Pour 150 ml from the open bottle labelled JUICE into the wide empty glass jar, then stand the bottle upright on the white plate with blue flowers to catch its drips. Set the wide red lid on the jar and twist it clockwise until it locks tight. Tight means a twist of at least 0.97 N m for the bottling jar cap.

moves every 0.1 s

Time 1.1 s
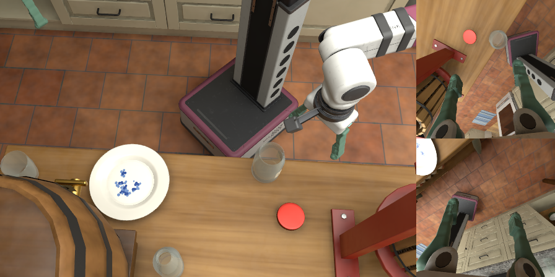C566 R387690414500600500434500575100e432652451 L547692333500600500434500575100e600625365

hold
L496500498499500502500
L491501494497500505497
L481502487494501510500
L468503479491501516495
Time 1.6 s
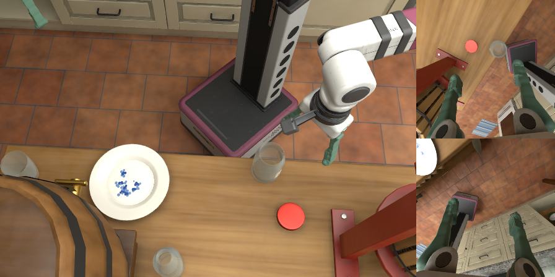C566 R387690414500600500434500575100e432652451 L541693329489599494435497576100e600628366

L458504472489500521500
L451504466486499525500
L448503464484497527495
L448502464484495526500
L448502464484494524500
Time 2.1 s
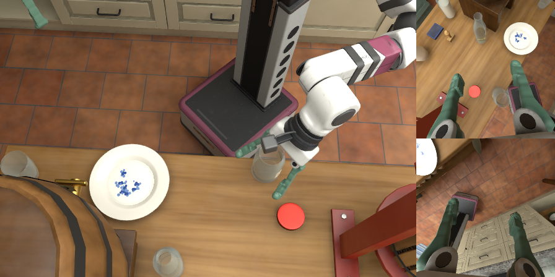C566 R387690414500600500434500575100e432652451 L514695311448580469435486575093e590652370

L449503464484493521500
L450503464484493516500
L451503464483494511500
L453503468484495506500
L458502474486496502500
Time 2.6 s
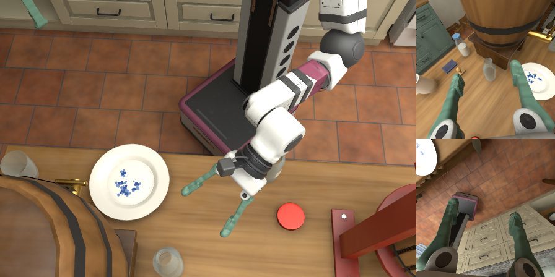C566 R387690414500600500434500575100e432652451 L488697292436554445431492572093e561672373

L467501482489498500500
L479500489492499498500
L490500494495499498500
L497500498
L500499500
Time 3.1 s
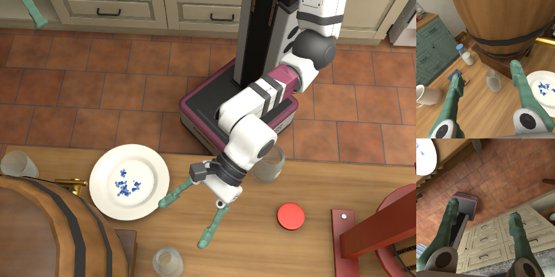C566 R387690414500600500434500575100e432652451 L479697288438549439430500571093e547673373

hold
hold
hold
L500501500
R500503501e500504500 L500503500e500503500
R500509501e500509500 L500508500e500509500
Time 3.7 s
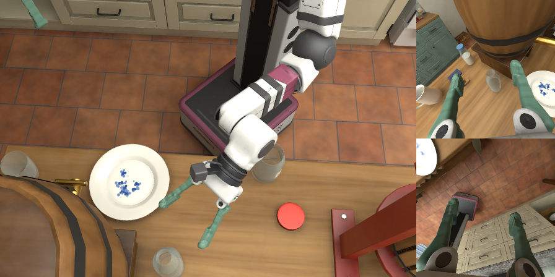C566 R387691414500600500434500575100e432653451 L479698288438549439430500571093e547674373

R500515500e500515500 L500514500e500515500
R500520500e500519500 L500520500e500519500
R500524500e501521500 L500525500e499521501
R500525500e501521500 L500525500e499521501
R500522500e500521500 L500522500e499521500
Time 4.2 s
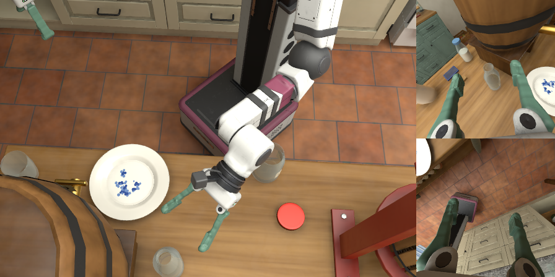C566 R387702414500600500434500575100e433663451 L479709288438549439430500571093e547684373

R500519500e500521500 L500519500e500521500
R500521500e500521500 L500521500e500521500
R500520500e500521500 L500520500e500521500
R500521500e500522500 L500521501e500521500
R500521500e500521500 L500521500e500521500
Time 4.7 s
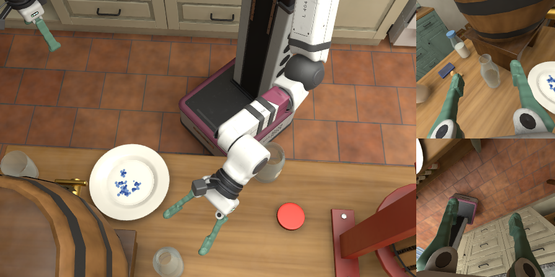C566 R387714414500600500434500575100e433675451 L479721288438549439430500571093e546695373

R500521501e500521500 L500521500e500521500
R500520500e500521500 L500520500e500521500
R500521500e500521500 L501521501e501521500
R500520500e500520500 L501519500e501520500
R500520500e500520500 L500519500e500520500
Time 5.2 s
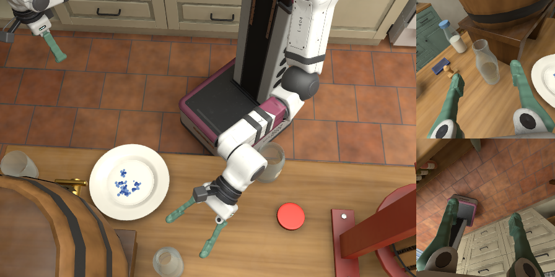C566 R387726414500600500434500575100e433686451 L479732288438549439430500571093e547707373

R500519500e500521500 L500519500e500520500
R500519500e500521500 L500519500e500521500
R500516501e499520500 L500517500e501520499
R500511501e499516500 L500512500e501516499
R500505500 L500505500e501508500
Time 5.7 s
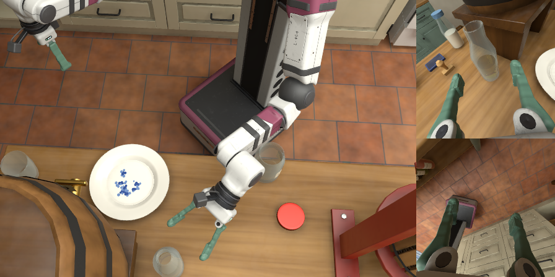C566 R387735414500600500434500575100e432697451 L479742288438550439430500571093e547718373

hold
hold
hold
hold
L497503498
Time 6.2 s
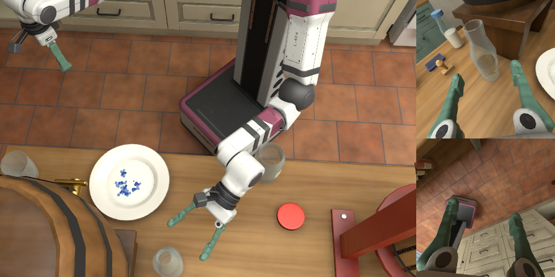C566 R387735414500600500434500575100e432697451 L479742287438549439430500571093e547718373

L494506494
L489509488
L484512483
L481515481
L481516481
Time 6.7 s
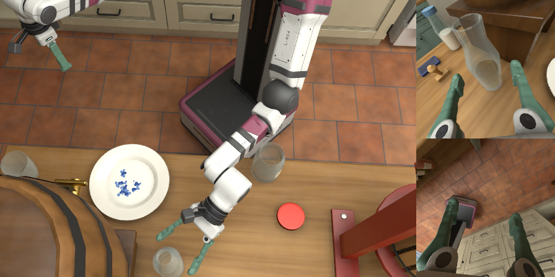C566 R387735414500600500434500575100e432697451 L471748279438549439430500571093e536713368

L484513485
L489509489500499500460
L494505493
L497503496
hold
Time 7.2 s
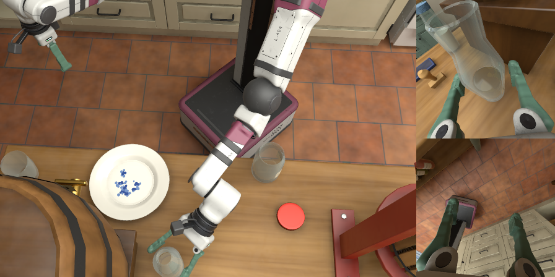C566 R387735414500600500434500575100e432697451 L467752275438549438429500571082e523703363

hold
hold
hold
hold
hold
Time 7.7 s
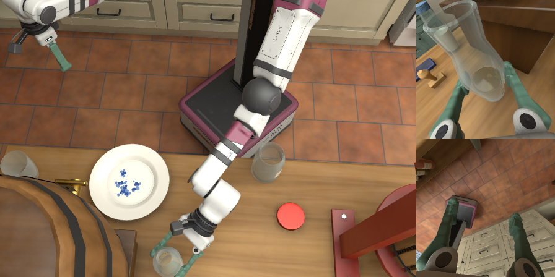C566 R387735414500600500434500575100e432697451 L467752275439549438429500571064e523703362

hold
hold
hold
L500496500
L500491500
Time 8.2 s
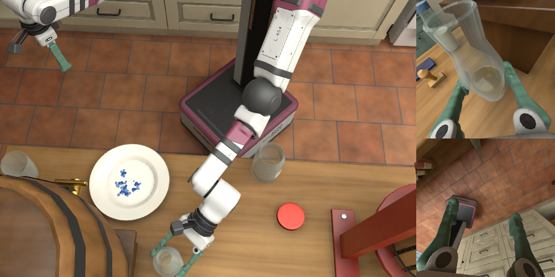C566 R387735414500600500434500575100e432697451 L467752275439550439429500571064e523704363

L503484500
L511480503
R501499502 L523480507498499499500
L535483511498498498500
L544489514498498499500
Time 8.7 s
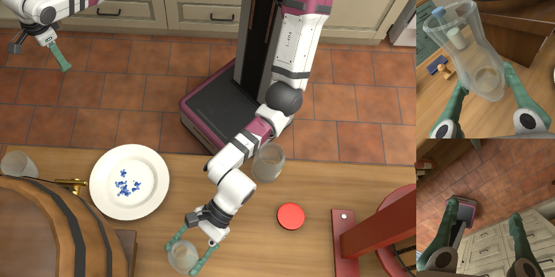C566 R387735414500600500434500575100e432697451 L479743278442551437427503569063e538712366

L549493516497498498500
L551496517497498498500
L551496517498498498500
L551496517498498497500
L552496517497497497500
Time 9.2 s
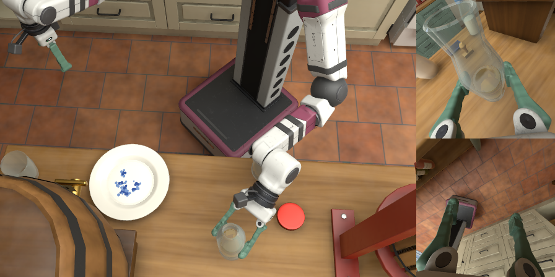C566 R387735414500600500434500575100e432697451 L507742287447551432425509565063e567717375

L552496518497497498500
L550496519497498497500
L547497522496498496500
L545498526496497495500
L541499532495497493500
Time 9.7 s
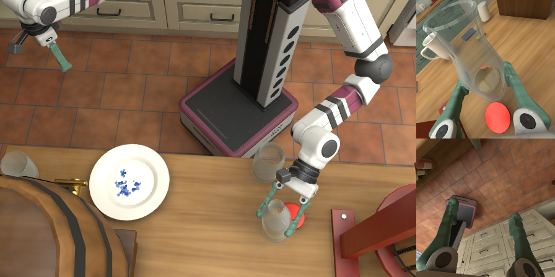C566 R387735414500600500434500575100e432697451 L533741299455550426422518560063e593709386

L537499537494496492500
L536499540493496491500
L535499541492497491500
L530499537492497491500
L525500532492498489500
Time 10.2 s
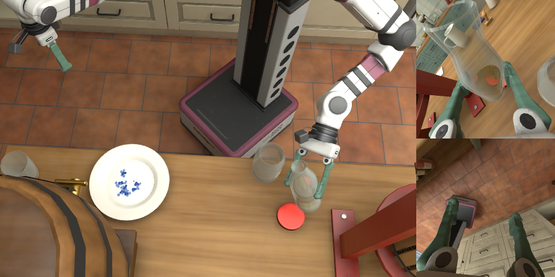C566 R387735414500600500434500575100e432697451 L551740319469546417423539551063e608702406

L518500523491499487500
L511500514490499486500
L506501506490499485500
L502502502490500485500
L500501501490500484500
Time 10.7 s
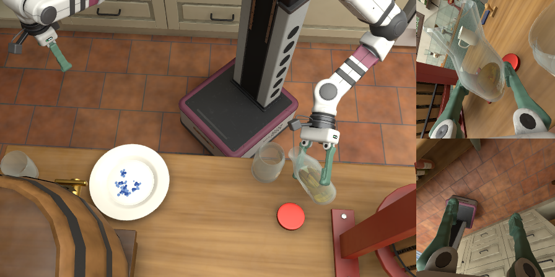C566 R387735414500600500434500575100e432697451 L556741324481536409437567539063e606706417

L500500501491500484500
L500499501492500486500
L499498501493501488500
L500498501495500491500
L500498501496500495500
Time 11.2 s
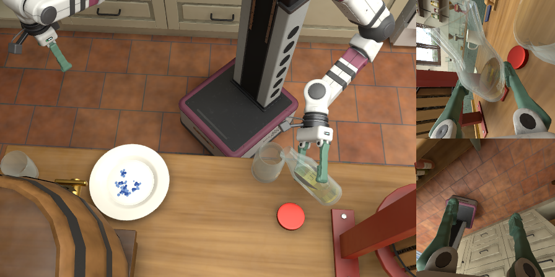C566 R387735414500600500434500575100e432697451 L555741324488527405454584530063e601711419

L500498501498500498500
hold
hold
L500499501
L500499501499500499500
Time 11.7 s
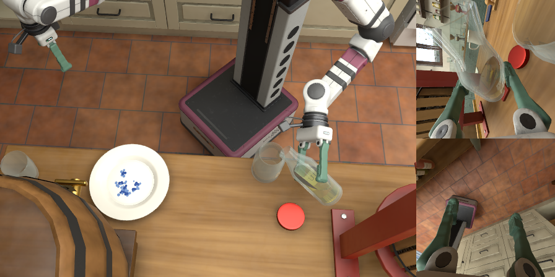C566 R387735414500600500434500575100e432697451 L556741324488526404455585529063e601711419

L500499501498500497500
L499498502497500495500
L498496502495500492500
L498494502492500488500
L499493502491500486500
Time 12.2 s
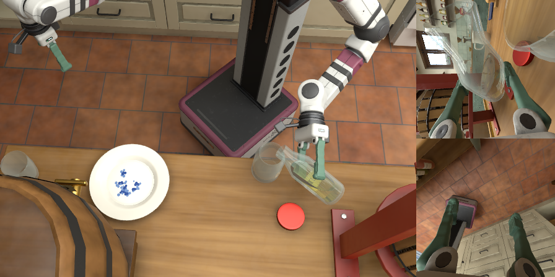C566 R387735414500600500434500575100e432697451 L555740325492518402469593520063e599713420

L500491502491500486500
L499489501491500486500
L499488501491500486500
L499489501492500488500
L500490501494500491500
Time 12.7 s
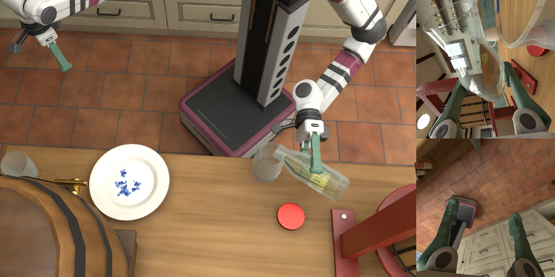C566 R387735414500600500434500575100e432697451 L555735325495504400492600505063e597714420

L500493501496500494500
L500496501498500497500
L500497501499500498500
hold
hold
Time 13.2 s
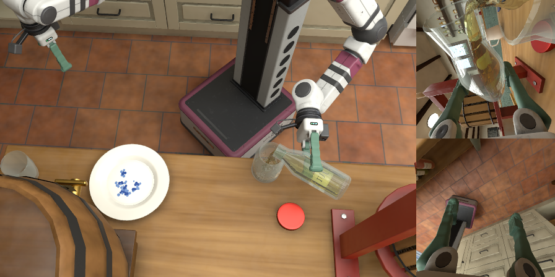C566 R387735414500600500434500575100e432697451 L555733325495502400497600502063e598714420

L499498500499500499500
hold
L500498501499500499500
hold
L500498501499500499500
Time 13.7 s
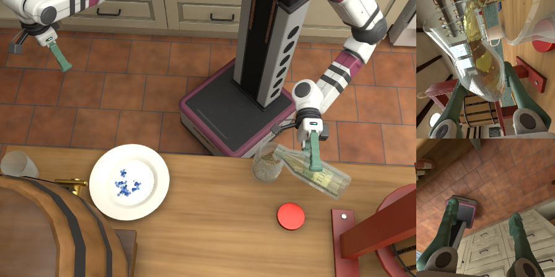C566 R387735414500600500434500575100e432697451 L555733325495501400499600501063e598714420

hold
L499498501499500499500
hold
L500498501500500499500
L500498501499500499500
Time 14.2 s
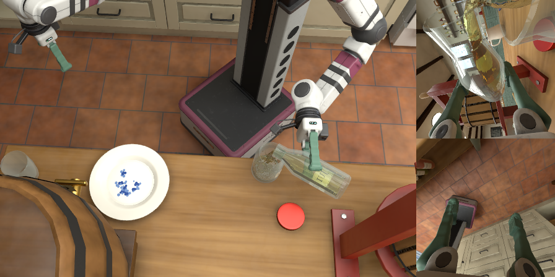C566 R387735414500600500434500575100e432697451 L554732325495500400500600500063e597714420

L500498501499500499500
L500498500499500499500
hold
L500498501499500499500
hold
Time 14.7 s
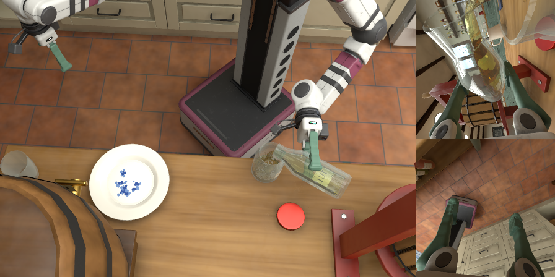C566 R387735414500600500434500575100e432697451 L554732325495499400502600498063e598714420

L500498501500500499500
L500498501499500499500
L499498501499500499500
L499498500499500499500
L500498500
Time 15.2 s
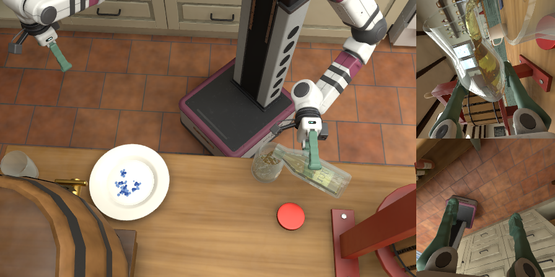C566 R387735414500600500434500575100e432697451 L554732325495498400503600497063e597714420

L500498501499500499500
hold
L500498501500500498500
hold
L500498501499500499500
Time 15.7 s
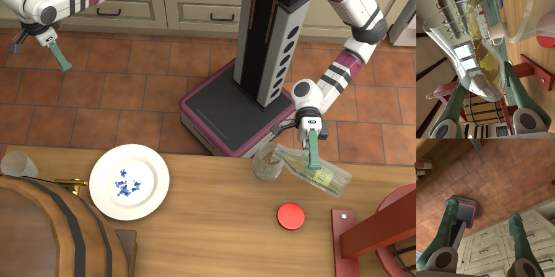C566 R387735414500600500434500575100e432697451 L554731325495497400506600497063e598714420

hold
hold
L499498500499500499500
hold
L500498501
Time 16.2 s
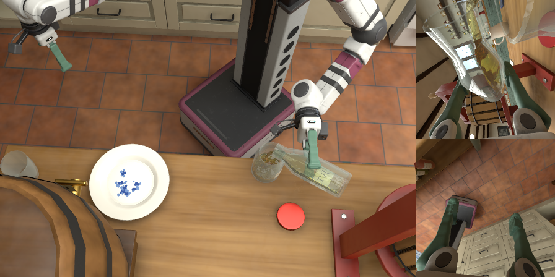C566 R387735414500600500434500575100e432697451 L554731325495496400507600496063e597714420

L500498501499500499500
L500498501
L500498501499500499500
L500498501
L499498501500500499500
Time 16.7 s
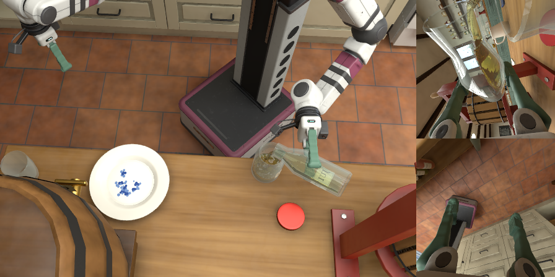C566 R387735414500600500434500575100e432697451 L554730326495495400508600495063e598714420

hold
L500499500
L501502500501500503500
L501506500504500507500
L501510500507500510500
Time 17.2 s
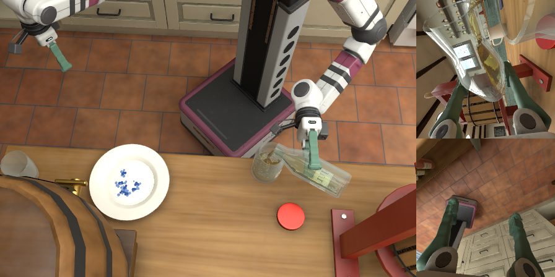C566 R387735414500600500434500575100e432697451 L554732325495499400501600499063e597714420

L502512499509500513500
L502512500509500515500
L501511500509500515500
L500510500509500515500
L501509500509500515500
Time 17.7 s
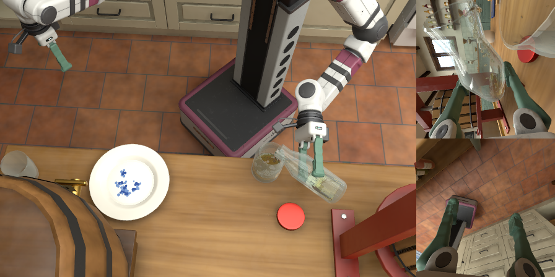C566 R387735414500600500434500575100e432697451 L555739325493516401473595517063e598713421

L501507500509500514500
L501504501509500513500
L501502501506500510500
L501501500503500506500
L500500500
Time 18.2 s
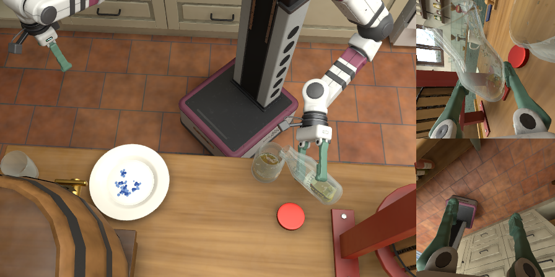C566 R387735414500600500434500575100e432697451 L556741325489526404456585528063e601711420

L500499501501500501500
hold
hold
hold
hold
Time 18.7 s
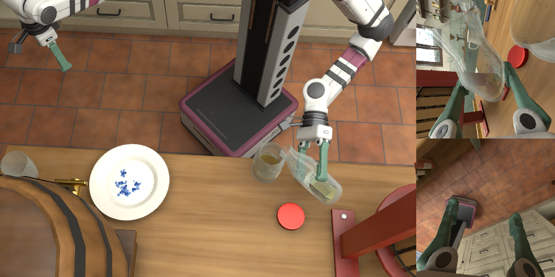C566 R387735414500600500434500575100e432697451 L556741325488527404455585529063e601711420

hold
L500499500501500501500
L499499499502500504500
L498498497504500507500
L497496495507501509500
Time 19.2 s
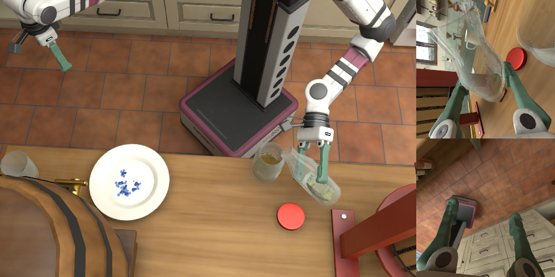C566 R387735414500600500434500575100e432697451 L555741324486531406449579534063e601710419

L493493490509503510500
L488491487511504510500
L483490484513506510500
L480489484513507509500
L479487484513508509500
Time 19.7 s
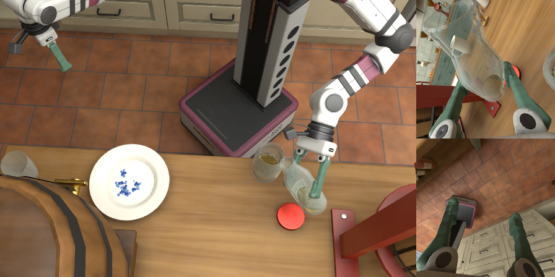C566 R387735414500600500434500575100e432697451 L547736315469548418441558556063e606703405

L478486484513509510500
L479487483513509510500
L479488483512508511500
L480487484511508511500
L479487486510508510500
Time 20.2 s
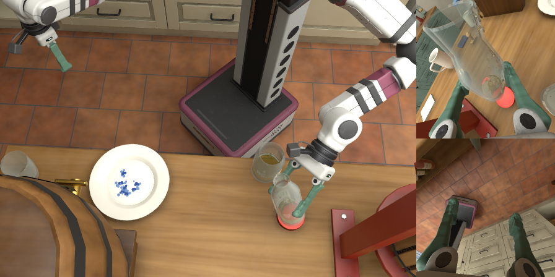C566 R387735414500600500434500575100e432697451 L535730306445556438443530577063e608687384

L475489490508507508500
L470493495506505507500
L462499504505505505500
L455504512504506503500
L451506516503507503500
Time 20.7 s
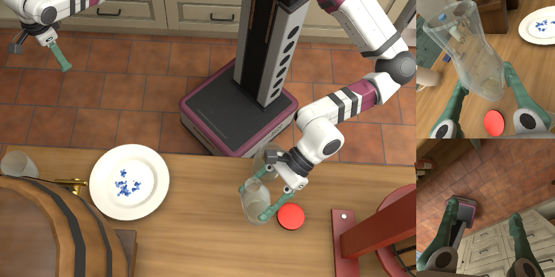C566 R387735414500600500434500575100e432697451 L515729307433556451450516585063e599695377

L449506518503507503500
L448506518503507502500
L448506518502507502500
L448506517502507503500
L449506517503507503500
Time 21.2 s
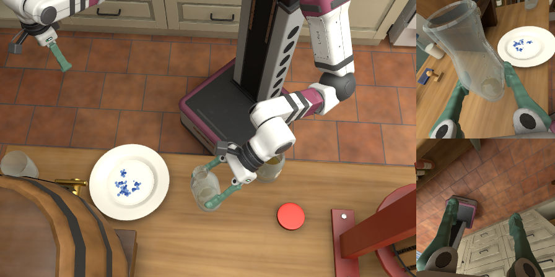C566 R387735414500600500434500575100e432697451 L486733316425554463461510592063e573717379

L450506517503506502500
L450506517502506502500
L449506517502506503500
L450506517502506503500
L450506517502507503500
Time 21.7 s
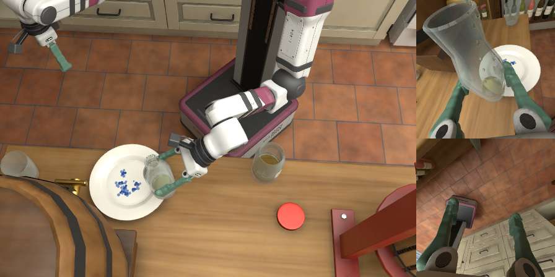C566 R387735414500600500434500575100e432697451 L457738326419552474472504596063e544725384

L451506516502506503500
L456505515502505502500
L463503513502505502500
L474502510
L485501506501502501500
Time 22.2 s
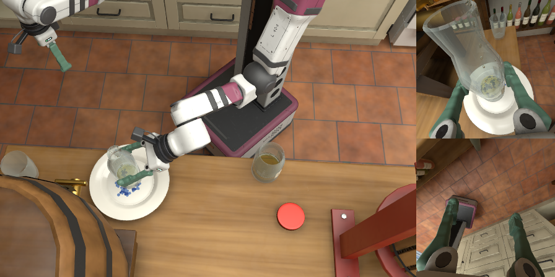C566 R387735414500600500434500575100e432697451 L436740333415550484481500598063e525722387

L495500502
L500499500500500500500
hold
hold
L501499500
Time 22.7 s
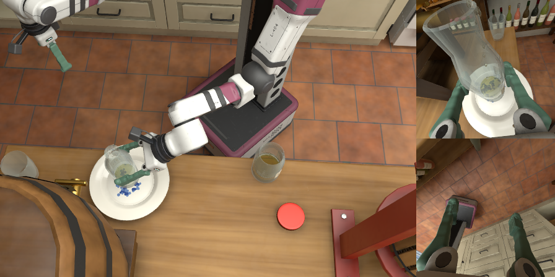C566 R387735414500600500434500575100e432697451 L435740333415550484482500598063e524721387

hold
L501501500
L501505500
L501510501
L501515501
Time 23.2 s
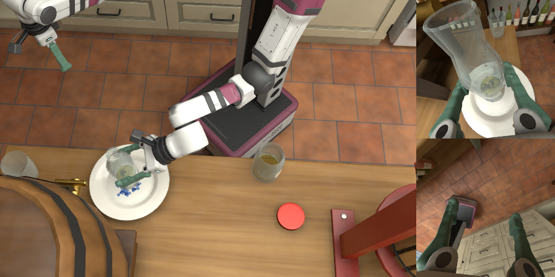C566 R387735414500600500434500575100e432697451 L435744333415550484482500598063e524722387

L501517501
L501516501
L500512500500500500528
L500507500
hold
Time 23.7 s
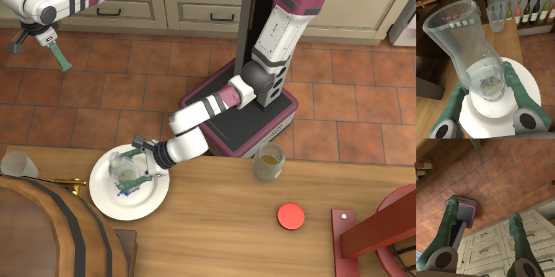C566 R387735414500600500434500575100e432697451 L435751333414549484482500598063e524722387

L501501501
hold
hold
hold
hold
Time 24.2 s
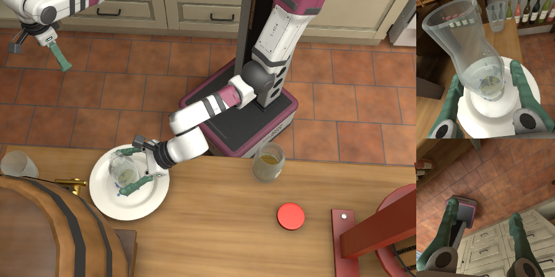C566 R387735414500600500434500575100e432697451 L435751333415550484482500598091e524722388

hold
L505497501
L511494502
L520490502
L529487501500501498500
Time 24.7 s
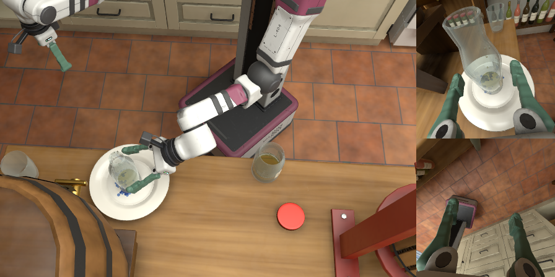C566 R387735414500600500434500575100e432697451 L442748334415550484482500598091e529724389

L539488499499503494500
L547492495498505489503
L553499489497507484500
L556505484497507479500
L558509480499506477500
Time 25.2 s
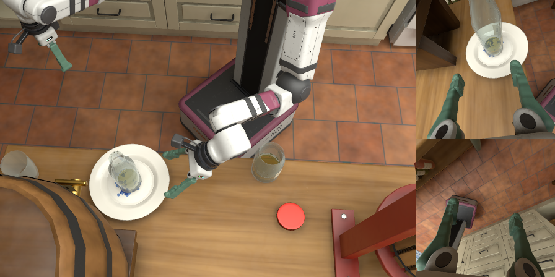C566 R387735414500600500434500575100e432697451 L469746328431571489493508599094e546723381

L559510479501503477503
L559511478503500478500
L559512479505497479500
L560511480506494481500
L560511481506492483500
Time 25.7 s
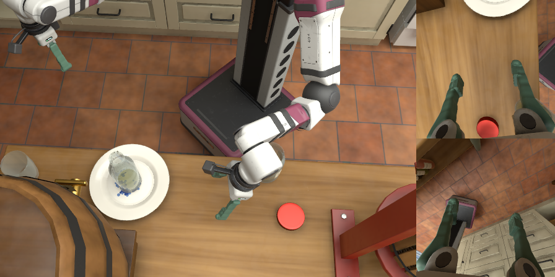C566 R387735414500600500434500575100e432697451 L502752317463593494491503600095e560713368

L560510483505490484500
L561509486505488484500
L561507489505487486500
L561506491505486487500
L555503494504487489500
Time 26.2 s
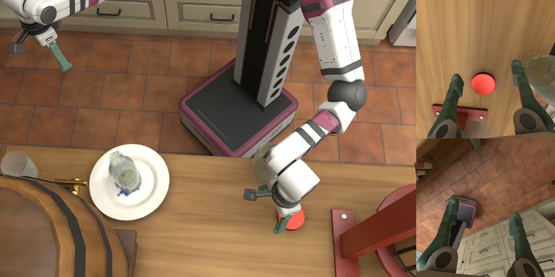C566 R387735414500600500434500575100e432697451 L535757310490599498468499595095e572705364

L546501498503489490500
L533500500502493493500
L520500500501496496500
L509500500500498498500
L502500500
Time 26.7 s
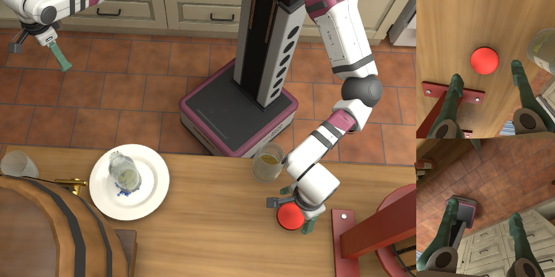C566 R387735414500600500434500575100e432697451 L548757310499600500458500591095e579700364

hold
hold
L500504500500500499500
L499510500
L499518500
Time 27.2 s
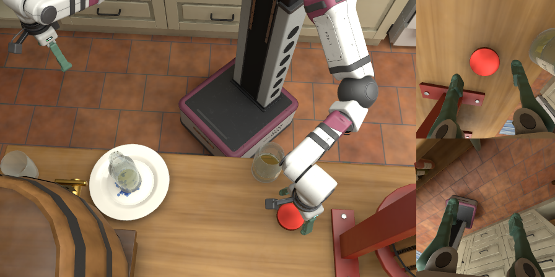C566 R387735414500600500434500575100e432697451 L548760309500600500458500591095e578702365

L499523500
L500523500
L500519500500500500465
L500513500
L500507500499500500500
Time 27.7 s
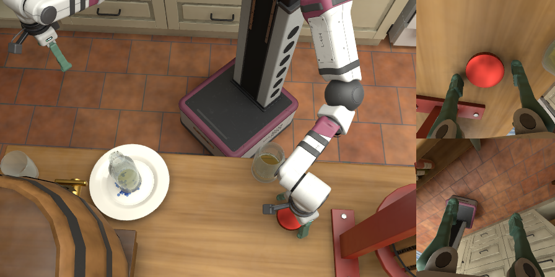C566 R387735414500600500434500575100e432697451 L548770309499600500458500591094e572707366

hold
hold
hold
hold
hold
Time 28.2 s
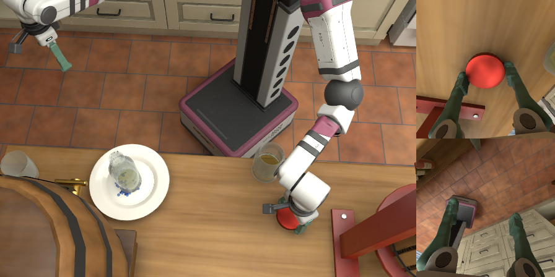C566 R387735414500600500434500575100e432697451 L548771309499600500458500591071e572708367

hold
hold
hold
hold
L499496500
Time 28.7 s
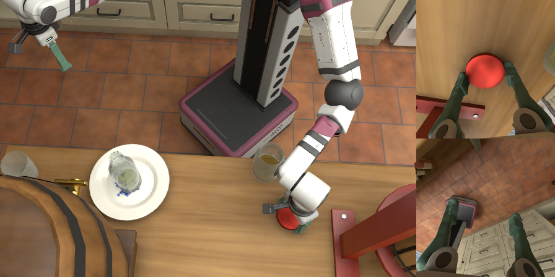C566 R387735414500600500434500575100e432697451 L548770309499600500458500591070e572708367

L499490501
L499479503500501501500
L498469504
L496458506500502501500
L495451508
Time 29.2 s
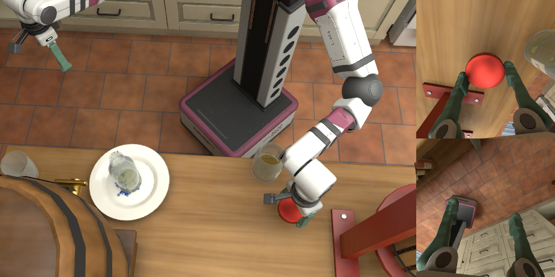C566 R387735414500600500434500575100e432697451 L547754311498600498460501592070e580701365

L495452511501503500500
L496458512502504499500
L497470510
L498482506501501500500
L498492503
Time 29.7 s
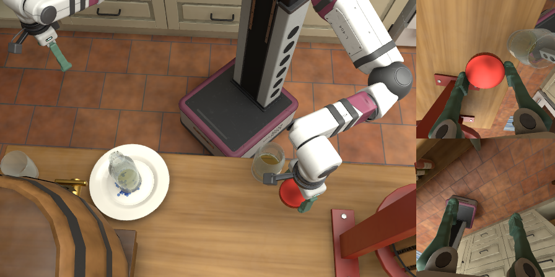C566 R387735414500600500434500575100e432697451 L545737316499600499464501593070e589686361

hold
L500499500
hold
L500499501
L498499506500502500500
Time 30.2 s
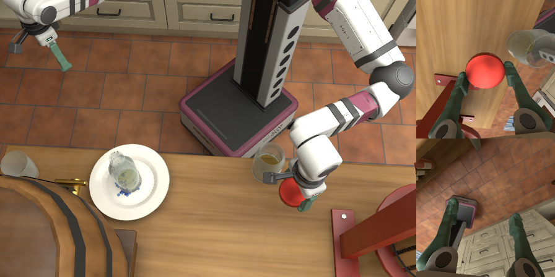C566 R387735414500600500434500575100e432697451 L545737317499600500464500593070e589685361

L494497514500504500500
L489495525500507500500
L485494535501510500500
L484495539501511500500
L484497537501510500500
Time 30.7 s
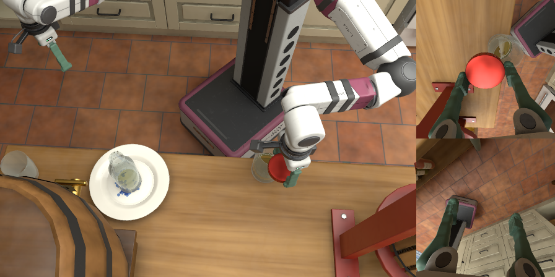C566 R387735414500600500434500575100e432697451 L538734333500600499480501598070e593683363

L486503532501508501500
L489507525501507501500
L493510516501504500500
L496512508500502500500
L498511503500501500500
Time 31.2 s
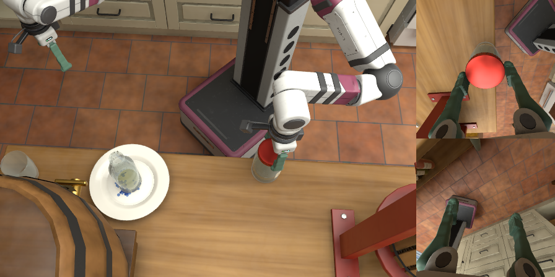C566 R387735414500600500434500575100e432697451 L534739343499600500489500599070e590696368

L500510501
L500507500
L500504500500501500500
L500502500500506500500
L500502499500511500500
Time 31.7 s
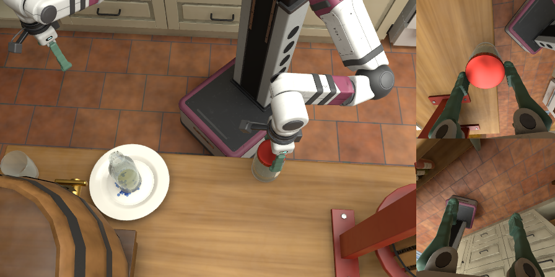C566 R387735414500600500434500575100e432697451 L534741343499600500495500600070e588701371

L500502499500515500500
L500502499501518500500
L499502500501517500500
L499502500500514500500
L499502500501508500500
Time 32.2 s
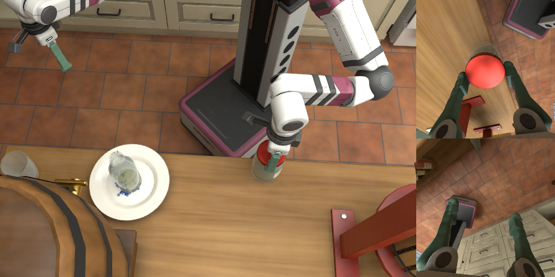C566 R387735414500600500434500575100e432697451 L533741342499600500522500597070e587701371

L500502500501503500500
hold
hold
L500500499500500500500
hold
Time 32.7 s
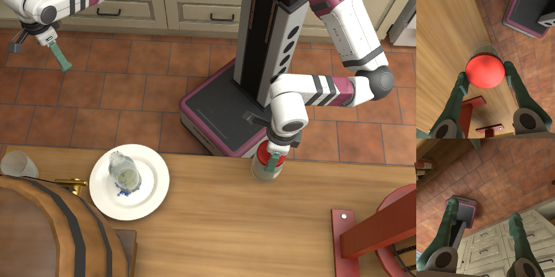C566 R387735414500600500434500575100e432697451 L533741342499600500524500597070e587701371

hold
hold
L500500500500500500522
hold
hold
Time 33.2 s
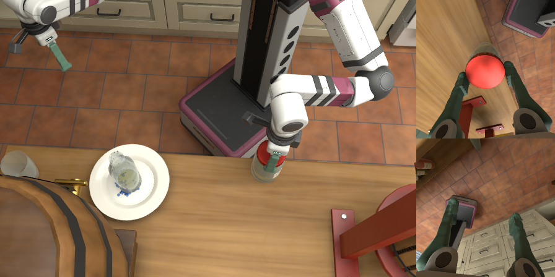C566 R387735414500600500434500575100e432697451 L533741342499600500524500597070e587701371

hold
L500500500
hold
hold
hold
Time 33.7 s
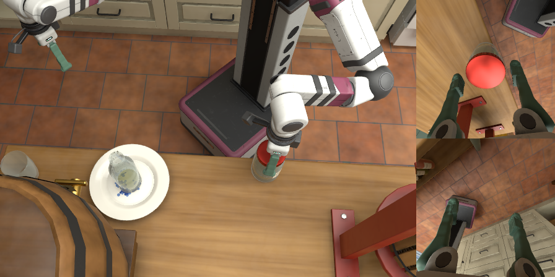C566 R387735414500600500434500575100e432697451 L533741342499600500524500597092e587701371

hold
hold
hold
hold
hold
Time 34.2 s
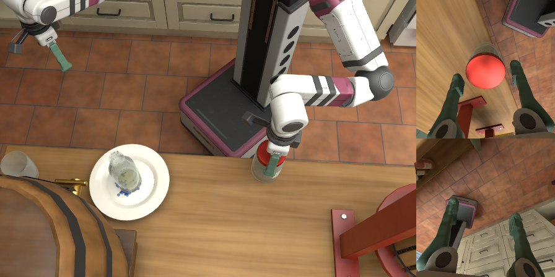C566 R387735414500600500434500575100e432697451 L533741342499600500524500597092e587701371

hold
L500496500
L501491500
L503486499502502501500
L507485498505505502503
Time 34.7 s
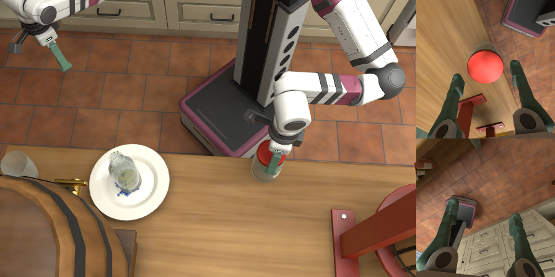C566 R387735414500600500434500575100e432697451 L534737342499600502526498597092e590694368

L511490498510506505500
L515498498514507508505
L516505497515505514500
L516511496514502520507
L514514497512498524500
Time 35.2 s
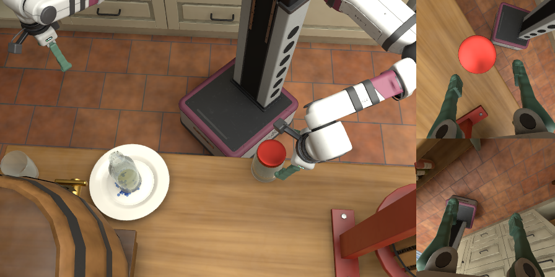C566 R387735414500600500434500575100e432697451 L543739340475593528536483591100e599667364

L511516499509495526500
L509516501506492527500
L508514503504489527500
L507511503503488528500
L506509503501488528500
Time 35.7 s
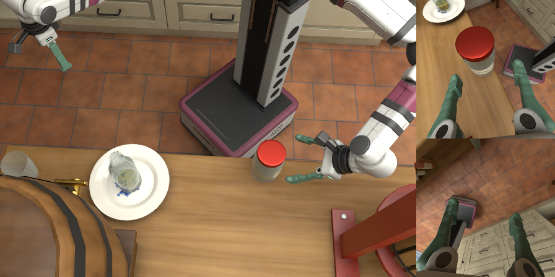C566 R387735414500600500434500575100e432697451 L547747341428564526526490596100e605671371

L505505502499488526500
L504502500498490523500
L503500499497493516500
L501499499498495510500
L500499500499498505500
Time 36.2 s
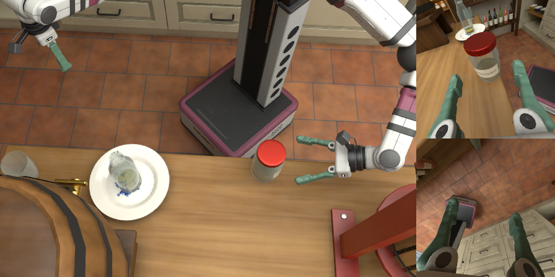C566 R387735414500600500434500575100e432697451 L549747341408538512513500599100e606683377

hold
hold
L496502501
L491504502
L483507503
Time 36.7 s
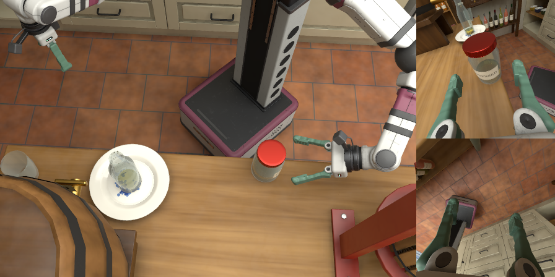C566 R387735414500600500434500575100e432697451 L547749341408538512513500599100e606684378

L476509504
L473511504
L473511504
L477509503
L484507502500500500467
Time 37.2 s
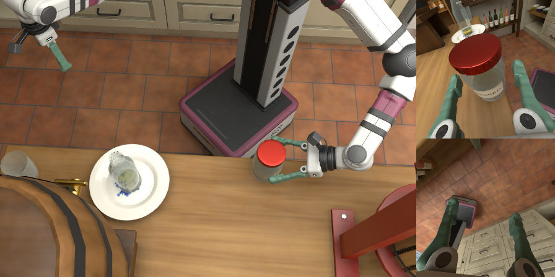C566 R387735414500600500434500575100e432697451 L533754343408537512513500599100e603692380

L490504501
L495502501
hold
hold
L500500500
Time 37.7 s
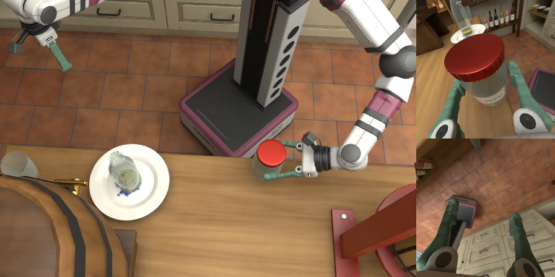C566 R387735414500600500434500575100e432697451 L531755343408537512513500599080e602695380

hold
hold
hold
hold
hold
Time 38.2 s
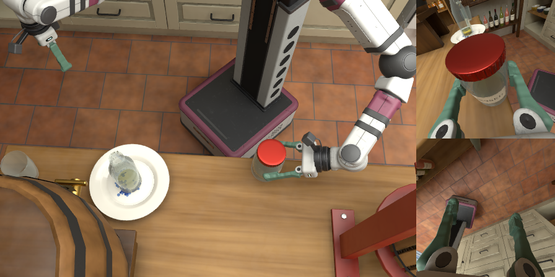C566 R387735414500600500434500575100e432697451 L531755343408537512513500599079e601695380

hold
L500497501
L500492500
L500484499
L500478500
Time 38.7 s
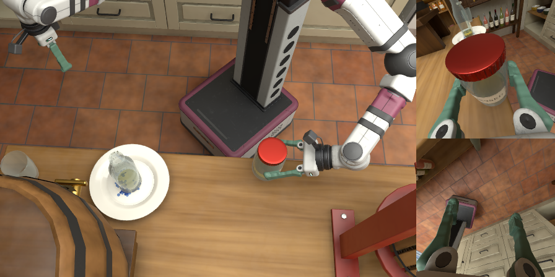C566 R387735414500600500434500575100e432697451 L531751343408538512513500599080e603691379

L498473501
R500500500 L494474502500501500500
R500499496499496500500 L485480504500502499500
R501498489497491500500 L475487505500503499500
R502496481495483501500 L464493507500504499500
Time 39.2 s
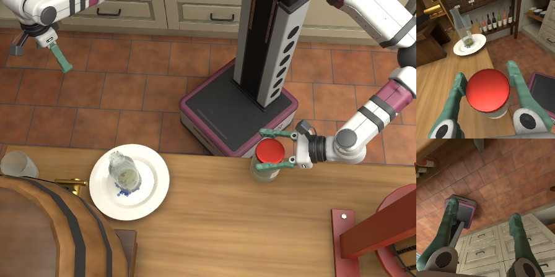C566 R387735411500600497427502568100e432696450 L523740345409539515517500599081e605681375

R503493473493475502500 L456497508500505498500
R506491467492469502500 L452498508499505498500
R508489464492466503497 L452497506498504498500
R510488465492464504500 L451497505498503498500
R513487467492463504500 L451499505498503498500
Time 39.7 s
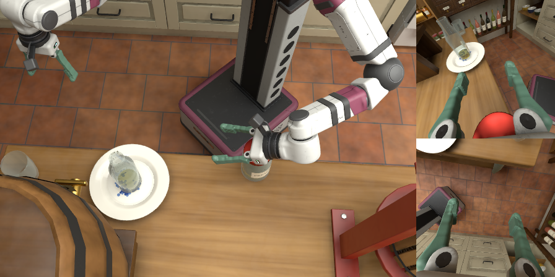C566 R391729392501599483401503512098e434690443 L496739349413544523526501597070e594700376

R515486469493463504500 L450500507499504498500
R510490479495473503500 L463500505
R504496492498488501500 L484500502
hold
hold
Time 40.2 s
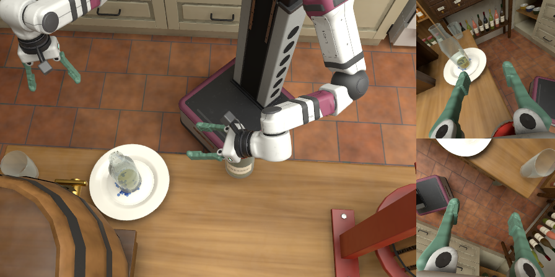C566 R395726385504598478402499480097e435685439 L484738351414545525529501596067e579713377

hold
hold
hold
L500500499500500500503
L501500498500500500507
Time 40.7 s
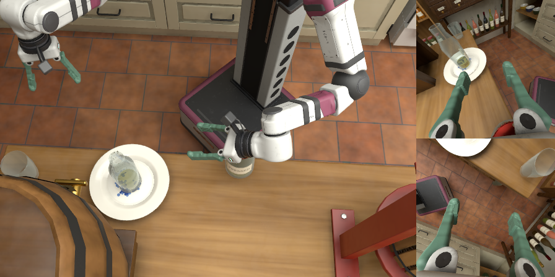C566 R395726385504598478402500480097e435685440 L484739350414545525529501596067e579713377

L502499496
L502499494500500500511
L501500494
L501500494500500500504
L502499494
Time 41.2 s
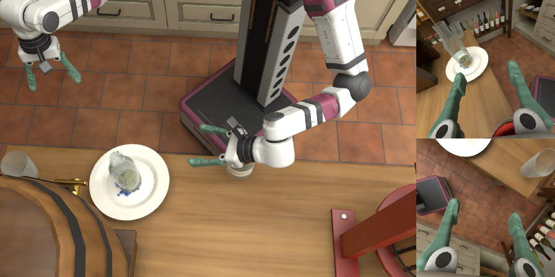C566 R395726385504598478402499480097e435685440 L485738347414545526529501596082e579711375

L502500494
L502500496
L502500497
hold
L500500500500499500503
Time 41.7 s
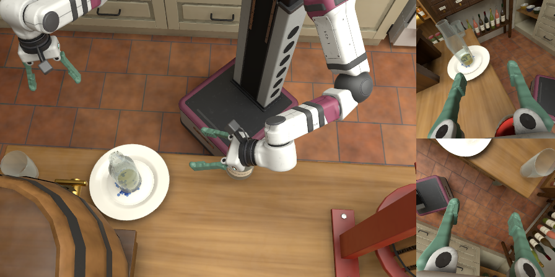C566 R395726385504598478402499480097e435685440 L486738345414545525529501596082e579710373

hold
L500500500500500500500
hold
hold
hold
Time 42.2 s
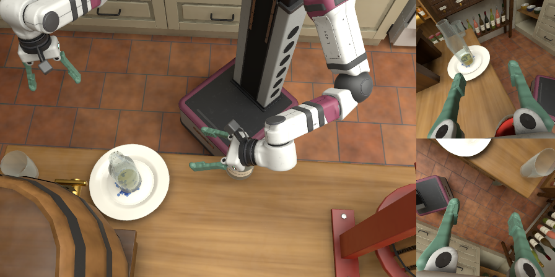C566 R395726385504598478402499480097e435685440 L486739345414545525529501596085e579710374

hold
L504497499
L509494497500500500508
L517490494
L524486491501501500513
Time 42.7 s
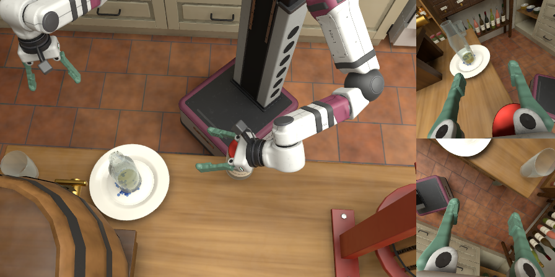C566 R395726385504598478402500480097e435685440 L491735343414545525529501596085e584705371

L533487492504501499500
L540491494508502498514
L545496496510503499500
L547502498509502501500
L546511499504501504500
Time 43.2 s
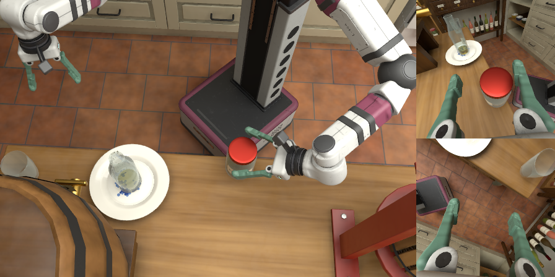C566 R395726385504598478402500480097e435685440 L514733340416542533531488594100e595686367

L543520499499501506500
L535527500496500506500
L526529500494499505500
L516524500494498503500
L509516501496499501500
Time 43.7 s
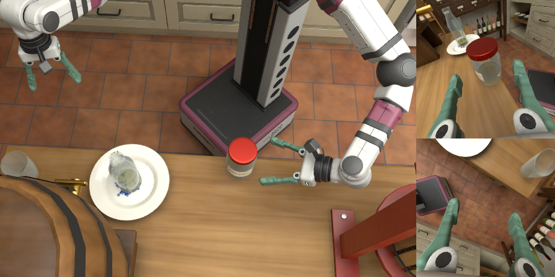C566 R395726385504598478402499480097e435685440 L530746340411536528530499595099e597691372

L504508501498500499500
L501503500499500499500
hold
hold
L496501502
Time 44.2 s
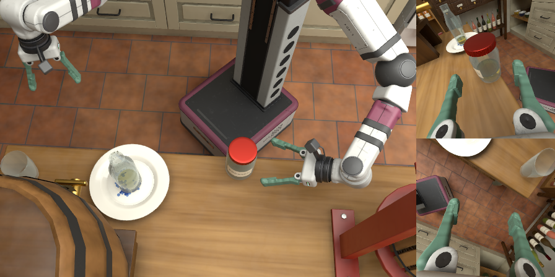C566 R395726385504598478402499480097e435685440 L530748340412537528530500595100e597692372

L491503503
L483506505
L477509507
L474511509
L473511508
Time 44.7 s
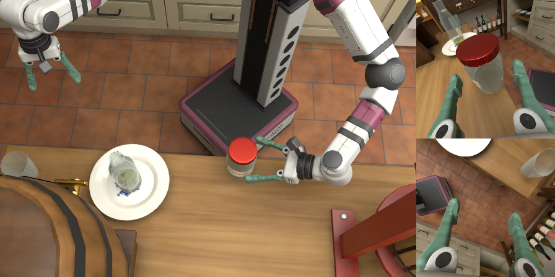C566 R395726385504598478402499480097e435685440 L519752343412537528530500595099e594699375

L478509507
L484506505500500500467
L491504503
L495502502
hold
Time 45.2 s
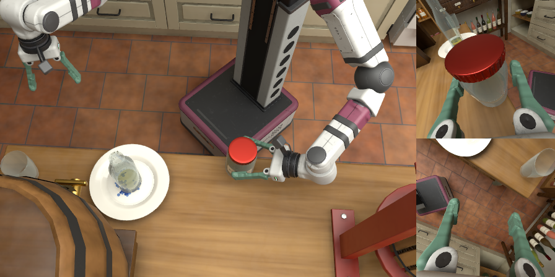C566 R395726385504598478402499480097e435685440 L512755345411537528530500595087e590704376

hold
hold
hold
hold
hold
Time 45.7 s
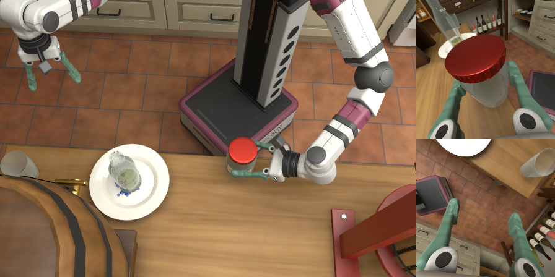C566 R395726385504598478402499480097e435685440 L512755345411537528530500595080e590704376

hold
hold
hold
hold
hold
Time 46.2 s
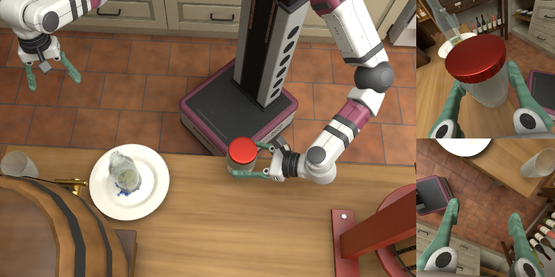C566 R395726385504598478402499480097e435685440 L512755345411537528530500595079e590704376

hold
hold
L501497500
L501492500
L500484500
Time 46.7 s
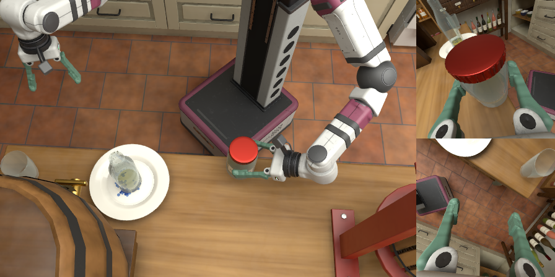C566 R395726385504598478402499480097e435685440 L513753345412538528530500595079e591703376

L500478500
L499473501
L497472502
L491477504
L482484506500501500500
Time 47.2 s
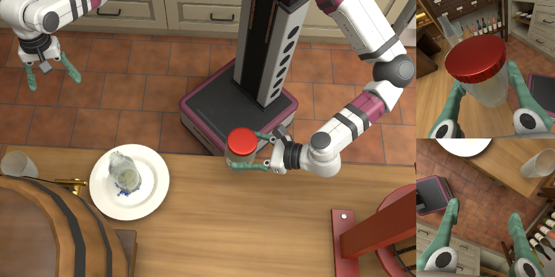C566 R395726385504598478402499480097e435685440 L510740346412538528530500595079e596694373

L471492508500502500500
L462498508499503500500
L456501509499503500500
R500500500 L453503509499502499500
L452503509499502499500
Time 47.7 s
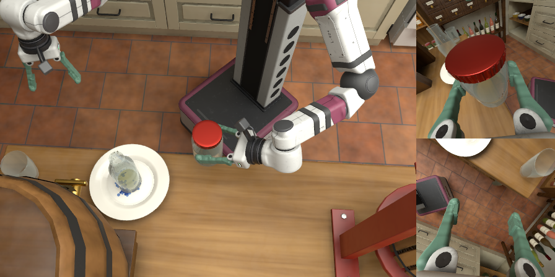C566 R395726385504598478402499480097e435685440 L487741351414539533536500593079e583709375

R501499501500499500500 L453503510499502499500
R502499500500496500500 L454504511499502499500
R504499499500491501500 L454504511499502499500
R508499498501483502500 L454504513499502499500
R513498496502475503500 L455504515499502498500
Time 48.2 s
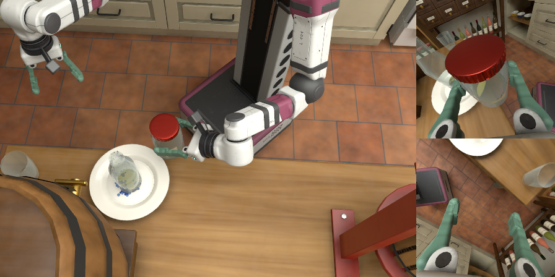C566 R398725384506598480408498461097e436684439 L461744357416541536540501592079e555722381

R518497494501469504500 L456504517499502498500
R521495492500465504500 L456503518499503498500
R522495492501463503500 L456503519499503498500
R522495492501463503500 L456504519498502497500
R521495493500463503500 L457504519498502497500
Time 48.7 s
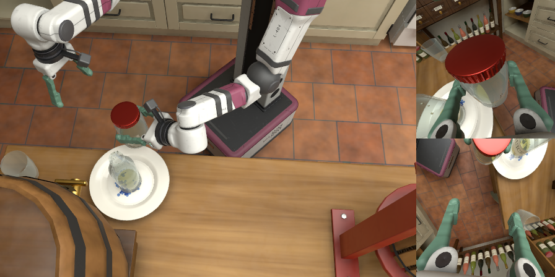C566 R409723379510599487453493412097e441681434 L436747368421546539545501589079e528723388

R520495494500463503500 L458503519499502498500
R517494495499466502500 L461503518499502498500
R514495497499472502500 L468502515499502498500
R509496499500480501500 L478501511499501499500
R505497500500488501500 L487500506499500500500
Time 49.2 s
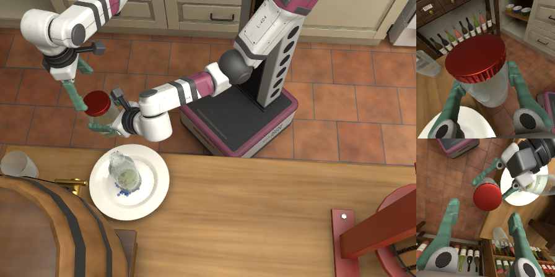C566 R416721377512599493503492400097e445678430 L419748376424549542548501588079e510716392

R502498500500494501500 L495500502499500500500
R502500500500498500500
hold
hold
hold
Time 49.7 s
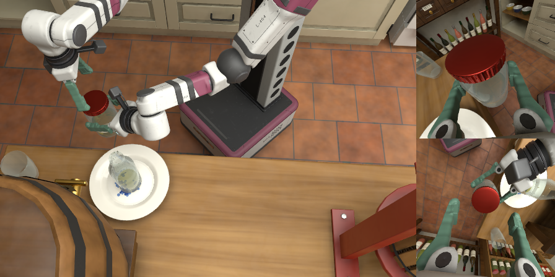C566 R416721377512599493507492401097e445678430 L418749376424550541548501588079e509716392

hold
R500499501
R500499502
hold
hold
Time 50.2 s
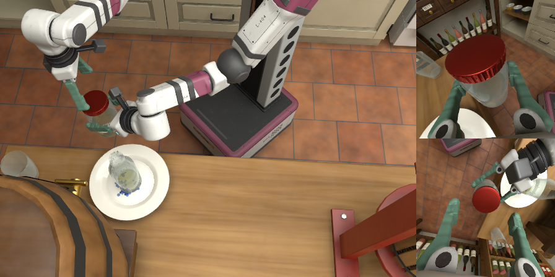C566 R416721377512599493507492401097e445678430 L418749376424550541548501588079e509716392

hold
R501505500
R502511500
R503520499
R504526498
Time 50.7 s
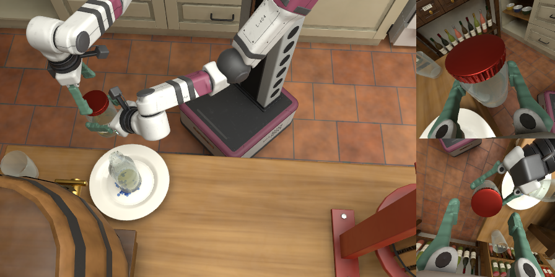C566 R417727377512599493507492401097e446680430 L418749376424550541548501588079e509716392

R504527499
R504523499500500500463
R503515499
R501507499
hold
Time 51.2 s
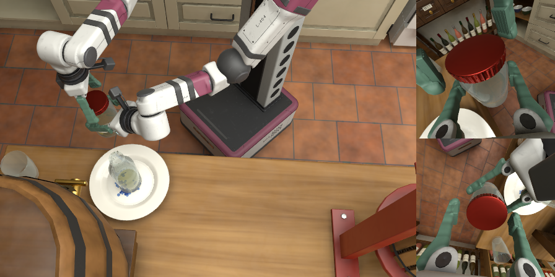C566 R418737376512599493507492401094e447681430 L418749376424550541548501588079e509716392

hold
hold
hold
hold
hold
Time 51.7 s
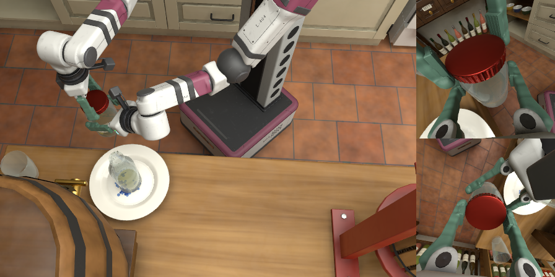C566 R418736376512599493507492401072e447681430 L418749376424550541548501588079e509716392

hold
hold
hold
R501500502501513499500
R501500502503527498500
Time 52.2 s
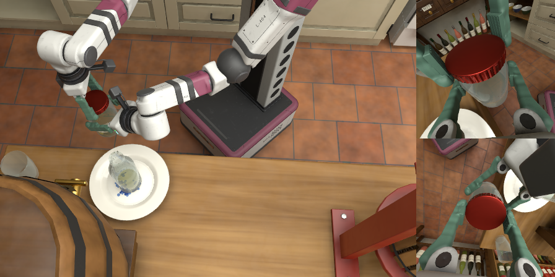C566 R418737376512599492493493400071e448682430 L418749377424550541549502587079e509716392

R501500501505540497500
R501500501507550497500
R500500501507554496500
R500500501507554496500
R500500501507555496500
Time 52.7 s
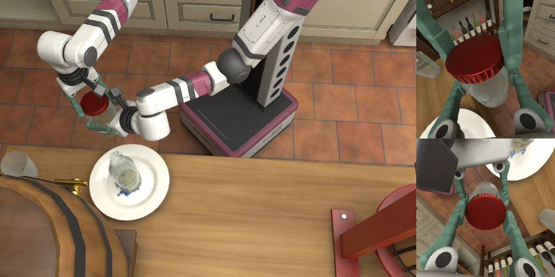C566 R418737376512599493415507448071e448681430 L418749376424550541548501588079e509716392

R500500501507555496500
R501500501507554496500 L501498500500500500500
R500500501507555497500
R500500501507555497500
R500500501507555496500
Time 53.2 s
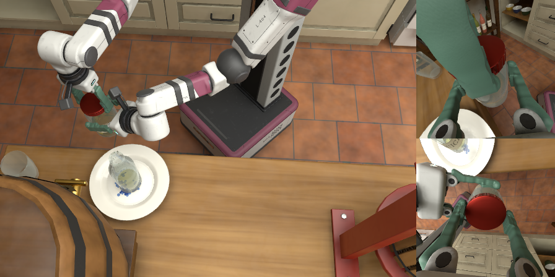C566 R418737376512599492413514547071e448682430 L418749376424550542548501588079e509715392

R500501501507555496500
R500500502507555496500
R500500502507554496500
R500501501508554496500
R500501501508555496500
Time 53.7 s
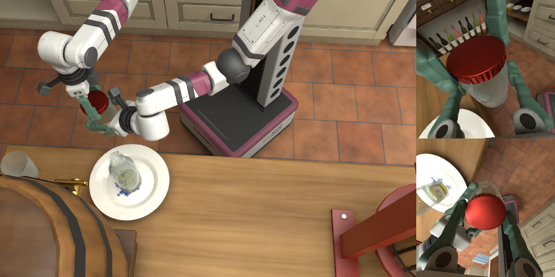C566 R418737376512599492498508600071e448681430 L418749377424550542548500588079e508715392

R500500502507554496500
R500500502507550497500
R500500502506545497500
R500500502505536497500
R500501502504527498500
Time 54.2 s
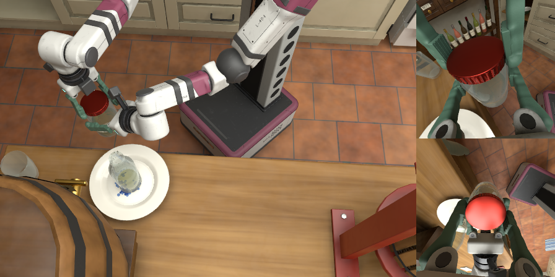C566 R418737376512599492572497570071e448682430 L418749377424550542549500587079e508715392

R500500502503519499500
R500500502502512499500
R500500502501507499500
hold
hold
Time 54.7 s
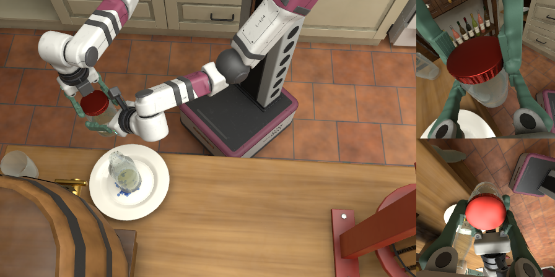C566 R418737376512599492580495559071e448682430 L418749377425550543550500587079e508715391

R500501502502508499500
R500501502503513499500
R500500502503515499500
R500500501502515499500
R501500501501510499500
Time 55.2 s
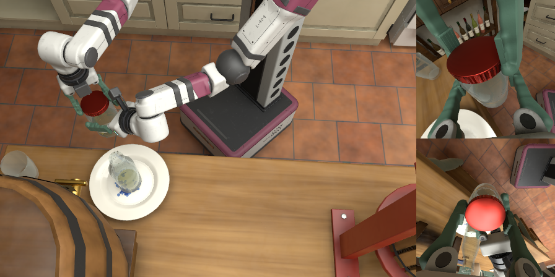C566 R418737376512599493590492544071e448681430 L418749376425550544551500586079e508715391

hold
hold
R501500500501507500500
R501500500501510499500
R500500500501509499500
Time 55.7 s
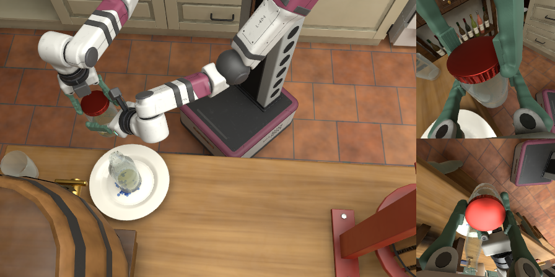C566 R418737376512599493592491539071e448682430 L418749376425550544551500586079e508715390

hold
hold
hold
R501500500501508500500
R501501500501512500500
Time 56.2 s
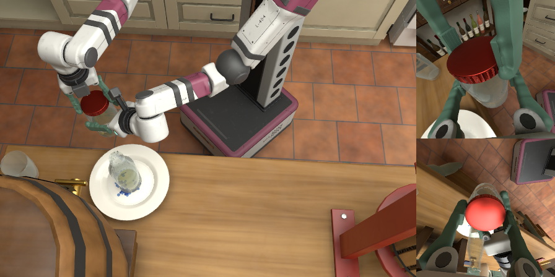C566 R418737376512599493594491533071e448681430 L418748377425550544551500586079e508715390

R500501500501510500500
hold
R500500501500505500500
hold
hold
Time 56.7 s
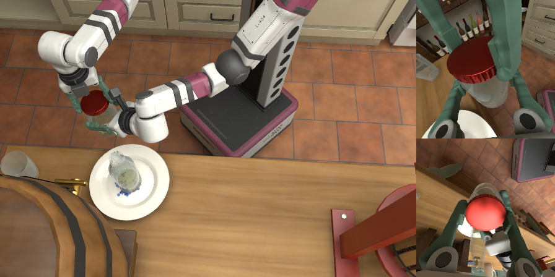C566 R418737376512599493595491530070e448682430 L418748377425550544552501586079e508715390

R500501500501505500520
hold
R500501500500504500500
hold
hold
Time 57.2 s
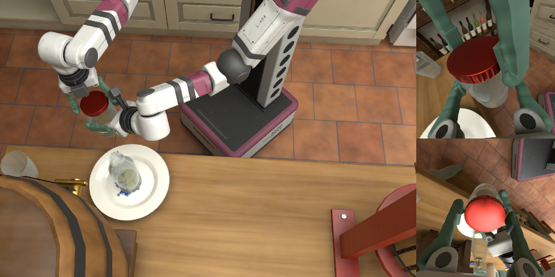C566 R418738376512599493596490527089e448681430 L418748376424550541548501588079e509716392

hold
hold
hold
hold
hold
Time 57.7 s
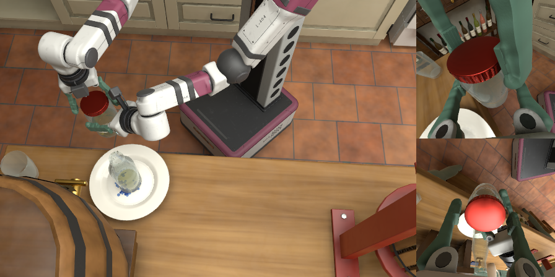C566 R418738376512599493596490526090e448682430 L418749376424550541548501588079e509716392

R500493501
R499487502
R498477503
R497469503 L501499500
R496465503 L505498498500498500500
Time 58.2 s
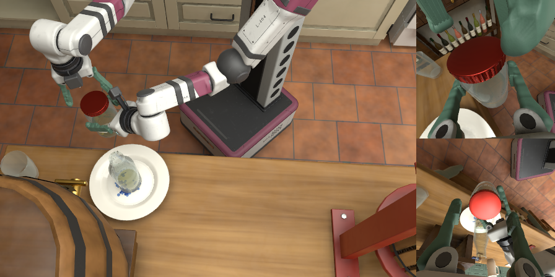C566 R417726377512599492596491526090e447681431 L418749376424550541548501588079e509716392

R496466503 L510498495500495501500
R498474502 L519497491500491502500
R499483502 L529496488499488502500
R501492502 L537495485499485503500
L541494483500482503500
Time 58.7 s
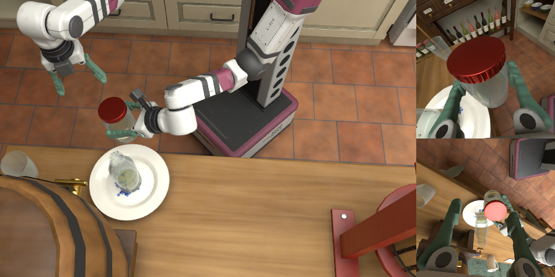C566 R416716378512599493596490526090e444677430 L432747369415547522527503596079e521724399

L543494482500481503500
R500500500 L543493482499481503500
L544494481499481503500
L544494481500481503500
L544494481500481503500
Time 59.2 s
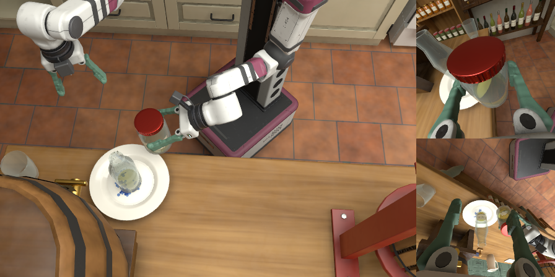C566 R416716378512599493596490526090e444677430 L456744359410543490491504600079e541731412

L544494481500481503500
L544495482500481503500
L543495484500481502500
L543497486499481502500
L543499487499481502500
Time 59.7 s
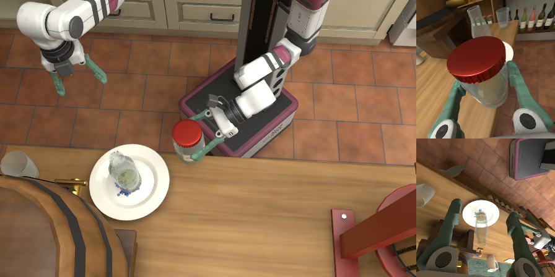C566 R416716378512599493596490526090e444677430 L480742350418539459457503590079e557731423

L543500489500480501500
L542501490500480501500
L542502491500480501500
L543503491500480501500
L543503491500480500500
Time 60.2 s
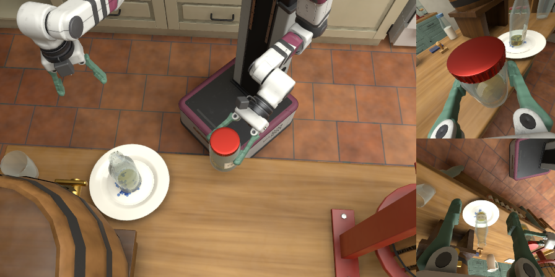C566 R416716378512599493596490526090e444677430 L504743344437539432427501568079e565727435

L543502492500481500500
L541502493499482500500
L538502493499482500500
L534502494500484501500
L530503495500486501500
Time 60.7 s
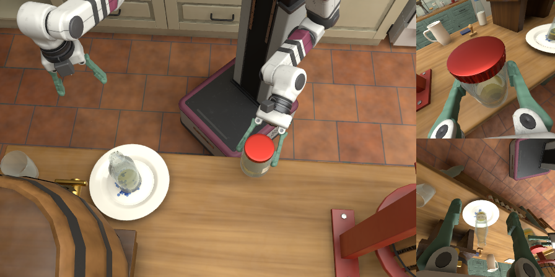C566 R416716378512599493596490526090e444677430 L525745340462538416409500542079e573724440

L525506496500488500500
L519510497499490500500
L513515498499494500500
L506517499
L503516500
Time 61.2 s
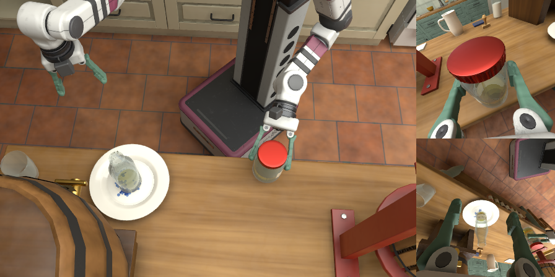C566 R416716378512599493596490526090e444677430 L532752338472537411405501530079e580722437

L501513501500500501521
L500508501
L500503501
hold
L500501501
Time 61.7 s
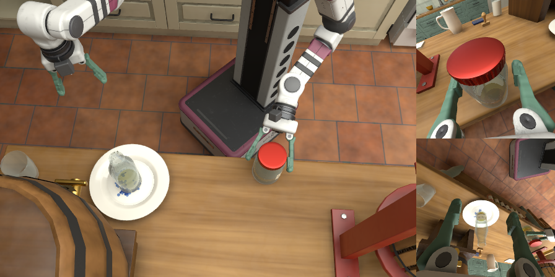C566 R416716378512599493596490526090e444677430 L532755339472537411405500530100e582722434

hold
hold
hold
hold
L502498505
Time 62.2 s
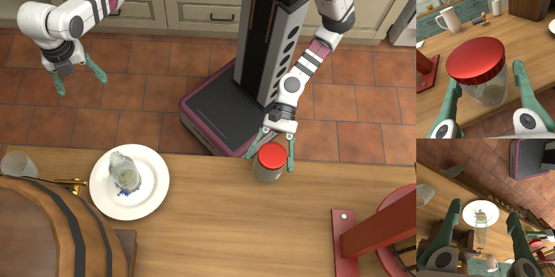C566 R416716378512599493596490526090e444677430 L532755339472537411405500530100e582722435

L504495511
L506491520
L509488528
L510486532
L509487531500500500500
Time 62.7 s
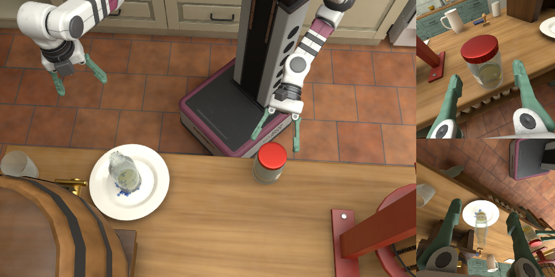C566 R416716378512599493596490527090e444677430 L537749353472537411405500530100e583716448

L506490523
L503494513
L501497505
L501499501
hold
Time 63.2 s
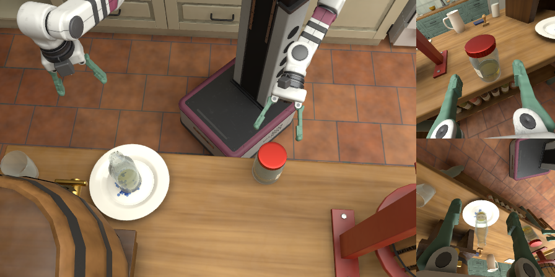C566 R416716378512599493596490526090e444677430 L538747358472537412405500530100e583711456

L500500500
hold
hold
hold
hold
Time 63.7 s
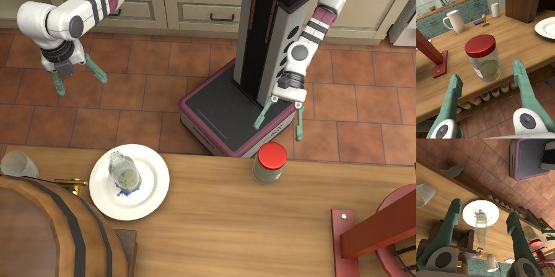C566 R416716378512599493596490526090e444677430 L538747358472537411405500530100e583711456

hold
hold
hold
hold
hold
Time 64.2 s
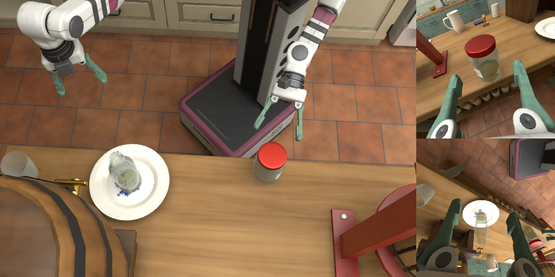C566 R416716378512599493596490526090e444677430 L538747358472537411405500530100e583711456

hold
hold
hold
hold
hold
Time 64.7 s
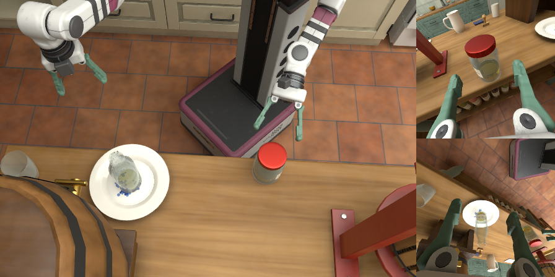C566 R416716378512599493596490526090e444677430 L538747358472537411405500530100e583711456

done
